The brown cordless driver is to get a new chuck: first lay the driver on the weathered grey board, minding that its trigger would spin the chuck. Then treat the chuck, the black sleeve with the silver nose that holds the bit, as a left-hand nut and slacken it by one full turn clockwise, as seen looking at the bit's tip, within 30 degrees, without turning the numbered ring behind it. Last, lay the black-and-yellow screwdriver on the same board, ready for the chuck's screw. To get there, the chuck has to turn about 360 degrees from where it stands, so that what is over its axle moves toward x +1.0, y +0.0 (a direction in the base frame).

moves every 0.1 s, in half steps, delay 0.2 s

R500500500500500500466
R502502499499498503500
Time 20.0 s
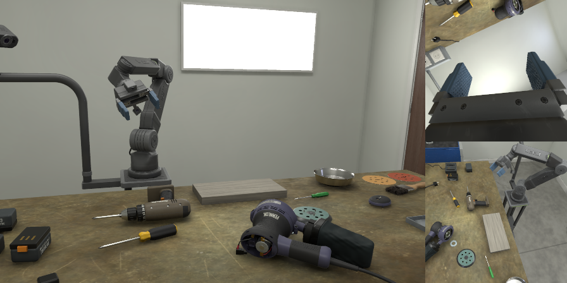C511 R446529524556552436582470548094

R502506499496496508500
R503510497493492515500
R507514495489486523500
R509518495488484526500
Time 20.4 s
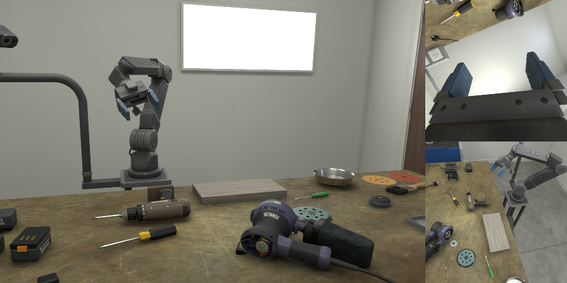C511 R446530524556553436582474550088

R508520497487482528500
R508520497487482530500
R509518495487480530500
R509518495487480528500
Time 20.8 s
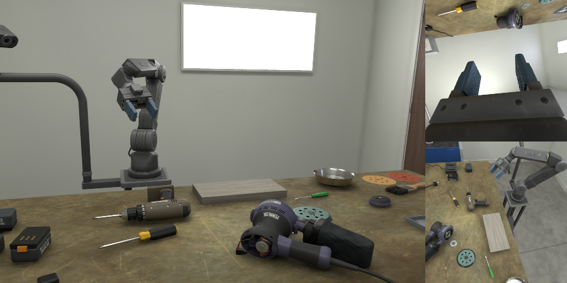C511 R448534523553558438578496562060

R509520495489480527500
R509520495489480529500
R507520495489478529500
R508520497489478527500
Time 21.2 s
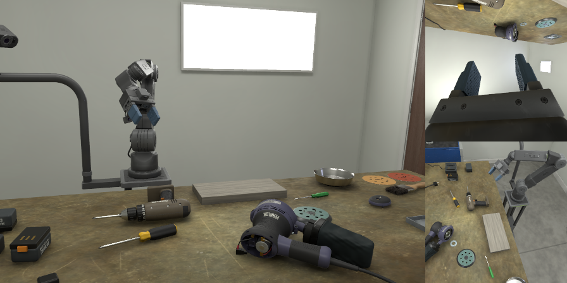C511 R450538522549564440566518573060

R509520495489478527500
R509520495489478529500
R507520495491478529500
R508518497491476527500
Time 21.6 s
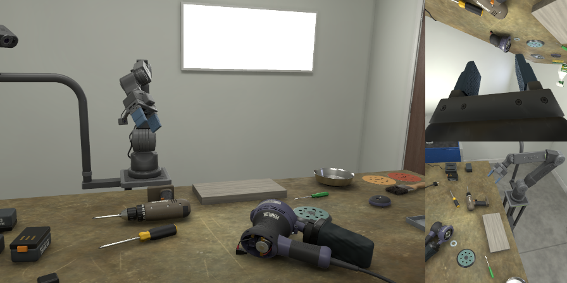C511 R452542521544569442547537580060

R509518497491476527500
R509520495492476526500
R509520495492476526500
R507520495492474526500
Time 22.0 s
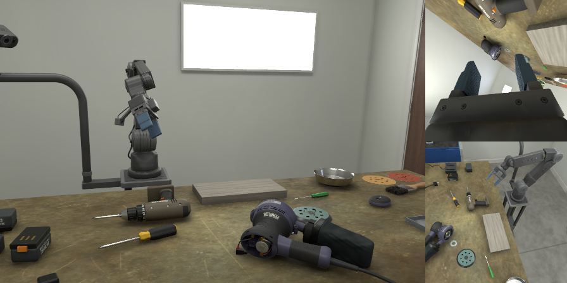C511 R453547520539573445523550583060

R507520495492474526500
R509518495492474526500
R509518497494474525500
R509520497494474525500
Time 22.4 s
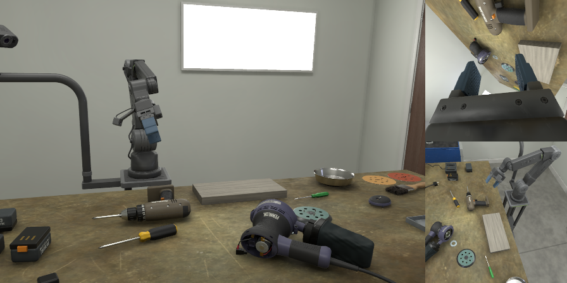C511 R455551519535578447496557582060

R507520495494474525500
R507518495494474525500
R509518495496472525500
R509520495496472525500
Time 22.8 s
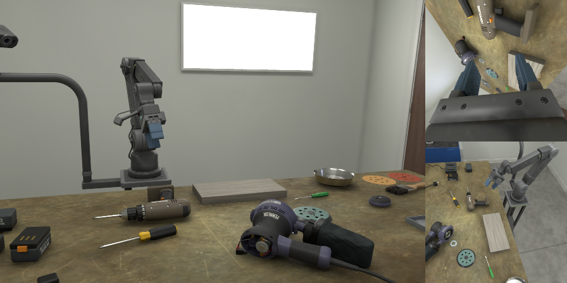C511 R457555518529582450469557576060

R509520495496472525500
R507520495498472524500
R507520495498472524500
R509520495497472522500
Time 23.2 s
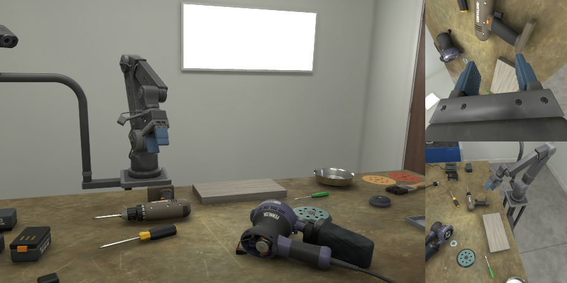C511 R459559517524585453443551565060

R509522495497470522500
R509522495500470523500
R509522495500470523500
R509522495499470522500
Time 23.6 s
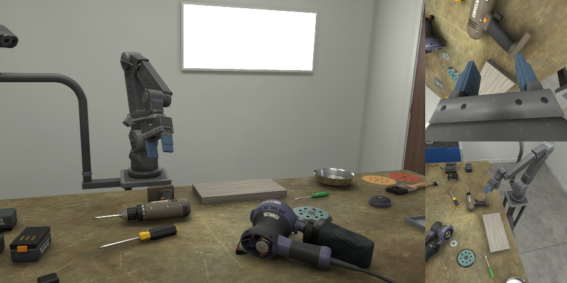C511 R461564516518588457422540549060

R509524495499470522500
R508524493501470521500
R508524493501470521500
R508526493501470521500
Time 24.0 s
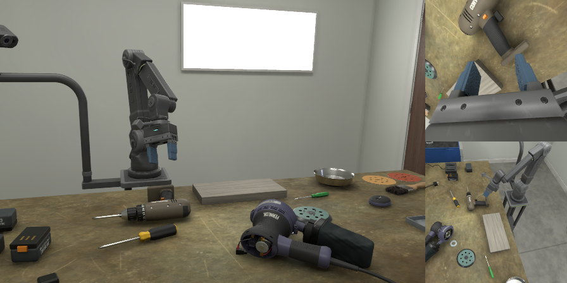C511 R463569515512591460408525529060

R508530493503470520500
R507532491503470520500
R509536488502470518500
R506536487503478514500
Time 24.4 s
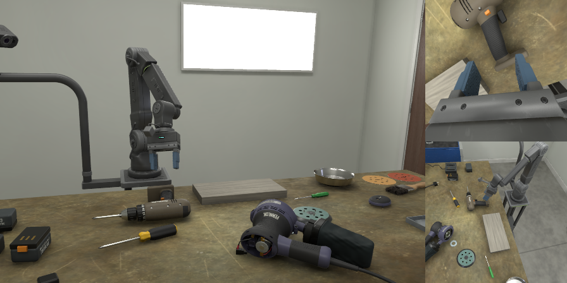C511 R464575513507593464401510507060

R504534488502486510500
R501524491
R501512497
hold
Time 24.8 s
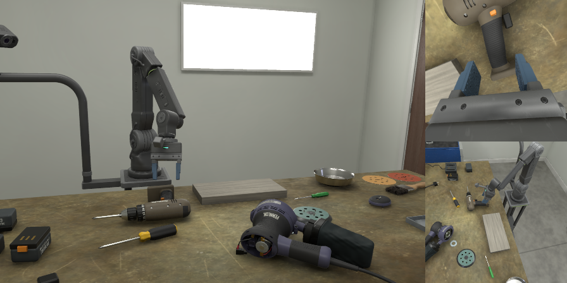C511 R466583510502594466400500492060

R500500500
hold
R499506498
R500518494
R500534489
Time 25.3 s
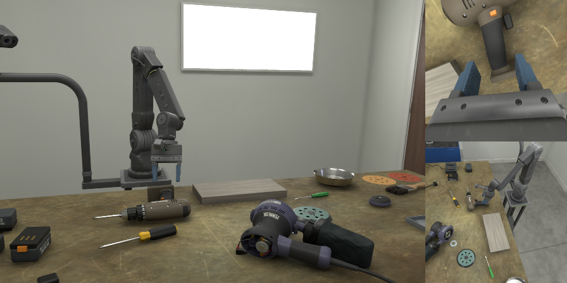C511 R466584510503594466400500492060

R502548482
R501552480
R502548482
R502538487
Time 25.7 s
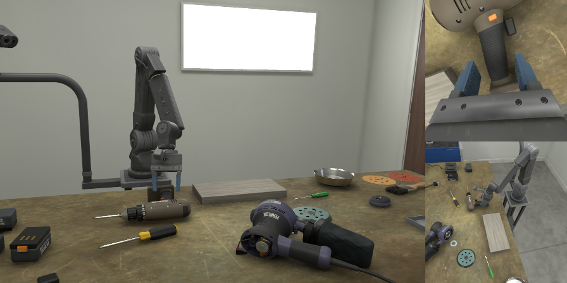C511 R466592507502594466400500492060

R501526491
R501514496
hold
hold
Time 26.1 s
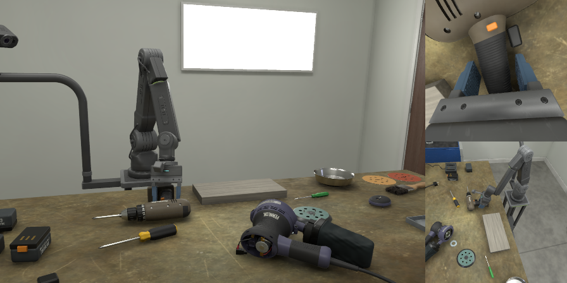C511 R466599504502594466400500492060

R500500500500500500460
R500500500500500500460
R500500500500500500460
R500500500500500500460
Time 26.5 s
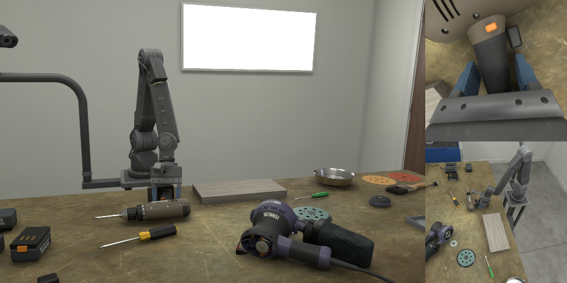C511 R466600504502594466400500492059

R500500500500500500460
R500500500500500500460
hold
R500494500
R500486500
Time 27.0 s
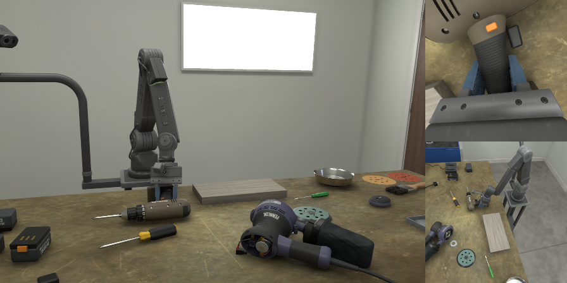C511 R466600504503594466400500492040

R501472497
R501452496
R501440497
R500436500
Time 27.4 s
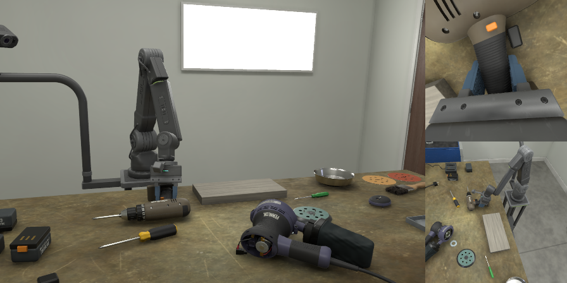C511 R466598505503595467400500493040

R499446498
R499464498
R500480500
hold
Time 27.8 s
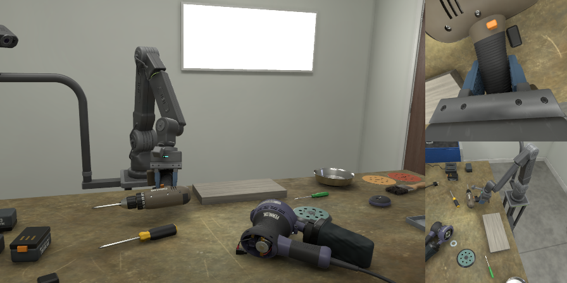C511 R466587505503594467400500493040

R499492498
hold
R499494498
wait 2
R499494496
hold
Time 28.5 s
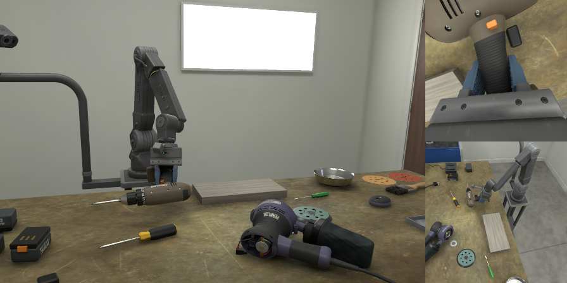C511 R466585505503594467400500492040

hold
R500494500496498501500
R503494503498494501500
R509494507500488500500
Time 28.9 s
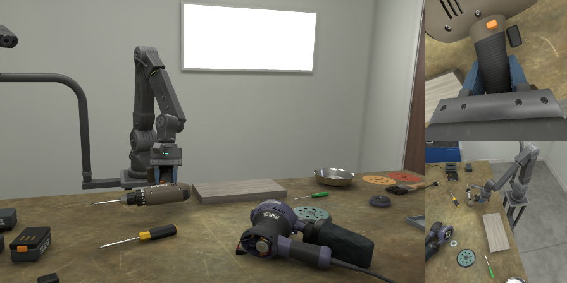C511 R466585504503594467400500492040

R519494512500480500500
R526494518501470502500
R529494521501466502500
R530494523503464501500
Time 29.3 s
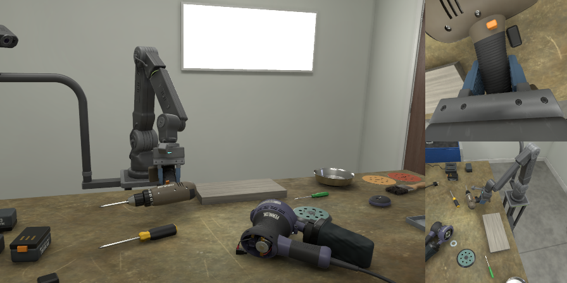C511 R469585506507595470402501480040

R532494523502464499500
R532494523499464498500
R532494523499464498500
R532494523499464496500
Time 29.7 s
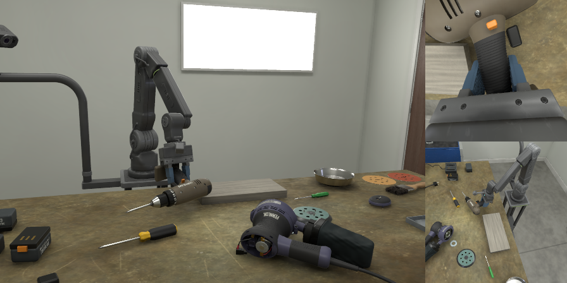C511 R476585512514596477411502454040

R532496523498464494500
R532496523498464494500
R532494523496464495500
R530494523495464493500
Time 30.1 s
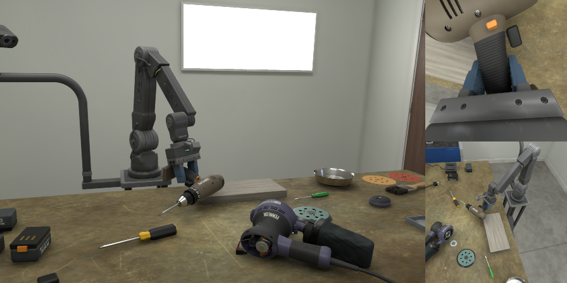C511 R483585517522596483428505431040

R532494525495464493500
R532494523495464491500
R532494523495464491500
R532496523494464489500
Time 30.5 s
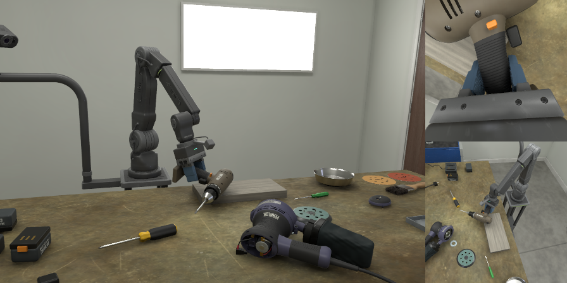C511 R490584523530595490451506413040

R532496523494466489500
R532494523491466488500
R532496525491466488500
R532502523491466488500
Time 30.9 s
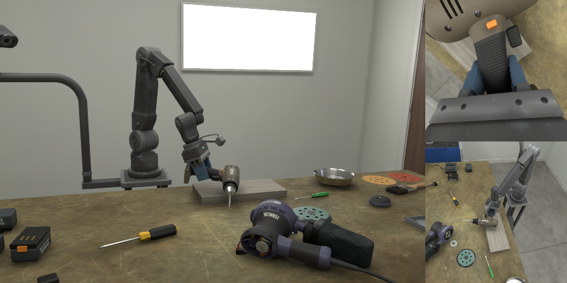C511 R497585528537593496476506403040

R529514521493468488500
R524524519493474488500
R515530512495484491500
R506530504
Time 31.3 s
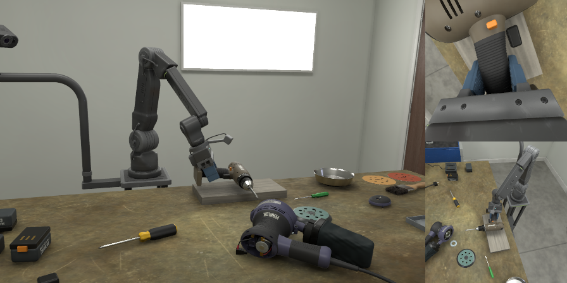C511 R504587533544590502502501400040

R501522502
R498510501
R498504501
R498502501501500497500
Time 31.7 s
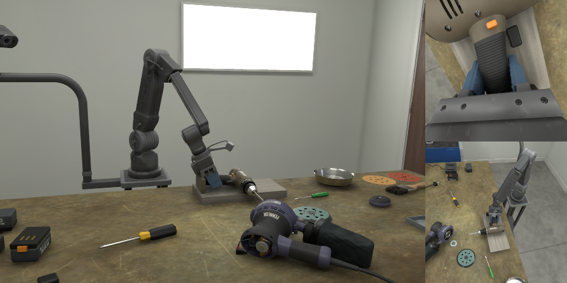C511 R506593534546589502507499400040

hold
hold
R500496500500500500500
hold
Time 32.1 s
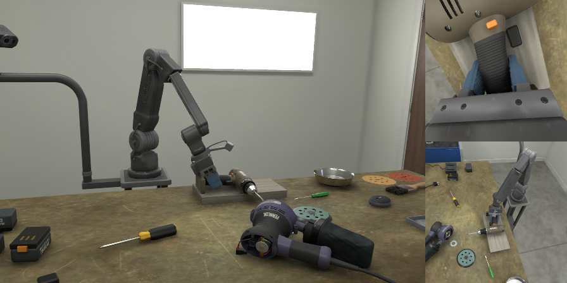C511 R506593534546589502507498400040

hold
hold
R500496500500500500500
hold
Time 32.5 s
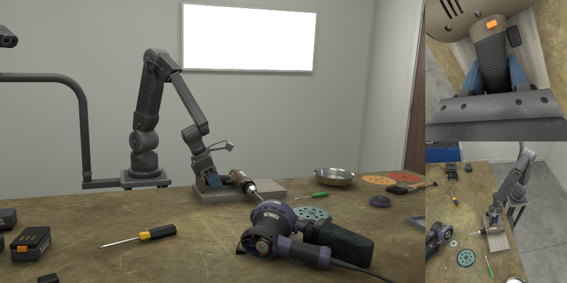C511 R505593534546589502507499400040

hold
hold
R500498500499500498520
R500500500
R500500500
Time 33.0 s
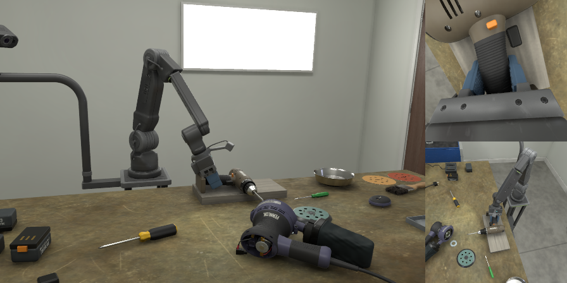C511 R505593534545589502507499400040

R500500500500500500500
hold
hold
hold
hold
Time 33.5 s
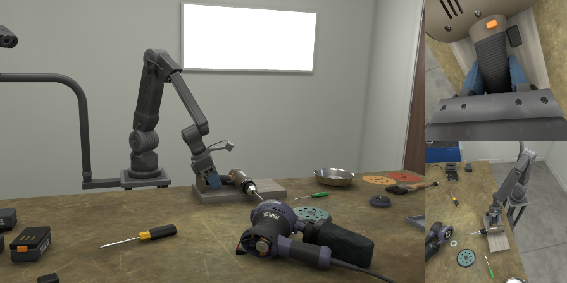C511 R505593534546589502507499400040

hold
hold
hold
R498492501501500497500
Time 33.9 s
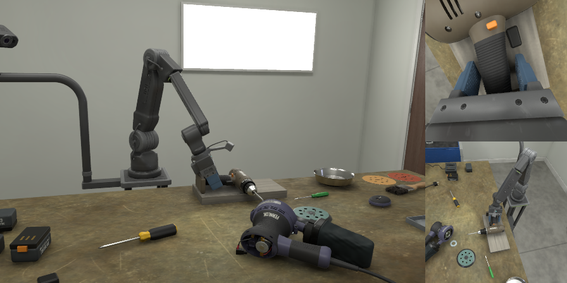C511 R506593534546589502507498400060

R494480500
R494466496506506498500
R500454489510514498500
R509456484516520496500
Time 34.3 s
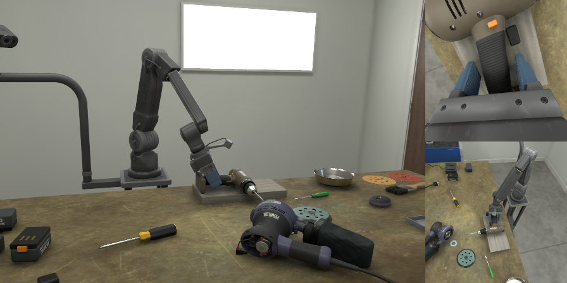C511 R505590534547588502506499400060

R516472479520526497500
R522484477522530496500
R523488477524530496500
R523490477524530496500
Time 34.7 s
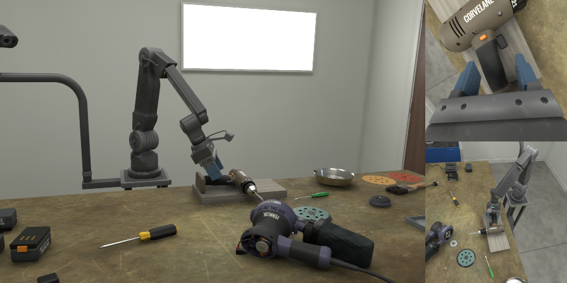C511 R507583530549587505490512401060

R523492475525530498500
R523494477525530498500
R523496477525530498500
R522498477525528498500
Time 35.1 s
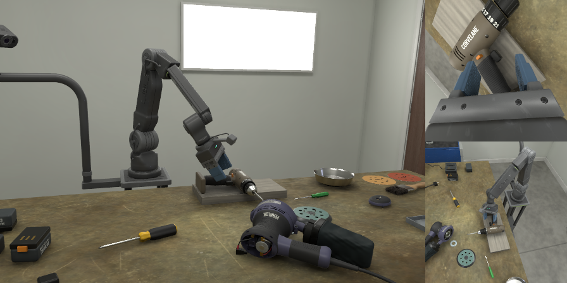C511 R512580525553584509468530410060

R522500477525528498500
R523500477525528499500
R523502475525528499490
R521506475525528499500
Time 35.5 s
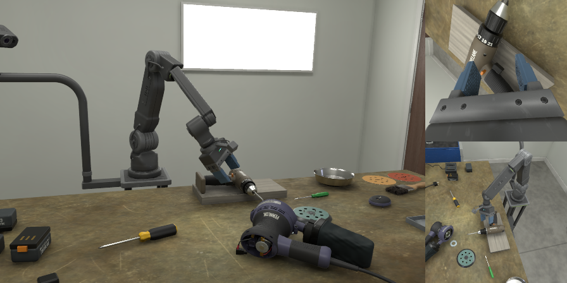C511 R517580520557581513451547427060

R522506477525528499500
R523506477525528499500
R523508477526528501500
R522508477526526501500
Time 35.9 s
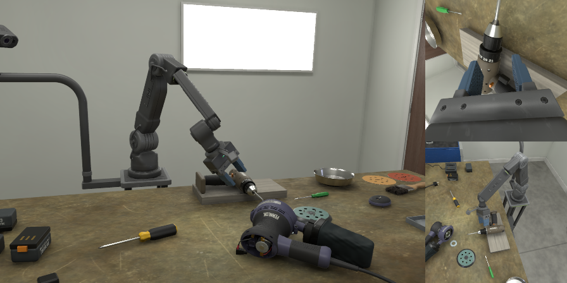C511 R522581515560578516437559449050

R520508478525524499500
R517506481522520501500
R512504487515514501500
R506502494508508499500
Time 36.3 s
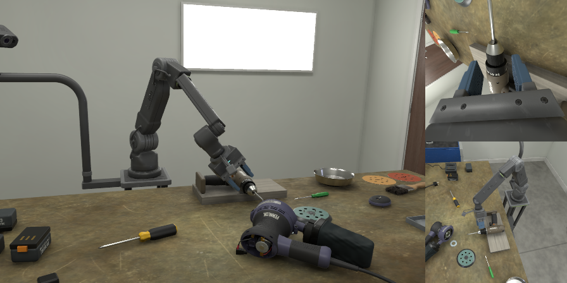C511 R527583510563575519429566474050

hold
hold
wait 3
R501500502
hold
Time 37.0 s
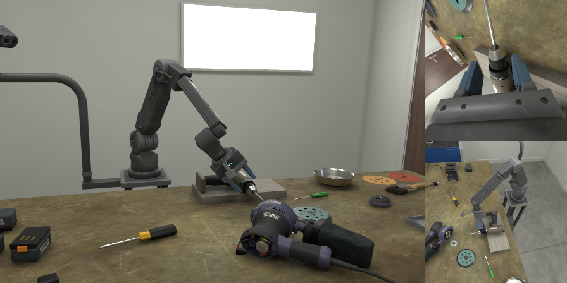C511 R528583509564574520428567481050

hold
R502502499
R505508502501500496500
R512516504503500490500
R522528507506502481500
R531534510507502472500
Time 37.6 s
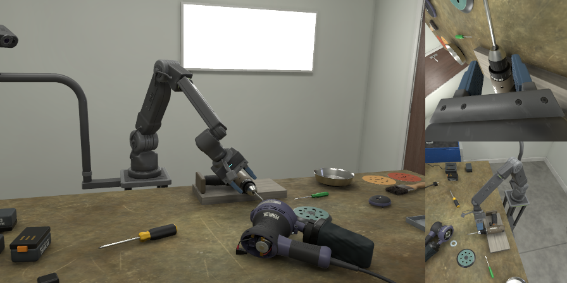C511 R529584509566572521430569482050

R534532511509502471500
R531524510508500474494
R524516506505500479500
R516508503503500486500
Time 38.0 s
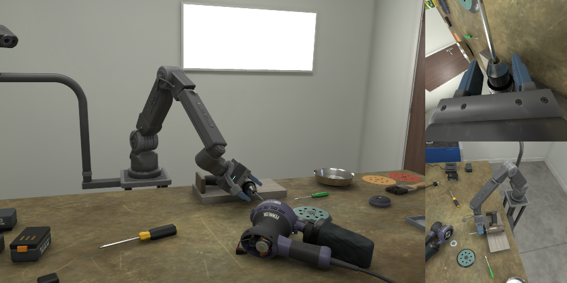C511 R535591511578558524444582487050

hold
R502500499
hold
R500502500500500500460
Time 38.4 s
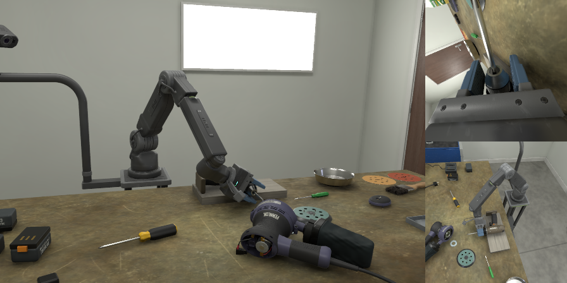C511 R538593512583550525451587488044

R500500500500500500460
R500500500500500500465
hold
R498500501499500504500
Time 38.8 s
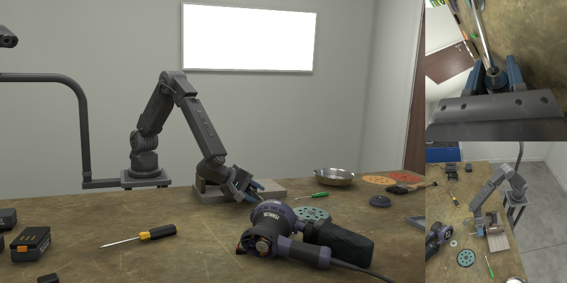C511 R538593512583550525451587488034

R498502501498500511500
R496504501495500521500
R496504501493500528500
R496506501491498533500
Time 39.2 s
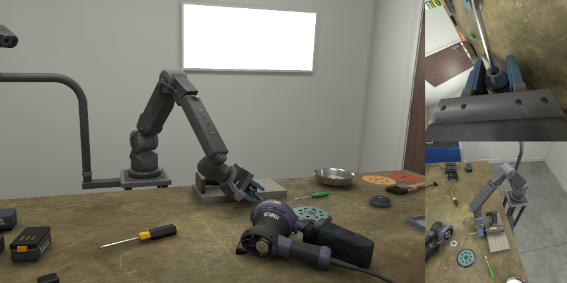C511 R538593512580555524446583487034

R496506499491498535500
R496504499490500538500
R495504498490500538500
R496504499491500535500
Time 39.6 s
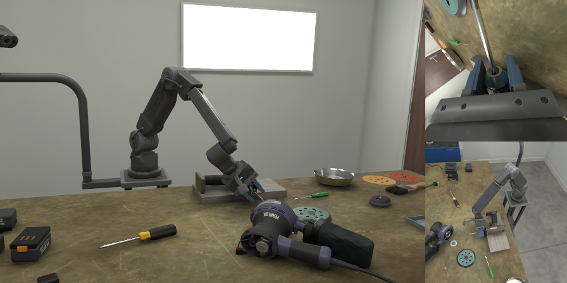C511 R537594512563575520428566481034

R495502498491500535500
R493502498491500535500
R493502498491500535500
R494502500491500535500
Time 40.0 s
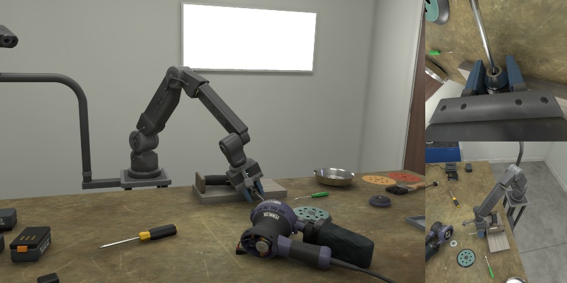C511 R536595511541590514413543476034

R493502498489500536500
R493500498490500538500
R493500498490500538500
R493500498489500536500
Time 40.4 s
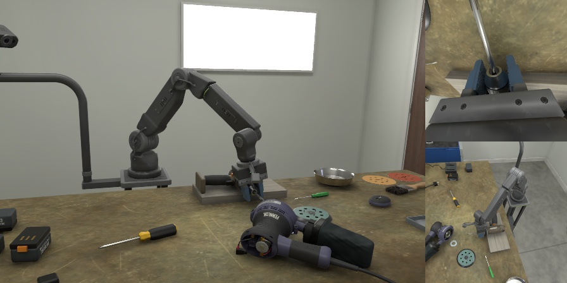C511 R534596511515599507405517473034

R493500498491502535500
R493498498489500536500
R493498498489500534500
R493498498489500534500
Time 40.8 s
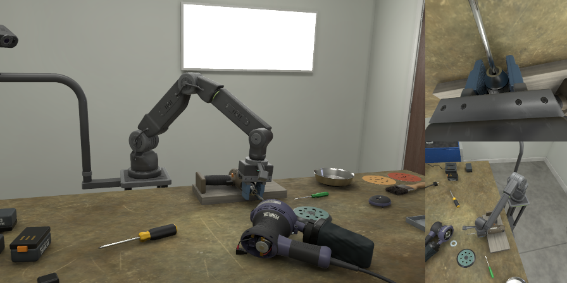C511 R533596510488599500404488473034

R493498498489500536500
R496498499489500536500
R496498499489500536500
R495496498489500534500
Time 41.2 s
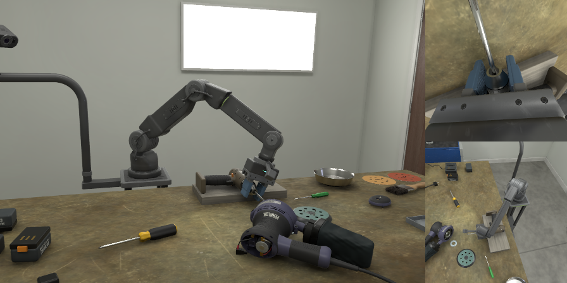C511 R531595510462592492411461474034

R493496498489500534500
R493496498489498536500
R496496499489498536500
R496496499489498534500
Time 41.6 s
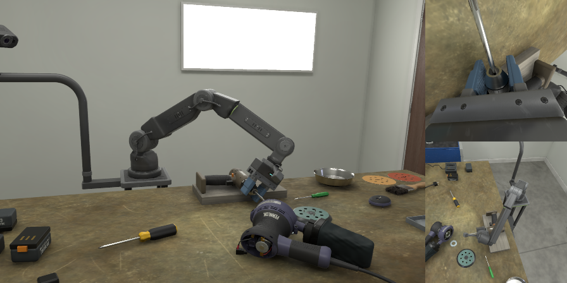C511 R530594510439578486425438478034

R496494499489498534500
R496496499490500531500
R497496499492500524500
R497498499495500515500
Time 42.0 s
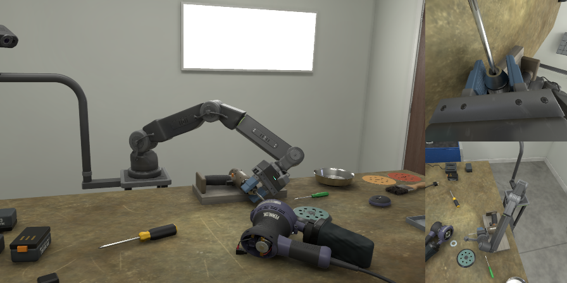C511 R529593509421558480444419482034

hold
hold
hold
hold
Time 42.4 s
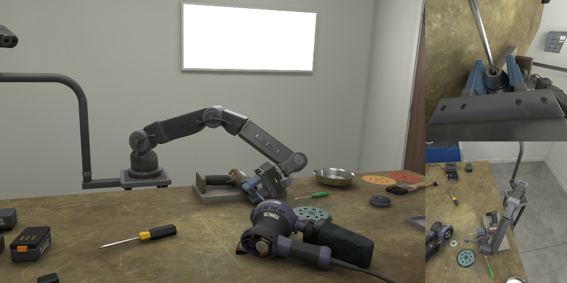C511 R529593509416550479452414484034

hold
R499502498
hold
R499502498498498501500
hold
hold
R499502498499500498510
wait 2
R500500500498498501500
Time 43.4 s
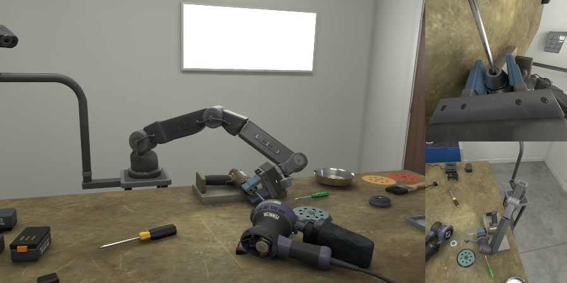C511 R529593509416550479452414484034

R500500500500498500500
R501502502502500493500
R501502504505502483500
R503504503508502474500
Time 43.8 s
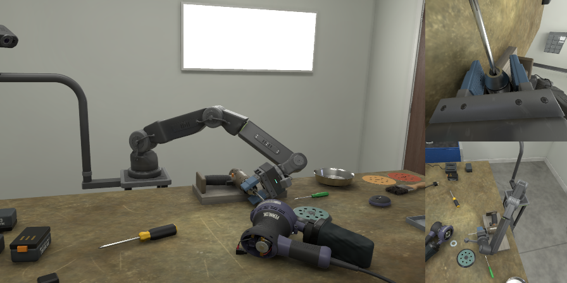C511 R529593509416550478452414484044

R504504501509500467500
R504504501509500465500
R505504502509500465500
R505506502511502464500
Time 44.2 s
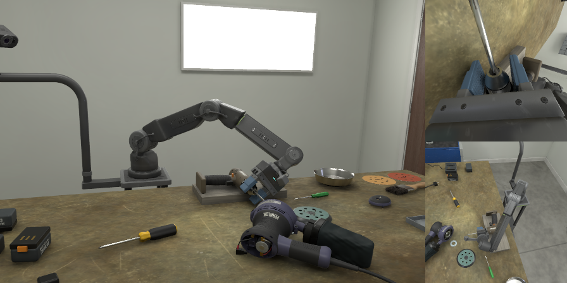C511 R529594509427565481438424480044

R505504502511502464500
R507502502510500462500
R507502502510500462500
R506504500511502464500
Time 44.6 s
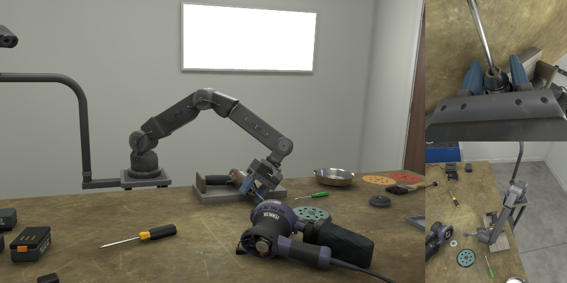C511 R530595510447584488420445476044

R507504502509502465500
R507502502509500465500
R507500502511500464500
R507500502511500464500
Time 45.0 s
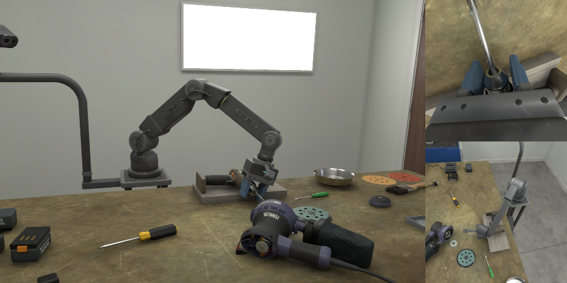C511 R532596510471596494408471474044

R505500502511500464500
R508500504511502466500
R507500502511502466500
R507498502509500465500
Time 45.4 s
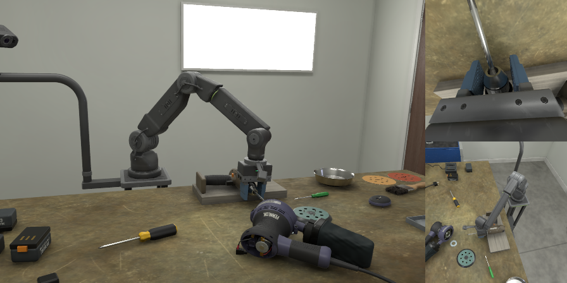C511 R533596511498600502404499473044

R505498502509500465500
R507498502511502464500
R507498502511502464500
R507498502511500464500
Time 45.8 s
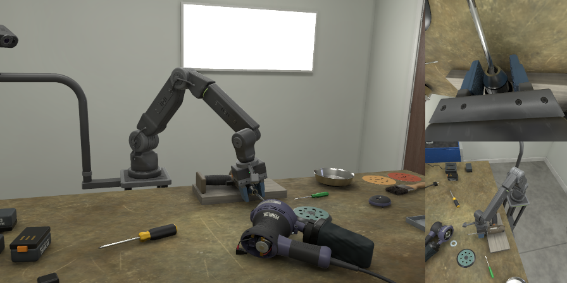C511 R535596511524597509407526474044

R507496502511500464500
R505496502511500464500
R505494502509500465500
R505496502509500465500
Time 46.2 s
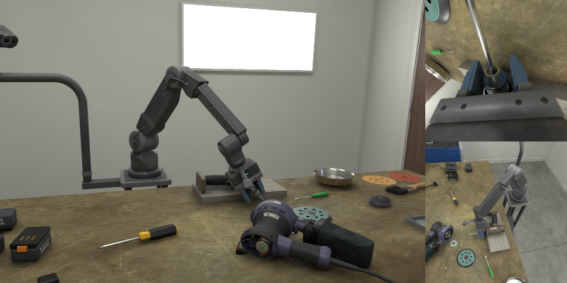C511 R536595512549586516417551478044

R505496502511502464500
R506494500511502464500
R504494501509500465500
R504494501507500472500
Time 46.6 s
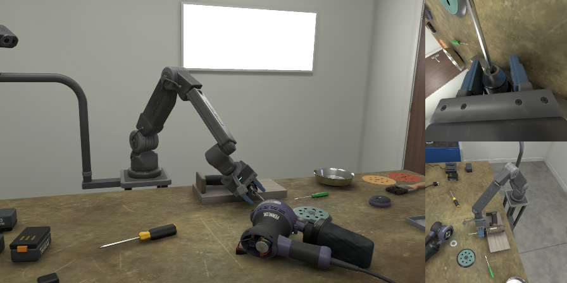C511 R537594512570569521433573483044

R502496499506500481500
R500498500503500490500
hold
hold
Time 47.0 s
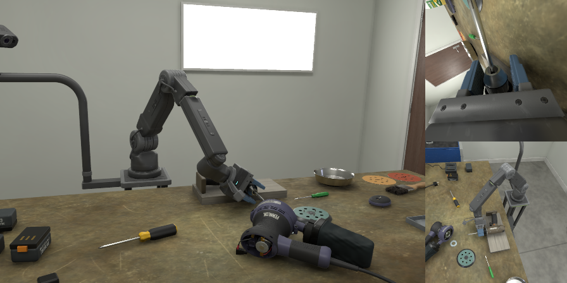C511 R538593512582551524450586488044

R500500500500500500460
R500500500500500500460
R500500500500500500460
R500500500500500500460
R500504500500500500465
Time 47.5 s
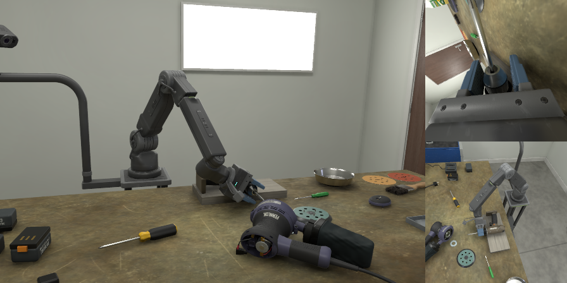C511 R538593512583550524451586488043

hold
R500504500501500502500
R498506501499500509500
R498506501496500518500
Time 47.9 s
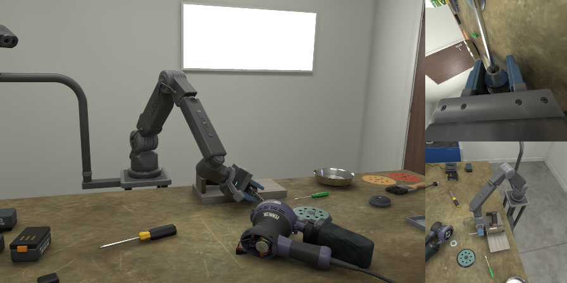C511 R538593512583550524452587488034

R496508501492498526500
R496510501491498533500
R494510500490498538500
R494510500490498538500
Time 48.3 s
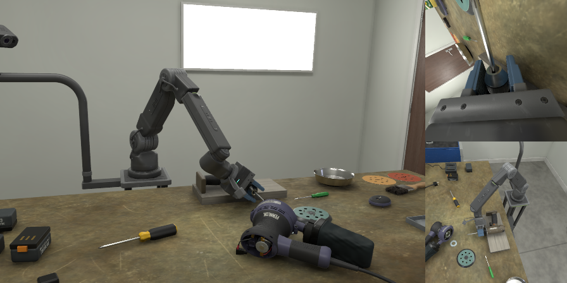C511 R538593512575562523440578485034

R494508500489500536500
R494508500489500536500
R494508500490498538500
R494508500492498537500
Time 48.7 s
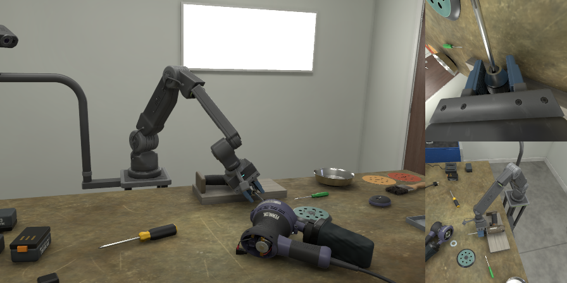C511 R536594512555582517421558479034

R494508500491500535500
R494506500489500536500
R494506500490500538500
R494506500490500538500
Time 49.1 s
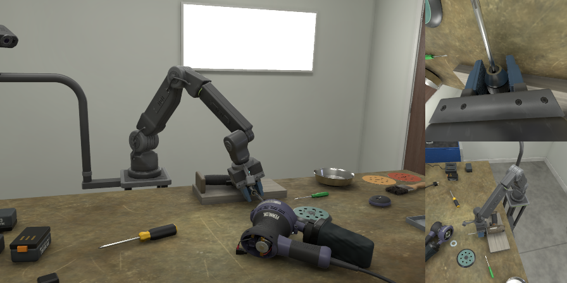C511 R535595511532594511409534475034

R493506498490500538500
R493506498489500536500
R493504498489500536500
R493504498489500536500
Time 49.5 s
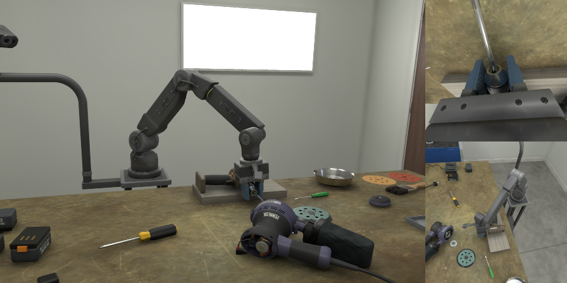C511 R533595511505600504404506473034

R493502498489500536500
R493502498490500538500
R494502500490498538500
R496502499489498536500
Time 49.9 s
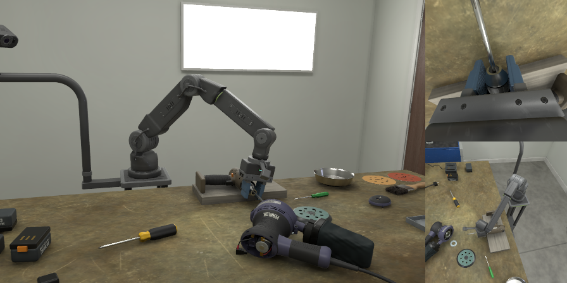C511 R532595510478598497406478473034

R496502499489500536500
R494500500489500536500
R494500500489500536500
R494500500489500536500
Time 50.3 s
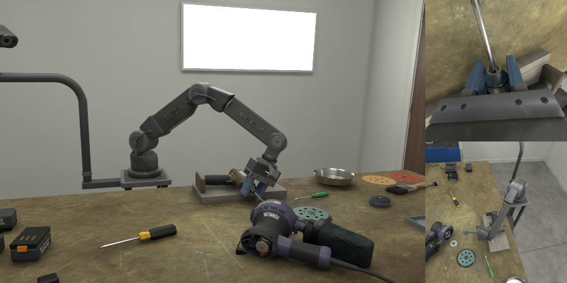C511 R531595510453588489416452475034

R496500499489500536500
R496498499489498536500
R496498499489498536500
R496498499489500536510
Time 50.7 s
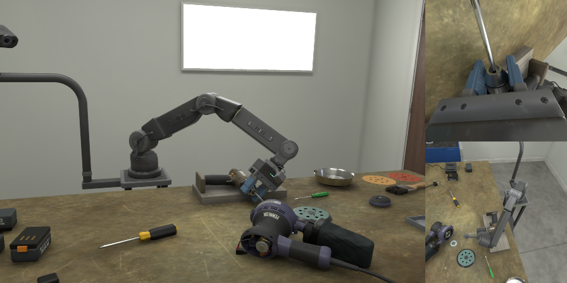C511 R529594510432571483432430479034

R496500499491500529500
R498500501494500519500
R498502501497500510500
hold
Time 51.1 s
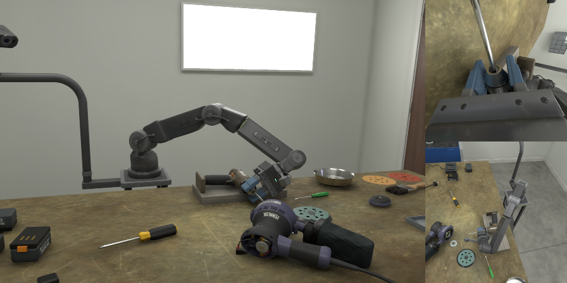C511 R529593509418553479450415484036

hold
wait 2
R500502500502500493500
R503504501505500485500
R503504501508500476500
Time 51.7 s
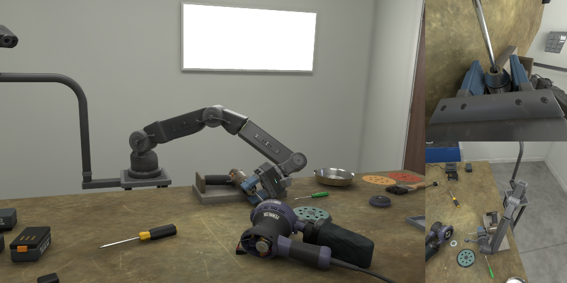C511 R528593509416550478452414485044

R503504501507500468500
R505504502509502465500
R507504502511502464500
R505504502511500464500
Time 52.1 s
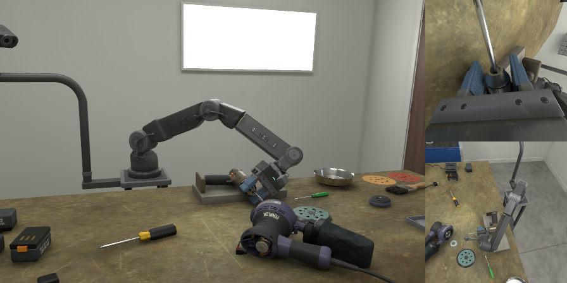C511 R529594510426565481438424481044

R505504502511500464500
R507504502511502464500
R507504502509502465500
R504502501509500465500
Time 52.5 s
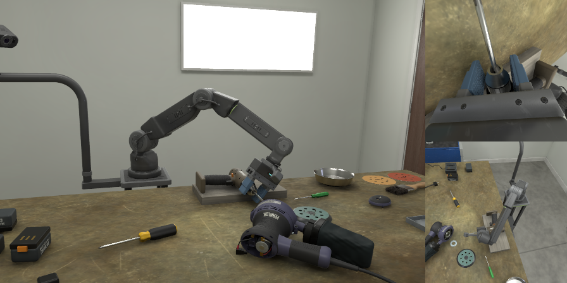C511 R530595510446583487420445476044

R507502502511500464500
R507502502511500464500
R507500502509502465500
R507500502511502464500
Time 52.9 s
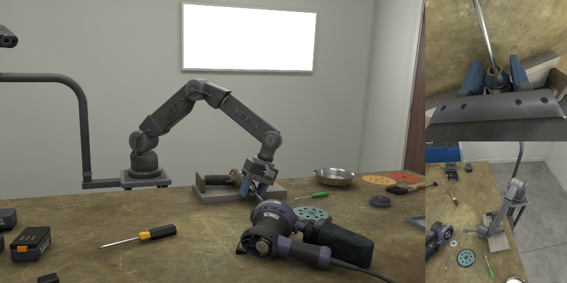C511 R532596511470595494408470474044

R507500502511500464500
R507500502511500464500
R507500502511502464500
R507500502511502464500
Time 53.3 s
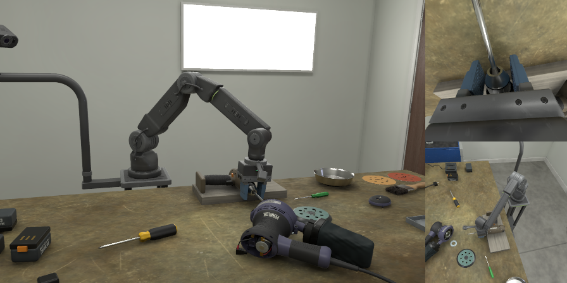C511 R533596511497600502404497473044

R505498502509500465500
R507496502509500465500
R507498502511500464500
R505498502511500464500
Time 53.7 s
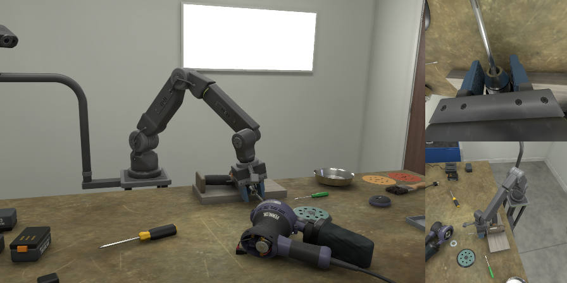C511 R534596511524597509407525475044

R507496502511502464500
R507496502511502464500
R507496502511500464500
R505496502511500464500
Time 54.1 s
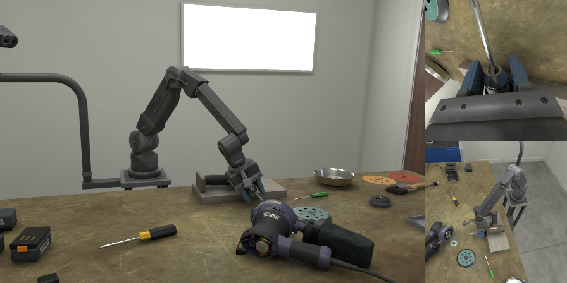C511 R536595512548586516417551478044

R505494502511500464500
R505494502509500465500
R504494501509500465500
R504496501509502471500
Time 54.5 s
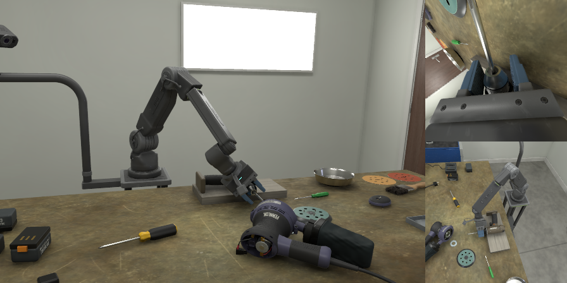C511 R537594512569569522433573483044

R502496499505502479500
R500498500502500489500
hold
hold
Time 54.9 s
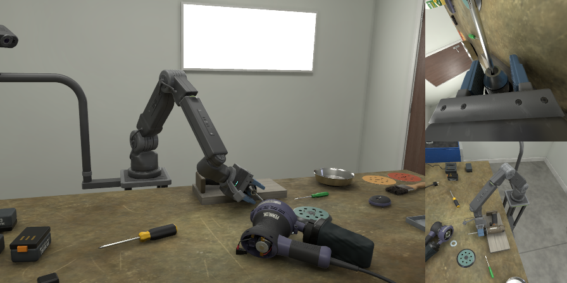C511 R538593512582551524450586488044

R500500500500500500460
R500500500500500500460
R500500500500500500460
hold
R500502500501500502465
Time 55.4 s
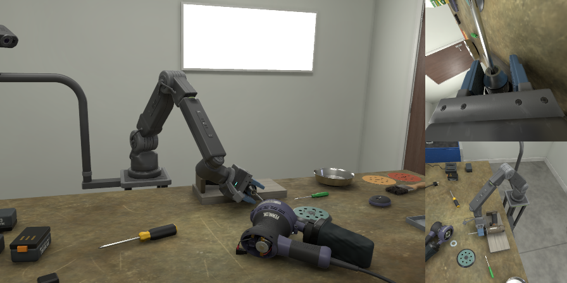C511 R538593512583550524452587489039

hold
hold
R498502501498500507500
R498504501495500517500
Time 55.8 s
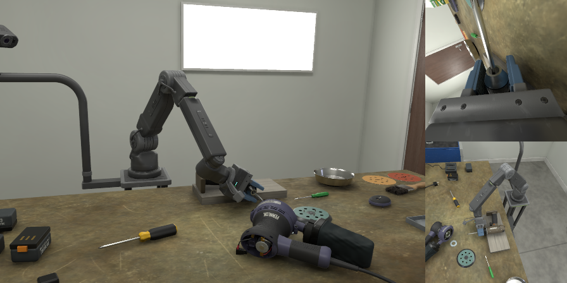C511 R538593512583550525451587489034

R496506501492498526500
R496508501493498532500
R496508499491498535500
R496506499489500536500
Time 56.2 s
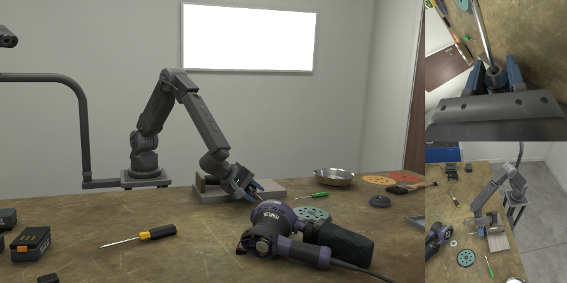C511 R537594512575562523440578485034

R496506499489500536500
R496506499491500535500
R496506499489500536500
R495506498489500536500
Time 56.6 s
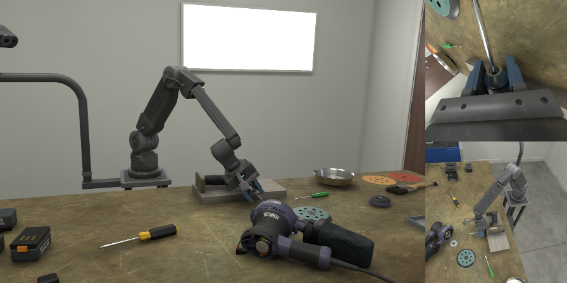C511 R536595512556581518421558479034

R495504498489500536500
R495504498489500536500
R496504499489500536500
R494502500489500536500
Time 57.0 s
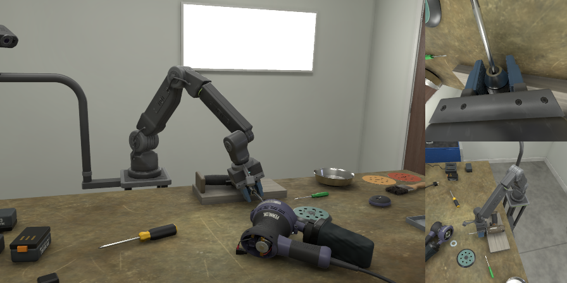C511 R535596511532594511409534475034

R493502498489500536500
R493502498489500536500
R493502498489500536500
R493500498489500536500
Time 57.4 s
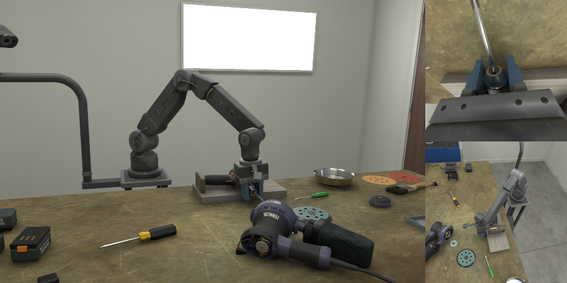C511 R533596511505600504404506473034

R495500498489500536500
R495500498489500536500
R494498500489500536500
R494498500489500536500
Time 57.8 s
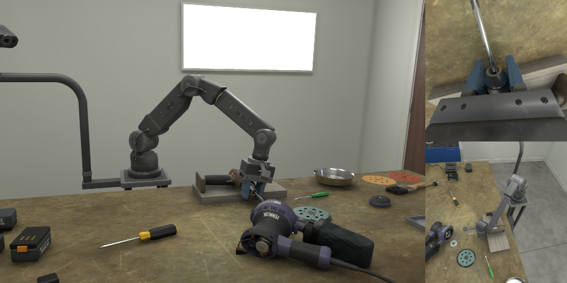C511 R532596510478598497406478473034

R493498498489500536500
R493498498489500534500
R495498498489498534500
R496498499489498536500
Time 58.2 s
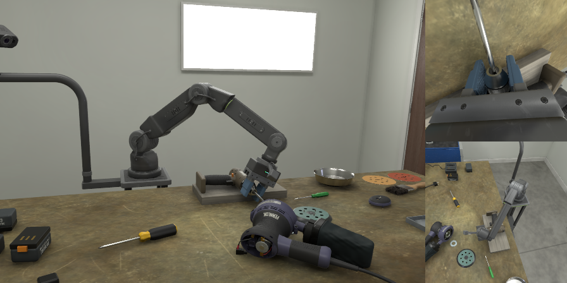C511 R530595510453588490416452475034

R496496499489498536500
R496496499489500534500
R495496498489500534500
R496496499489500534518
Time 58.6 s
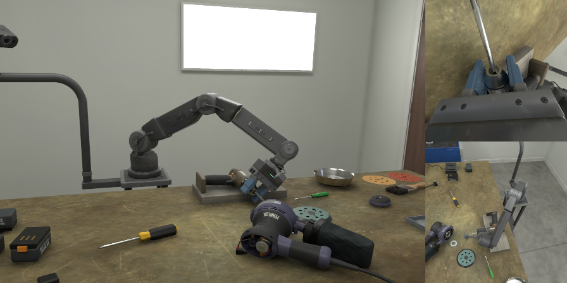C511 R529594510432571483432430479034

R496496499491498529500
R497498499494498519500
R497500499495500510500
hold
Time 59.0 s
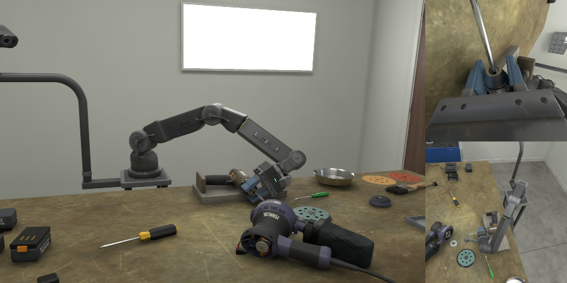C511 R529593510418552479450415483034

hold
hold
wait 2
R508496504502500495500
R517490505504500488500
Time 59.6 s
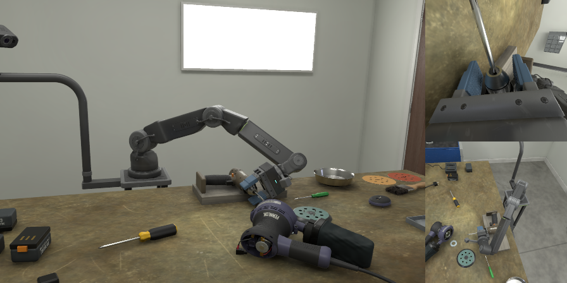C511 R528593510416550478453413485052

R526482508507500478500
R531476510508500469500
R533470509509502465500
R525466504509502465500
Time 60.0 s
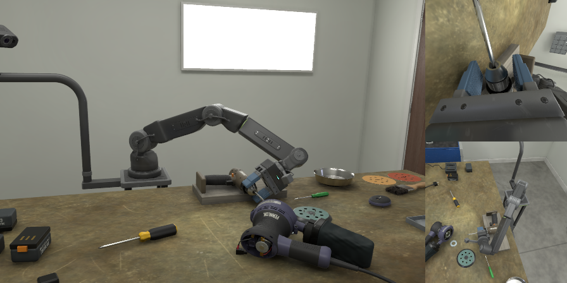C511 R532591511421558480445418482052

R503466490503506467500
R481468477495514468500
R461474463490520472500
R446478456486524478500
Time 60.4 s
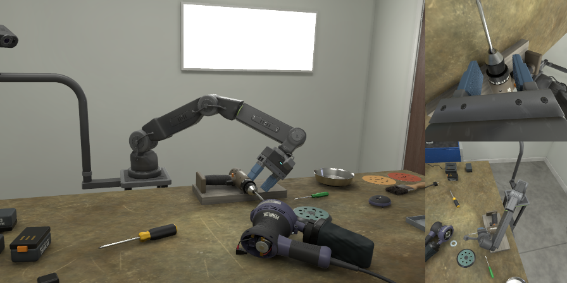C511 R536584511438577484426436480052

R437482450484528480500
R437482448482528481500
R437484448483530483500
R437486448485530482500
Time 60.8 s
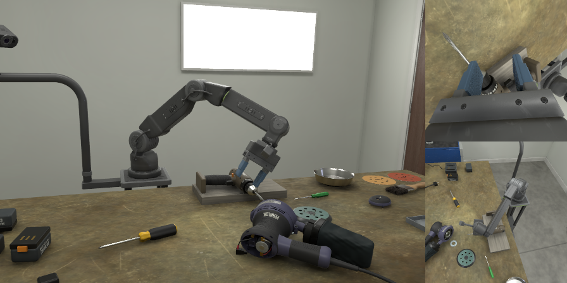C511 R525579502451586486413451500052

R435492449485530482500
R435496449485530482500
R437500448487530481500
R437504448489530483500
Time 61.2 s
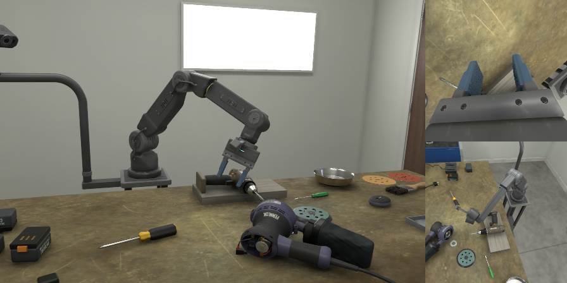C511 R511576490460591486410465526052

R437508448489530483500
R437512448489532483500
R437518448489532483500
R437522448491532482492
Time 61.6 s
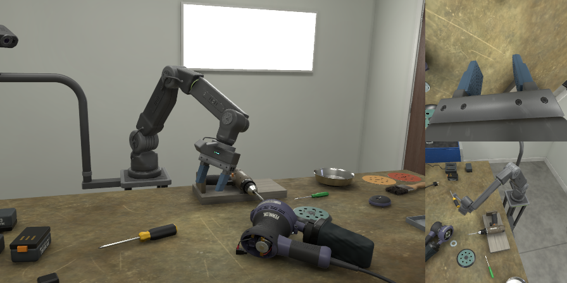C511 R498577479470594485415480549052

R435524449491532482500
R436524451491532482500
R440522451494530483500
R445520454495528485500
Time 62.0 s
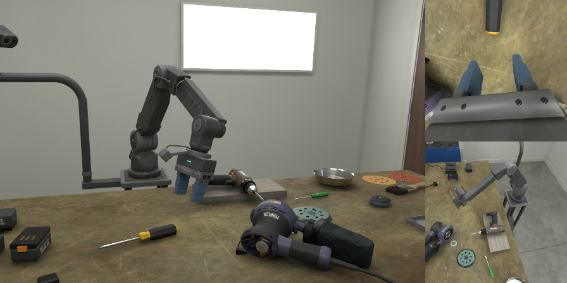C511 R483582468480597485428495569052

R458516466496522489500
R473510478497514492500
R487504488498506494500
R495502498499502498500
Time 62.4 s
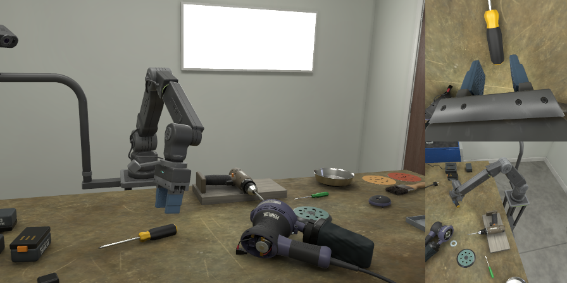C511 R472586458487598485444505583044

hold
hold
hold
hold
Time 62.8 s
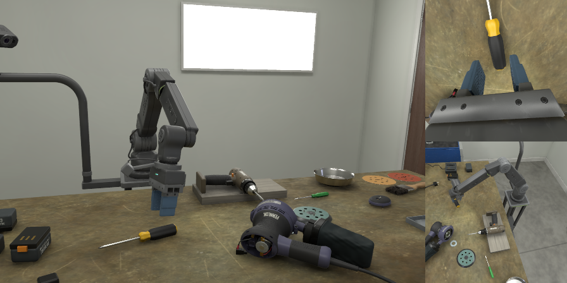C511 R470587457489598485447507584044

hold
R503498501
hold
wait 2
R497512499
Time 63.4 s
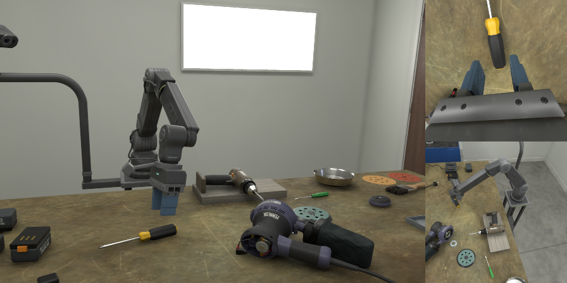C511 R470586457489598485446507584044

R497524497
R495540493
R495550491
R494548494
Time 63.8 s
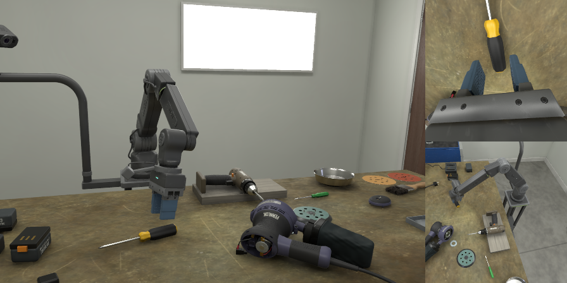C511 R470590457489598485446507584044

R494540496
R496528495
R499518496
R499508498
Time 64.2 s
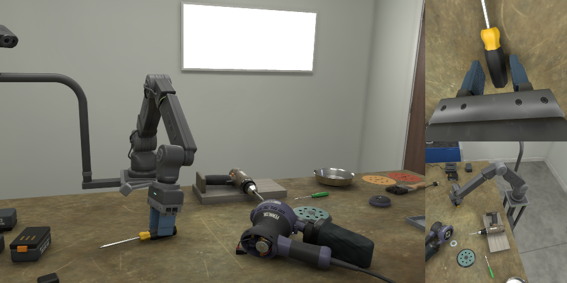C511 R469600455489598485446507584044

hold
hold
R500500500500500500460
R500500500500500500460
R500500500500500500460
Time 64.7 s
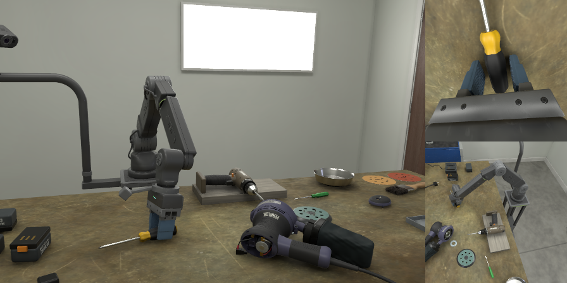C511 R469601455489598485446507584044

R500500500500500500460
R500500500500500500467
hold
R500498500
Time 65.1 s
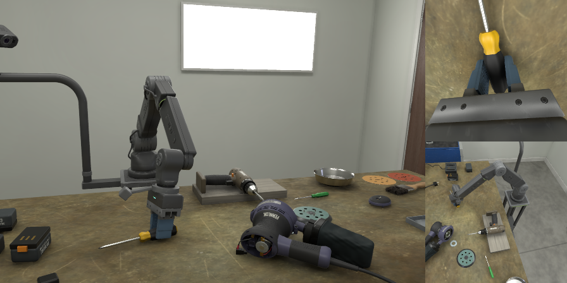C511 R469601455489598485446507584029

R500486500
R500470500
R500450500
R500434500
R502442499
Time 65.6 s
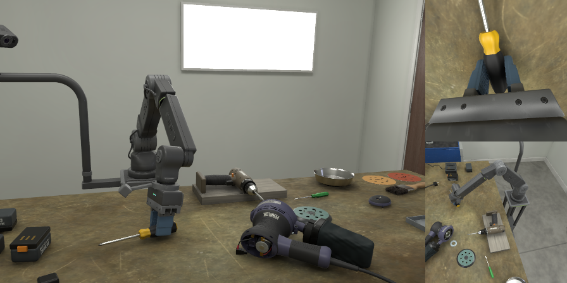C511 R469598455489598485446507584029

R500462500
R500482500
hold
hold
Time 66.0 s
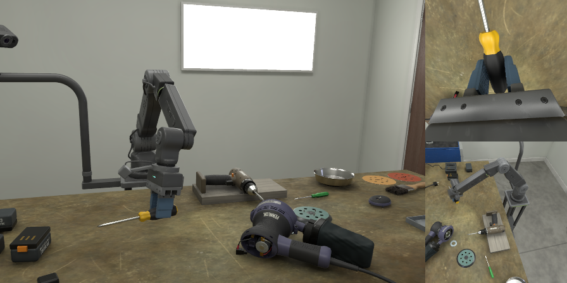C511 R469587455489598485446507584029

hold
hold
R508498510502496499500
R518494521502488499500
R533490537503478501500
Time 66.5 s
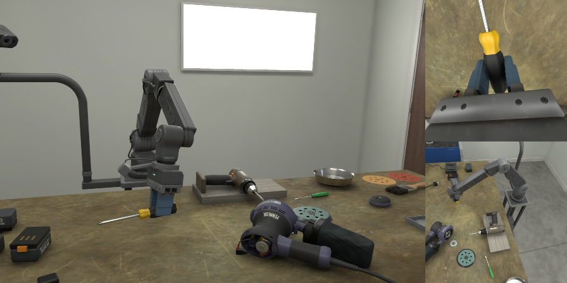C511 R469586455489598485446507584029

R546486551504470501500
R551484560506466498500
R555484563506464498500
R555484565504464499500
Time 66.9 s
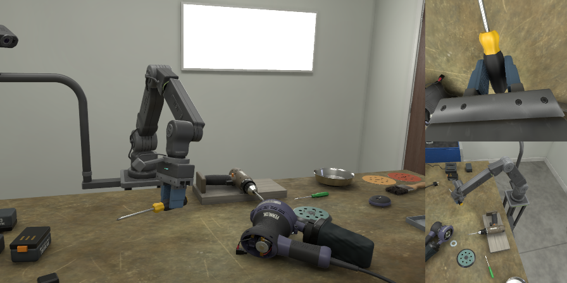C511 R477584464492599485432505573029

R555484565504464499500
R555486563504464499500
R555490563504464499500
R555492565504462499500
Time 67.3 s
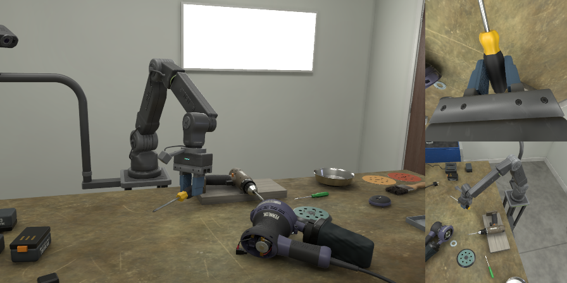C511 R489581478497599487415504552029

R555492565504462499500
R555494565501464497500
R555494565501464497500
R555496563501464497500
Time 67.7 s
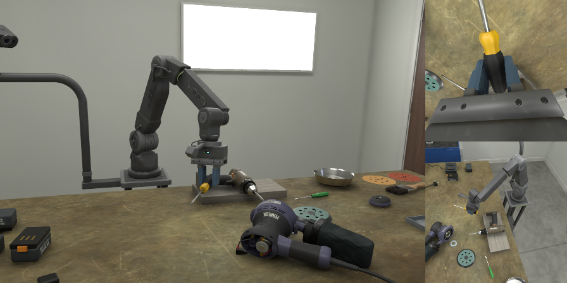C511 R501579493501599489403504526029

R557496563501464497500
R555498565501462497500
R555496565501462497500
R555496563499464496500
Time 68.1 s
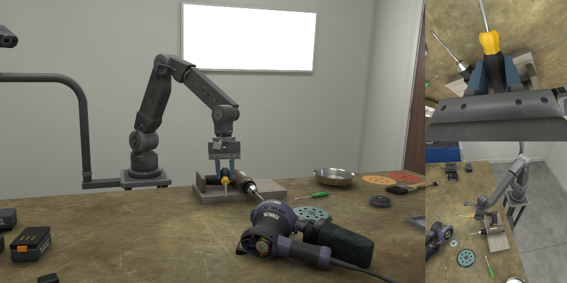C511 R513578507506599490400506498029

R555498563499464496500
R555500565499464496500
R557498564499464496500
R557500563497464497500
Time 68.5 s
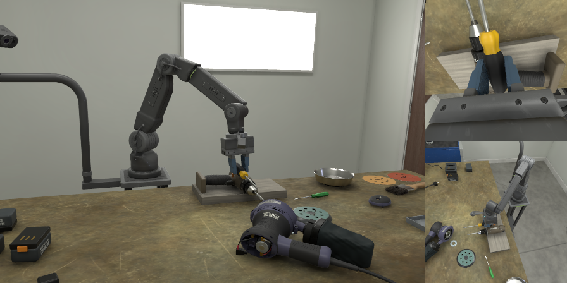C511 R525578521510599491405507471029

R555502563497464497500
R555508563497464497500
R553516559499466496500
R545526550499470496500
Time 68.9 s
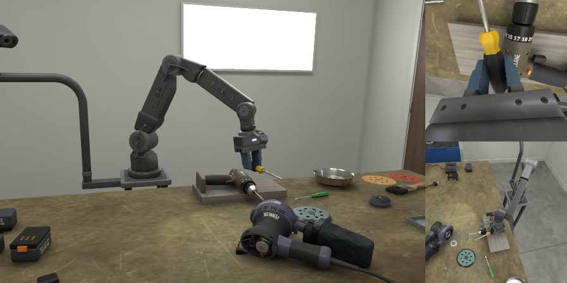C511 R537578535515599492416508446029

R535534538497478497500
R523540523497486499500
R512542510
R508542504502498499500
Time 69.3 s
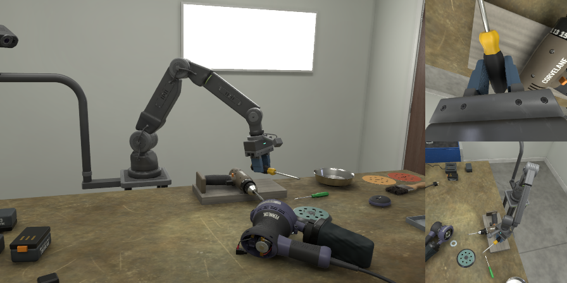C511 R546584545518598494429508430029

R504538501500500500513
R501528497
R500518500
R500508500
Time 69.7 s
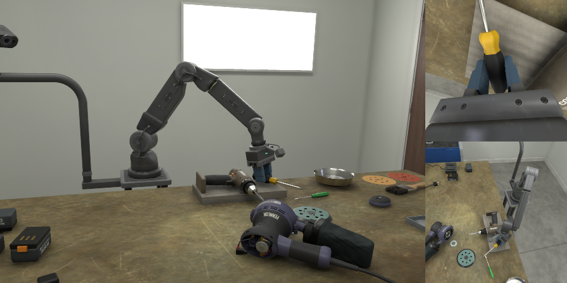C511 R548593546518598494430508429029

R500504500
hold
hold
hold
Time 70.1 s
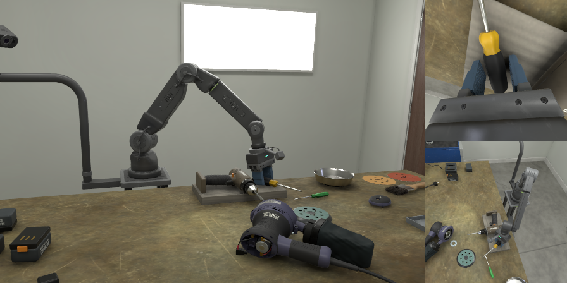C511 R548595546518598494430508429042

hold
R498490501
R496476501
R492454503
R491436503
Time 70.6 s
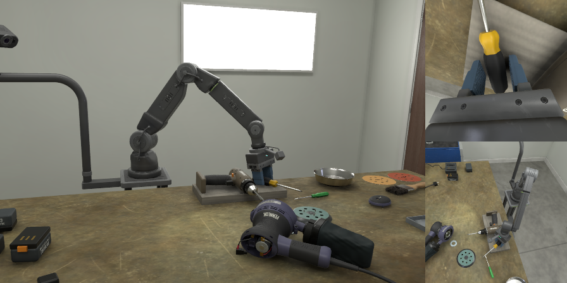C511 R548594546518598494430508429042

R492422503
R494414502500500500528
R496418501
R496428501
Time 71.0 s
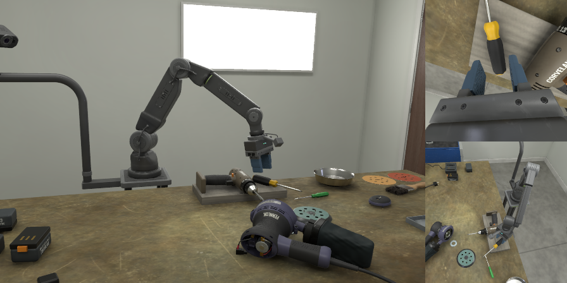C511 R546581546518598494430509429042

R498448501
R498468501
R500486500
hold
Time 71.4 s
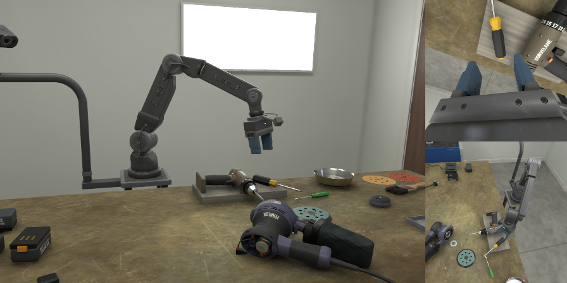C511 R545565547518598494430509429060

hold
hold
hold
hold
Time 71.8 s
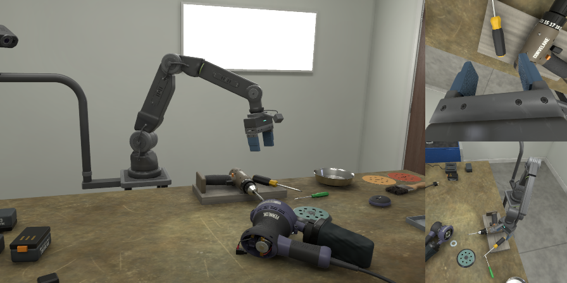C511 R545564547518598494430508429070

hold
hold
hold
hold
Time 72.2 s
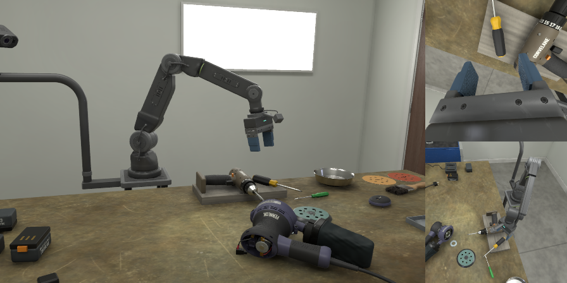C511 R545564547518598494430508429070

hold
hold
hold
hold
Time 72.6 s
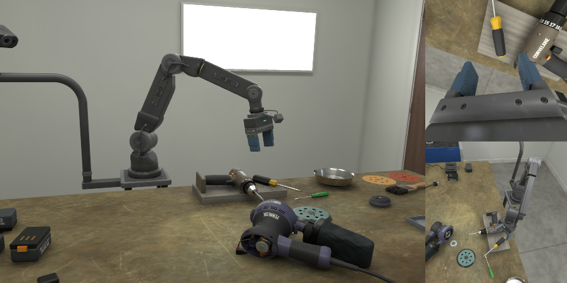C511 R545564547518598494430508429070

done
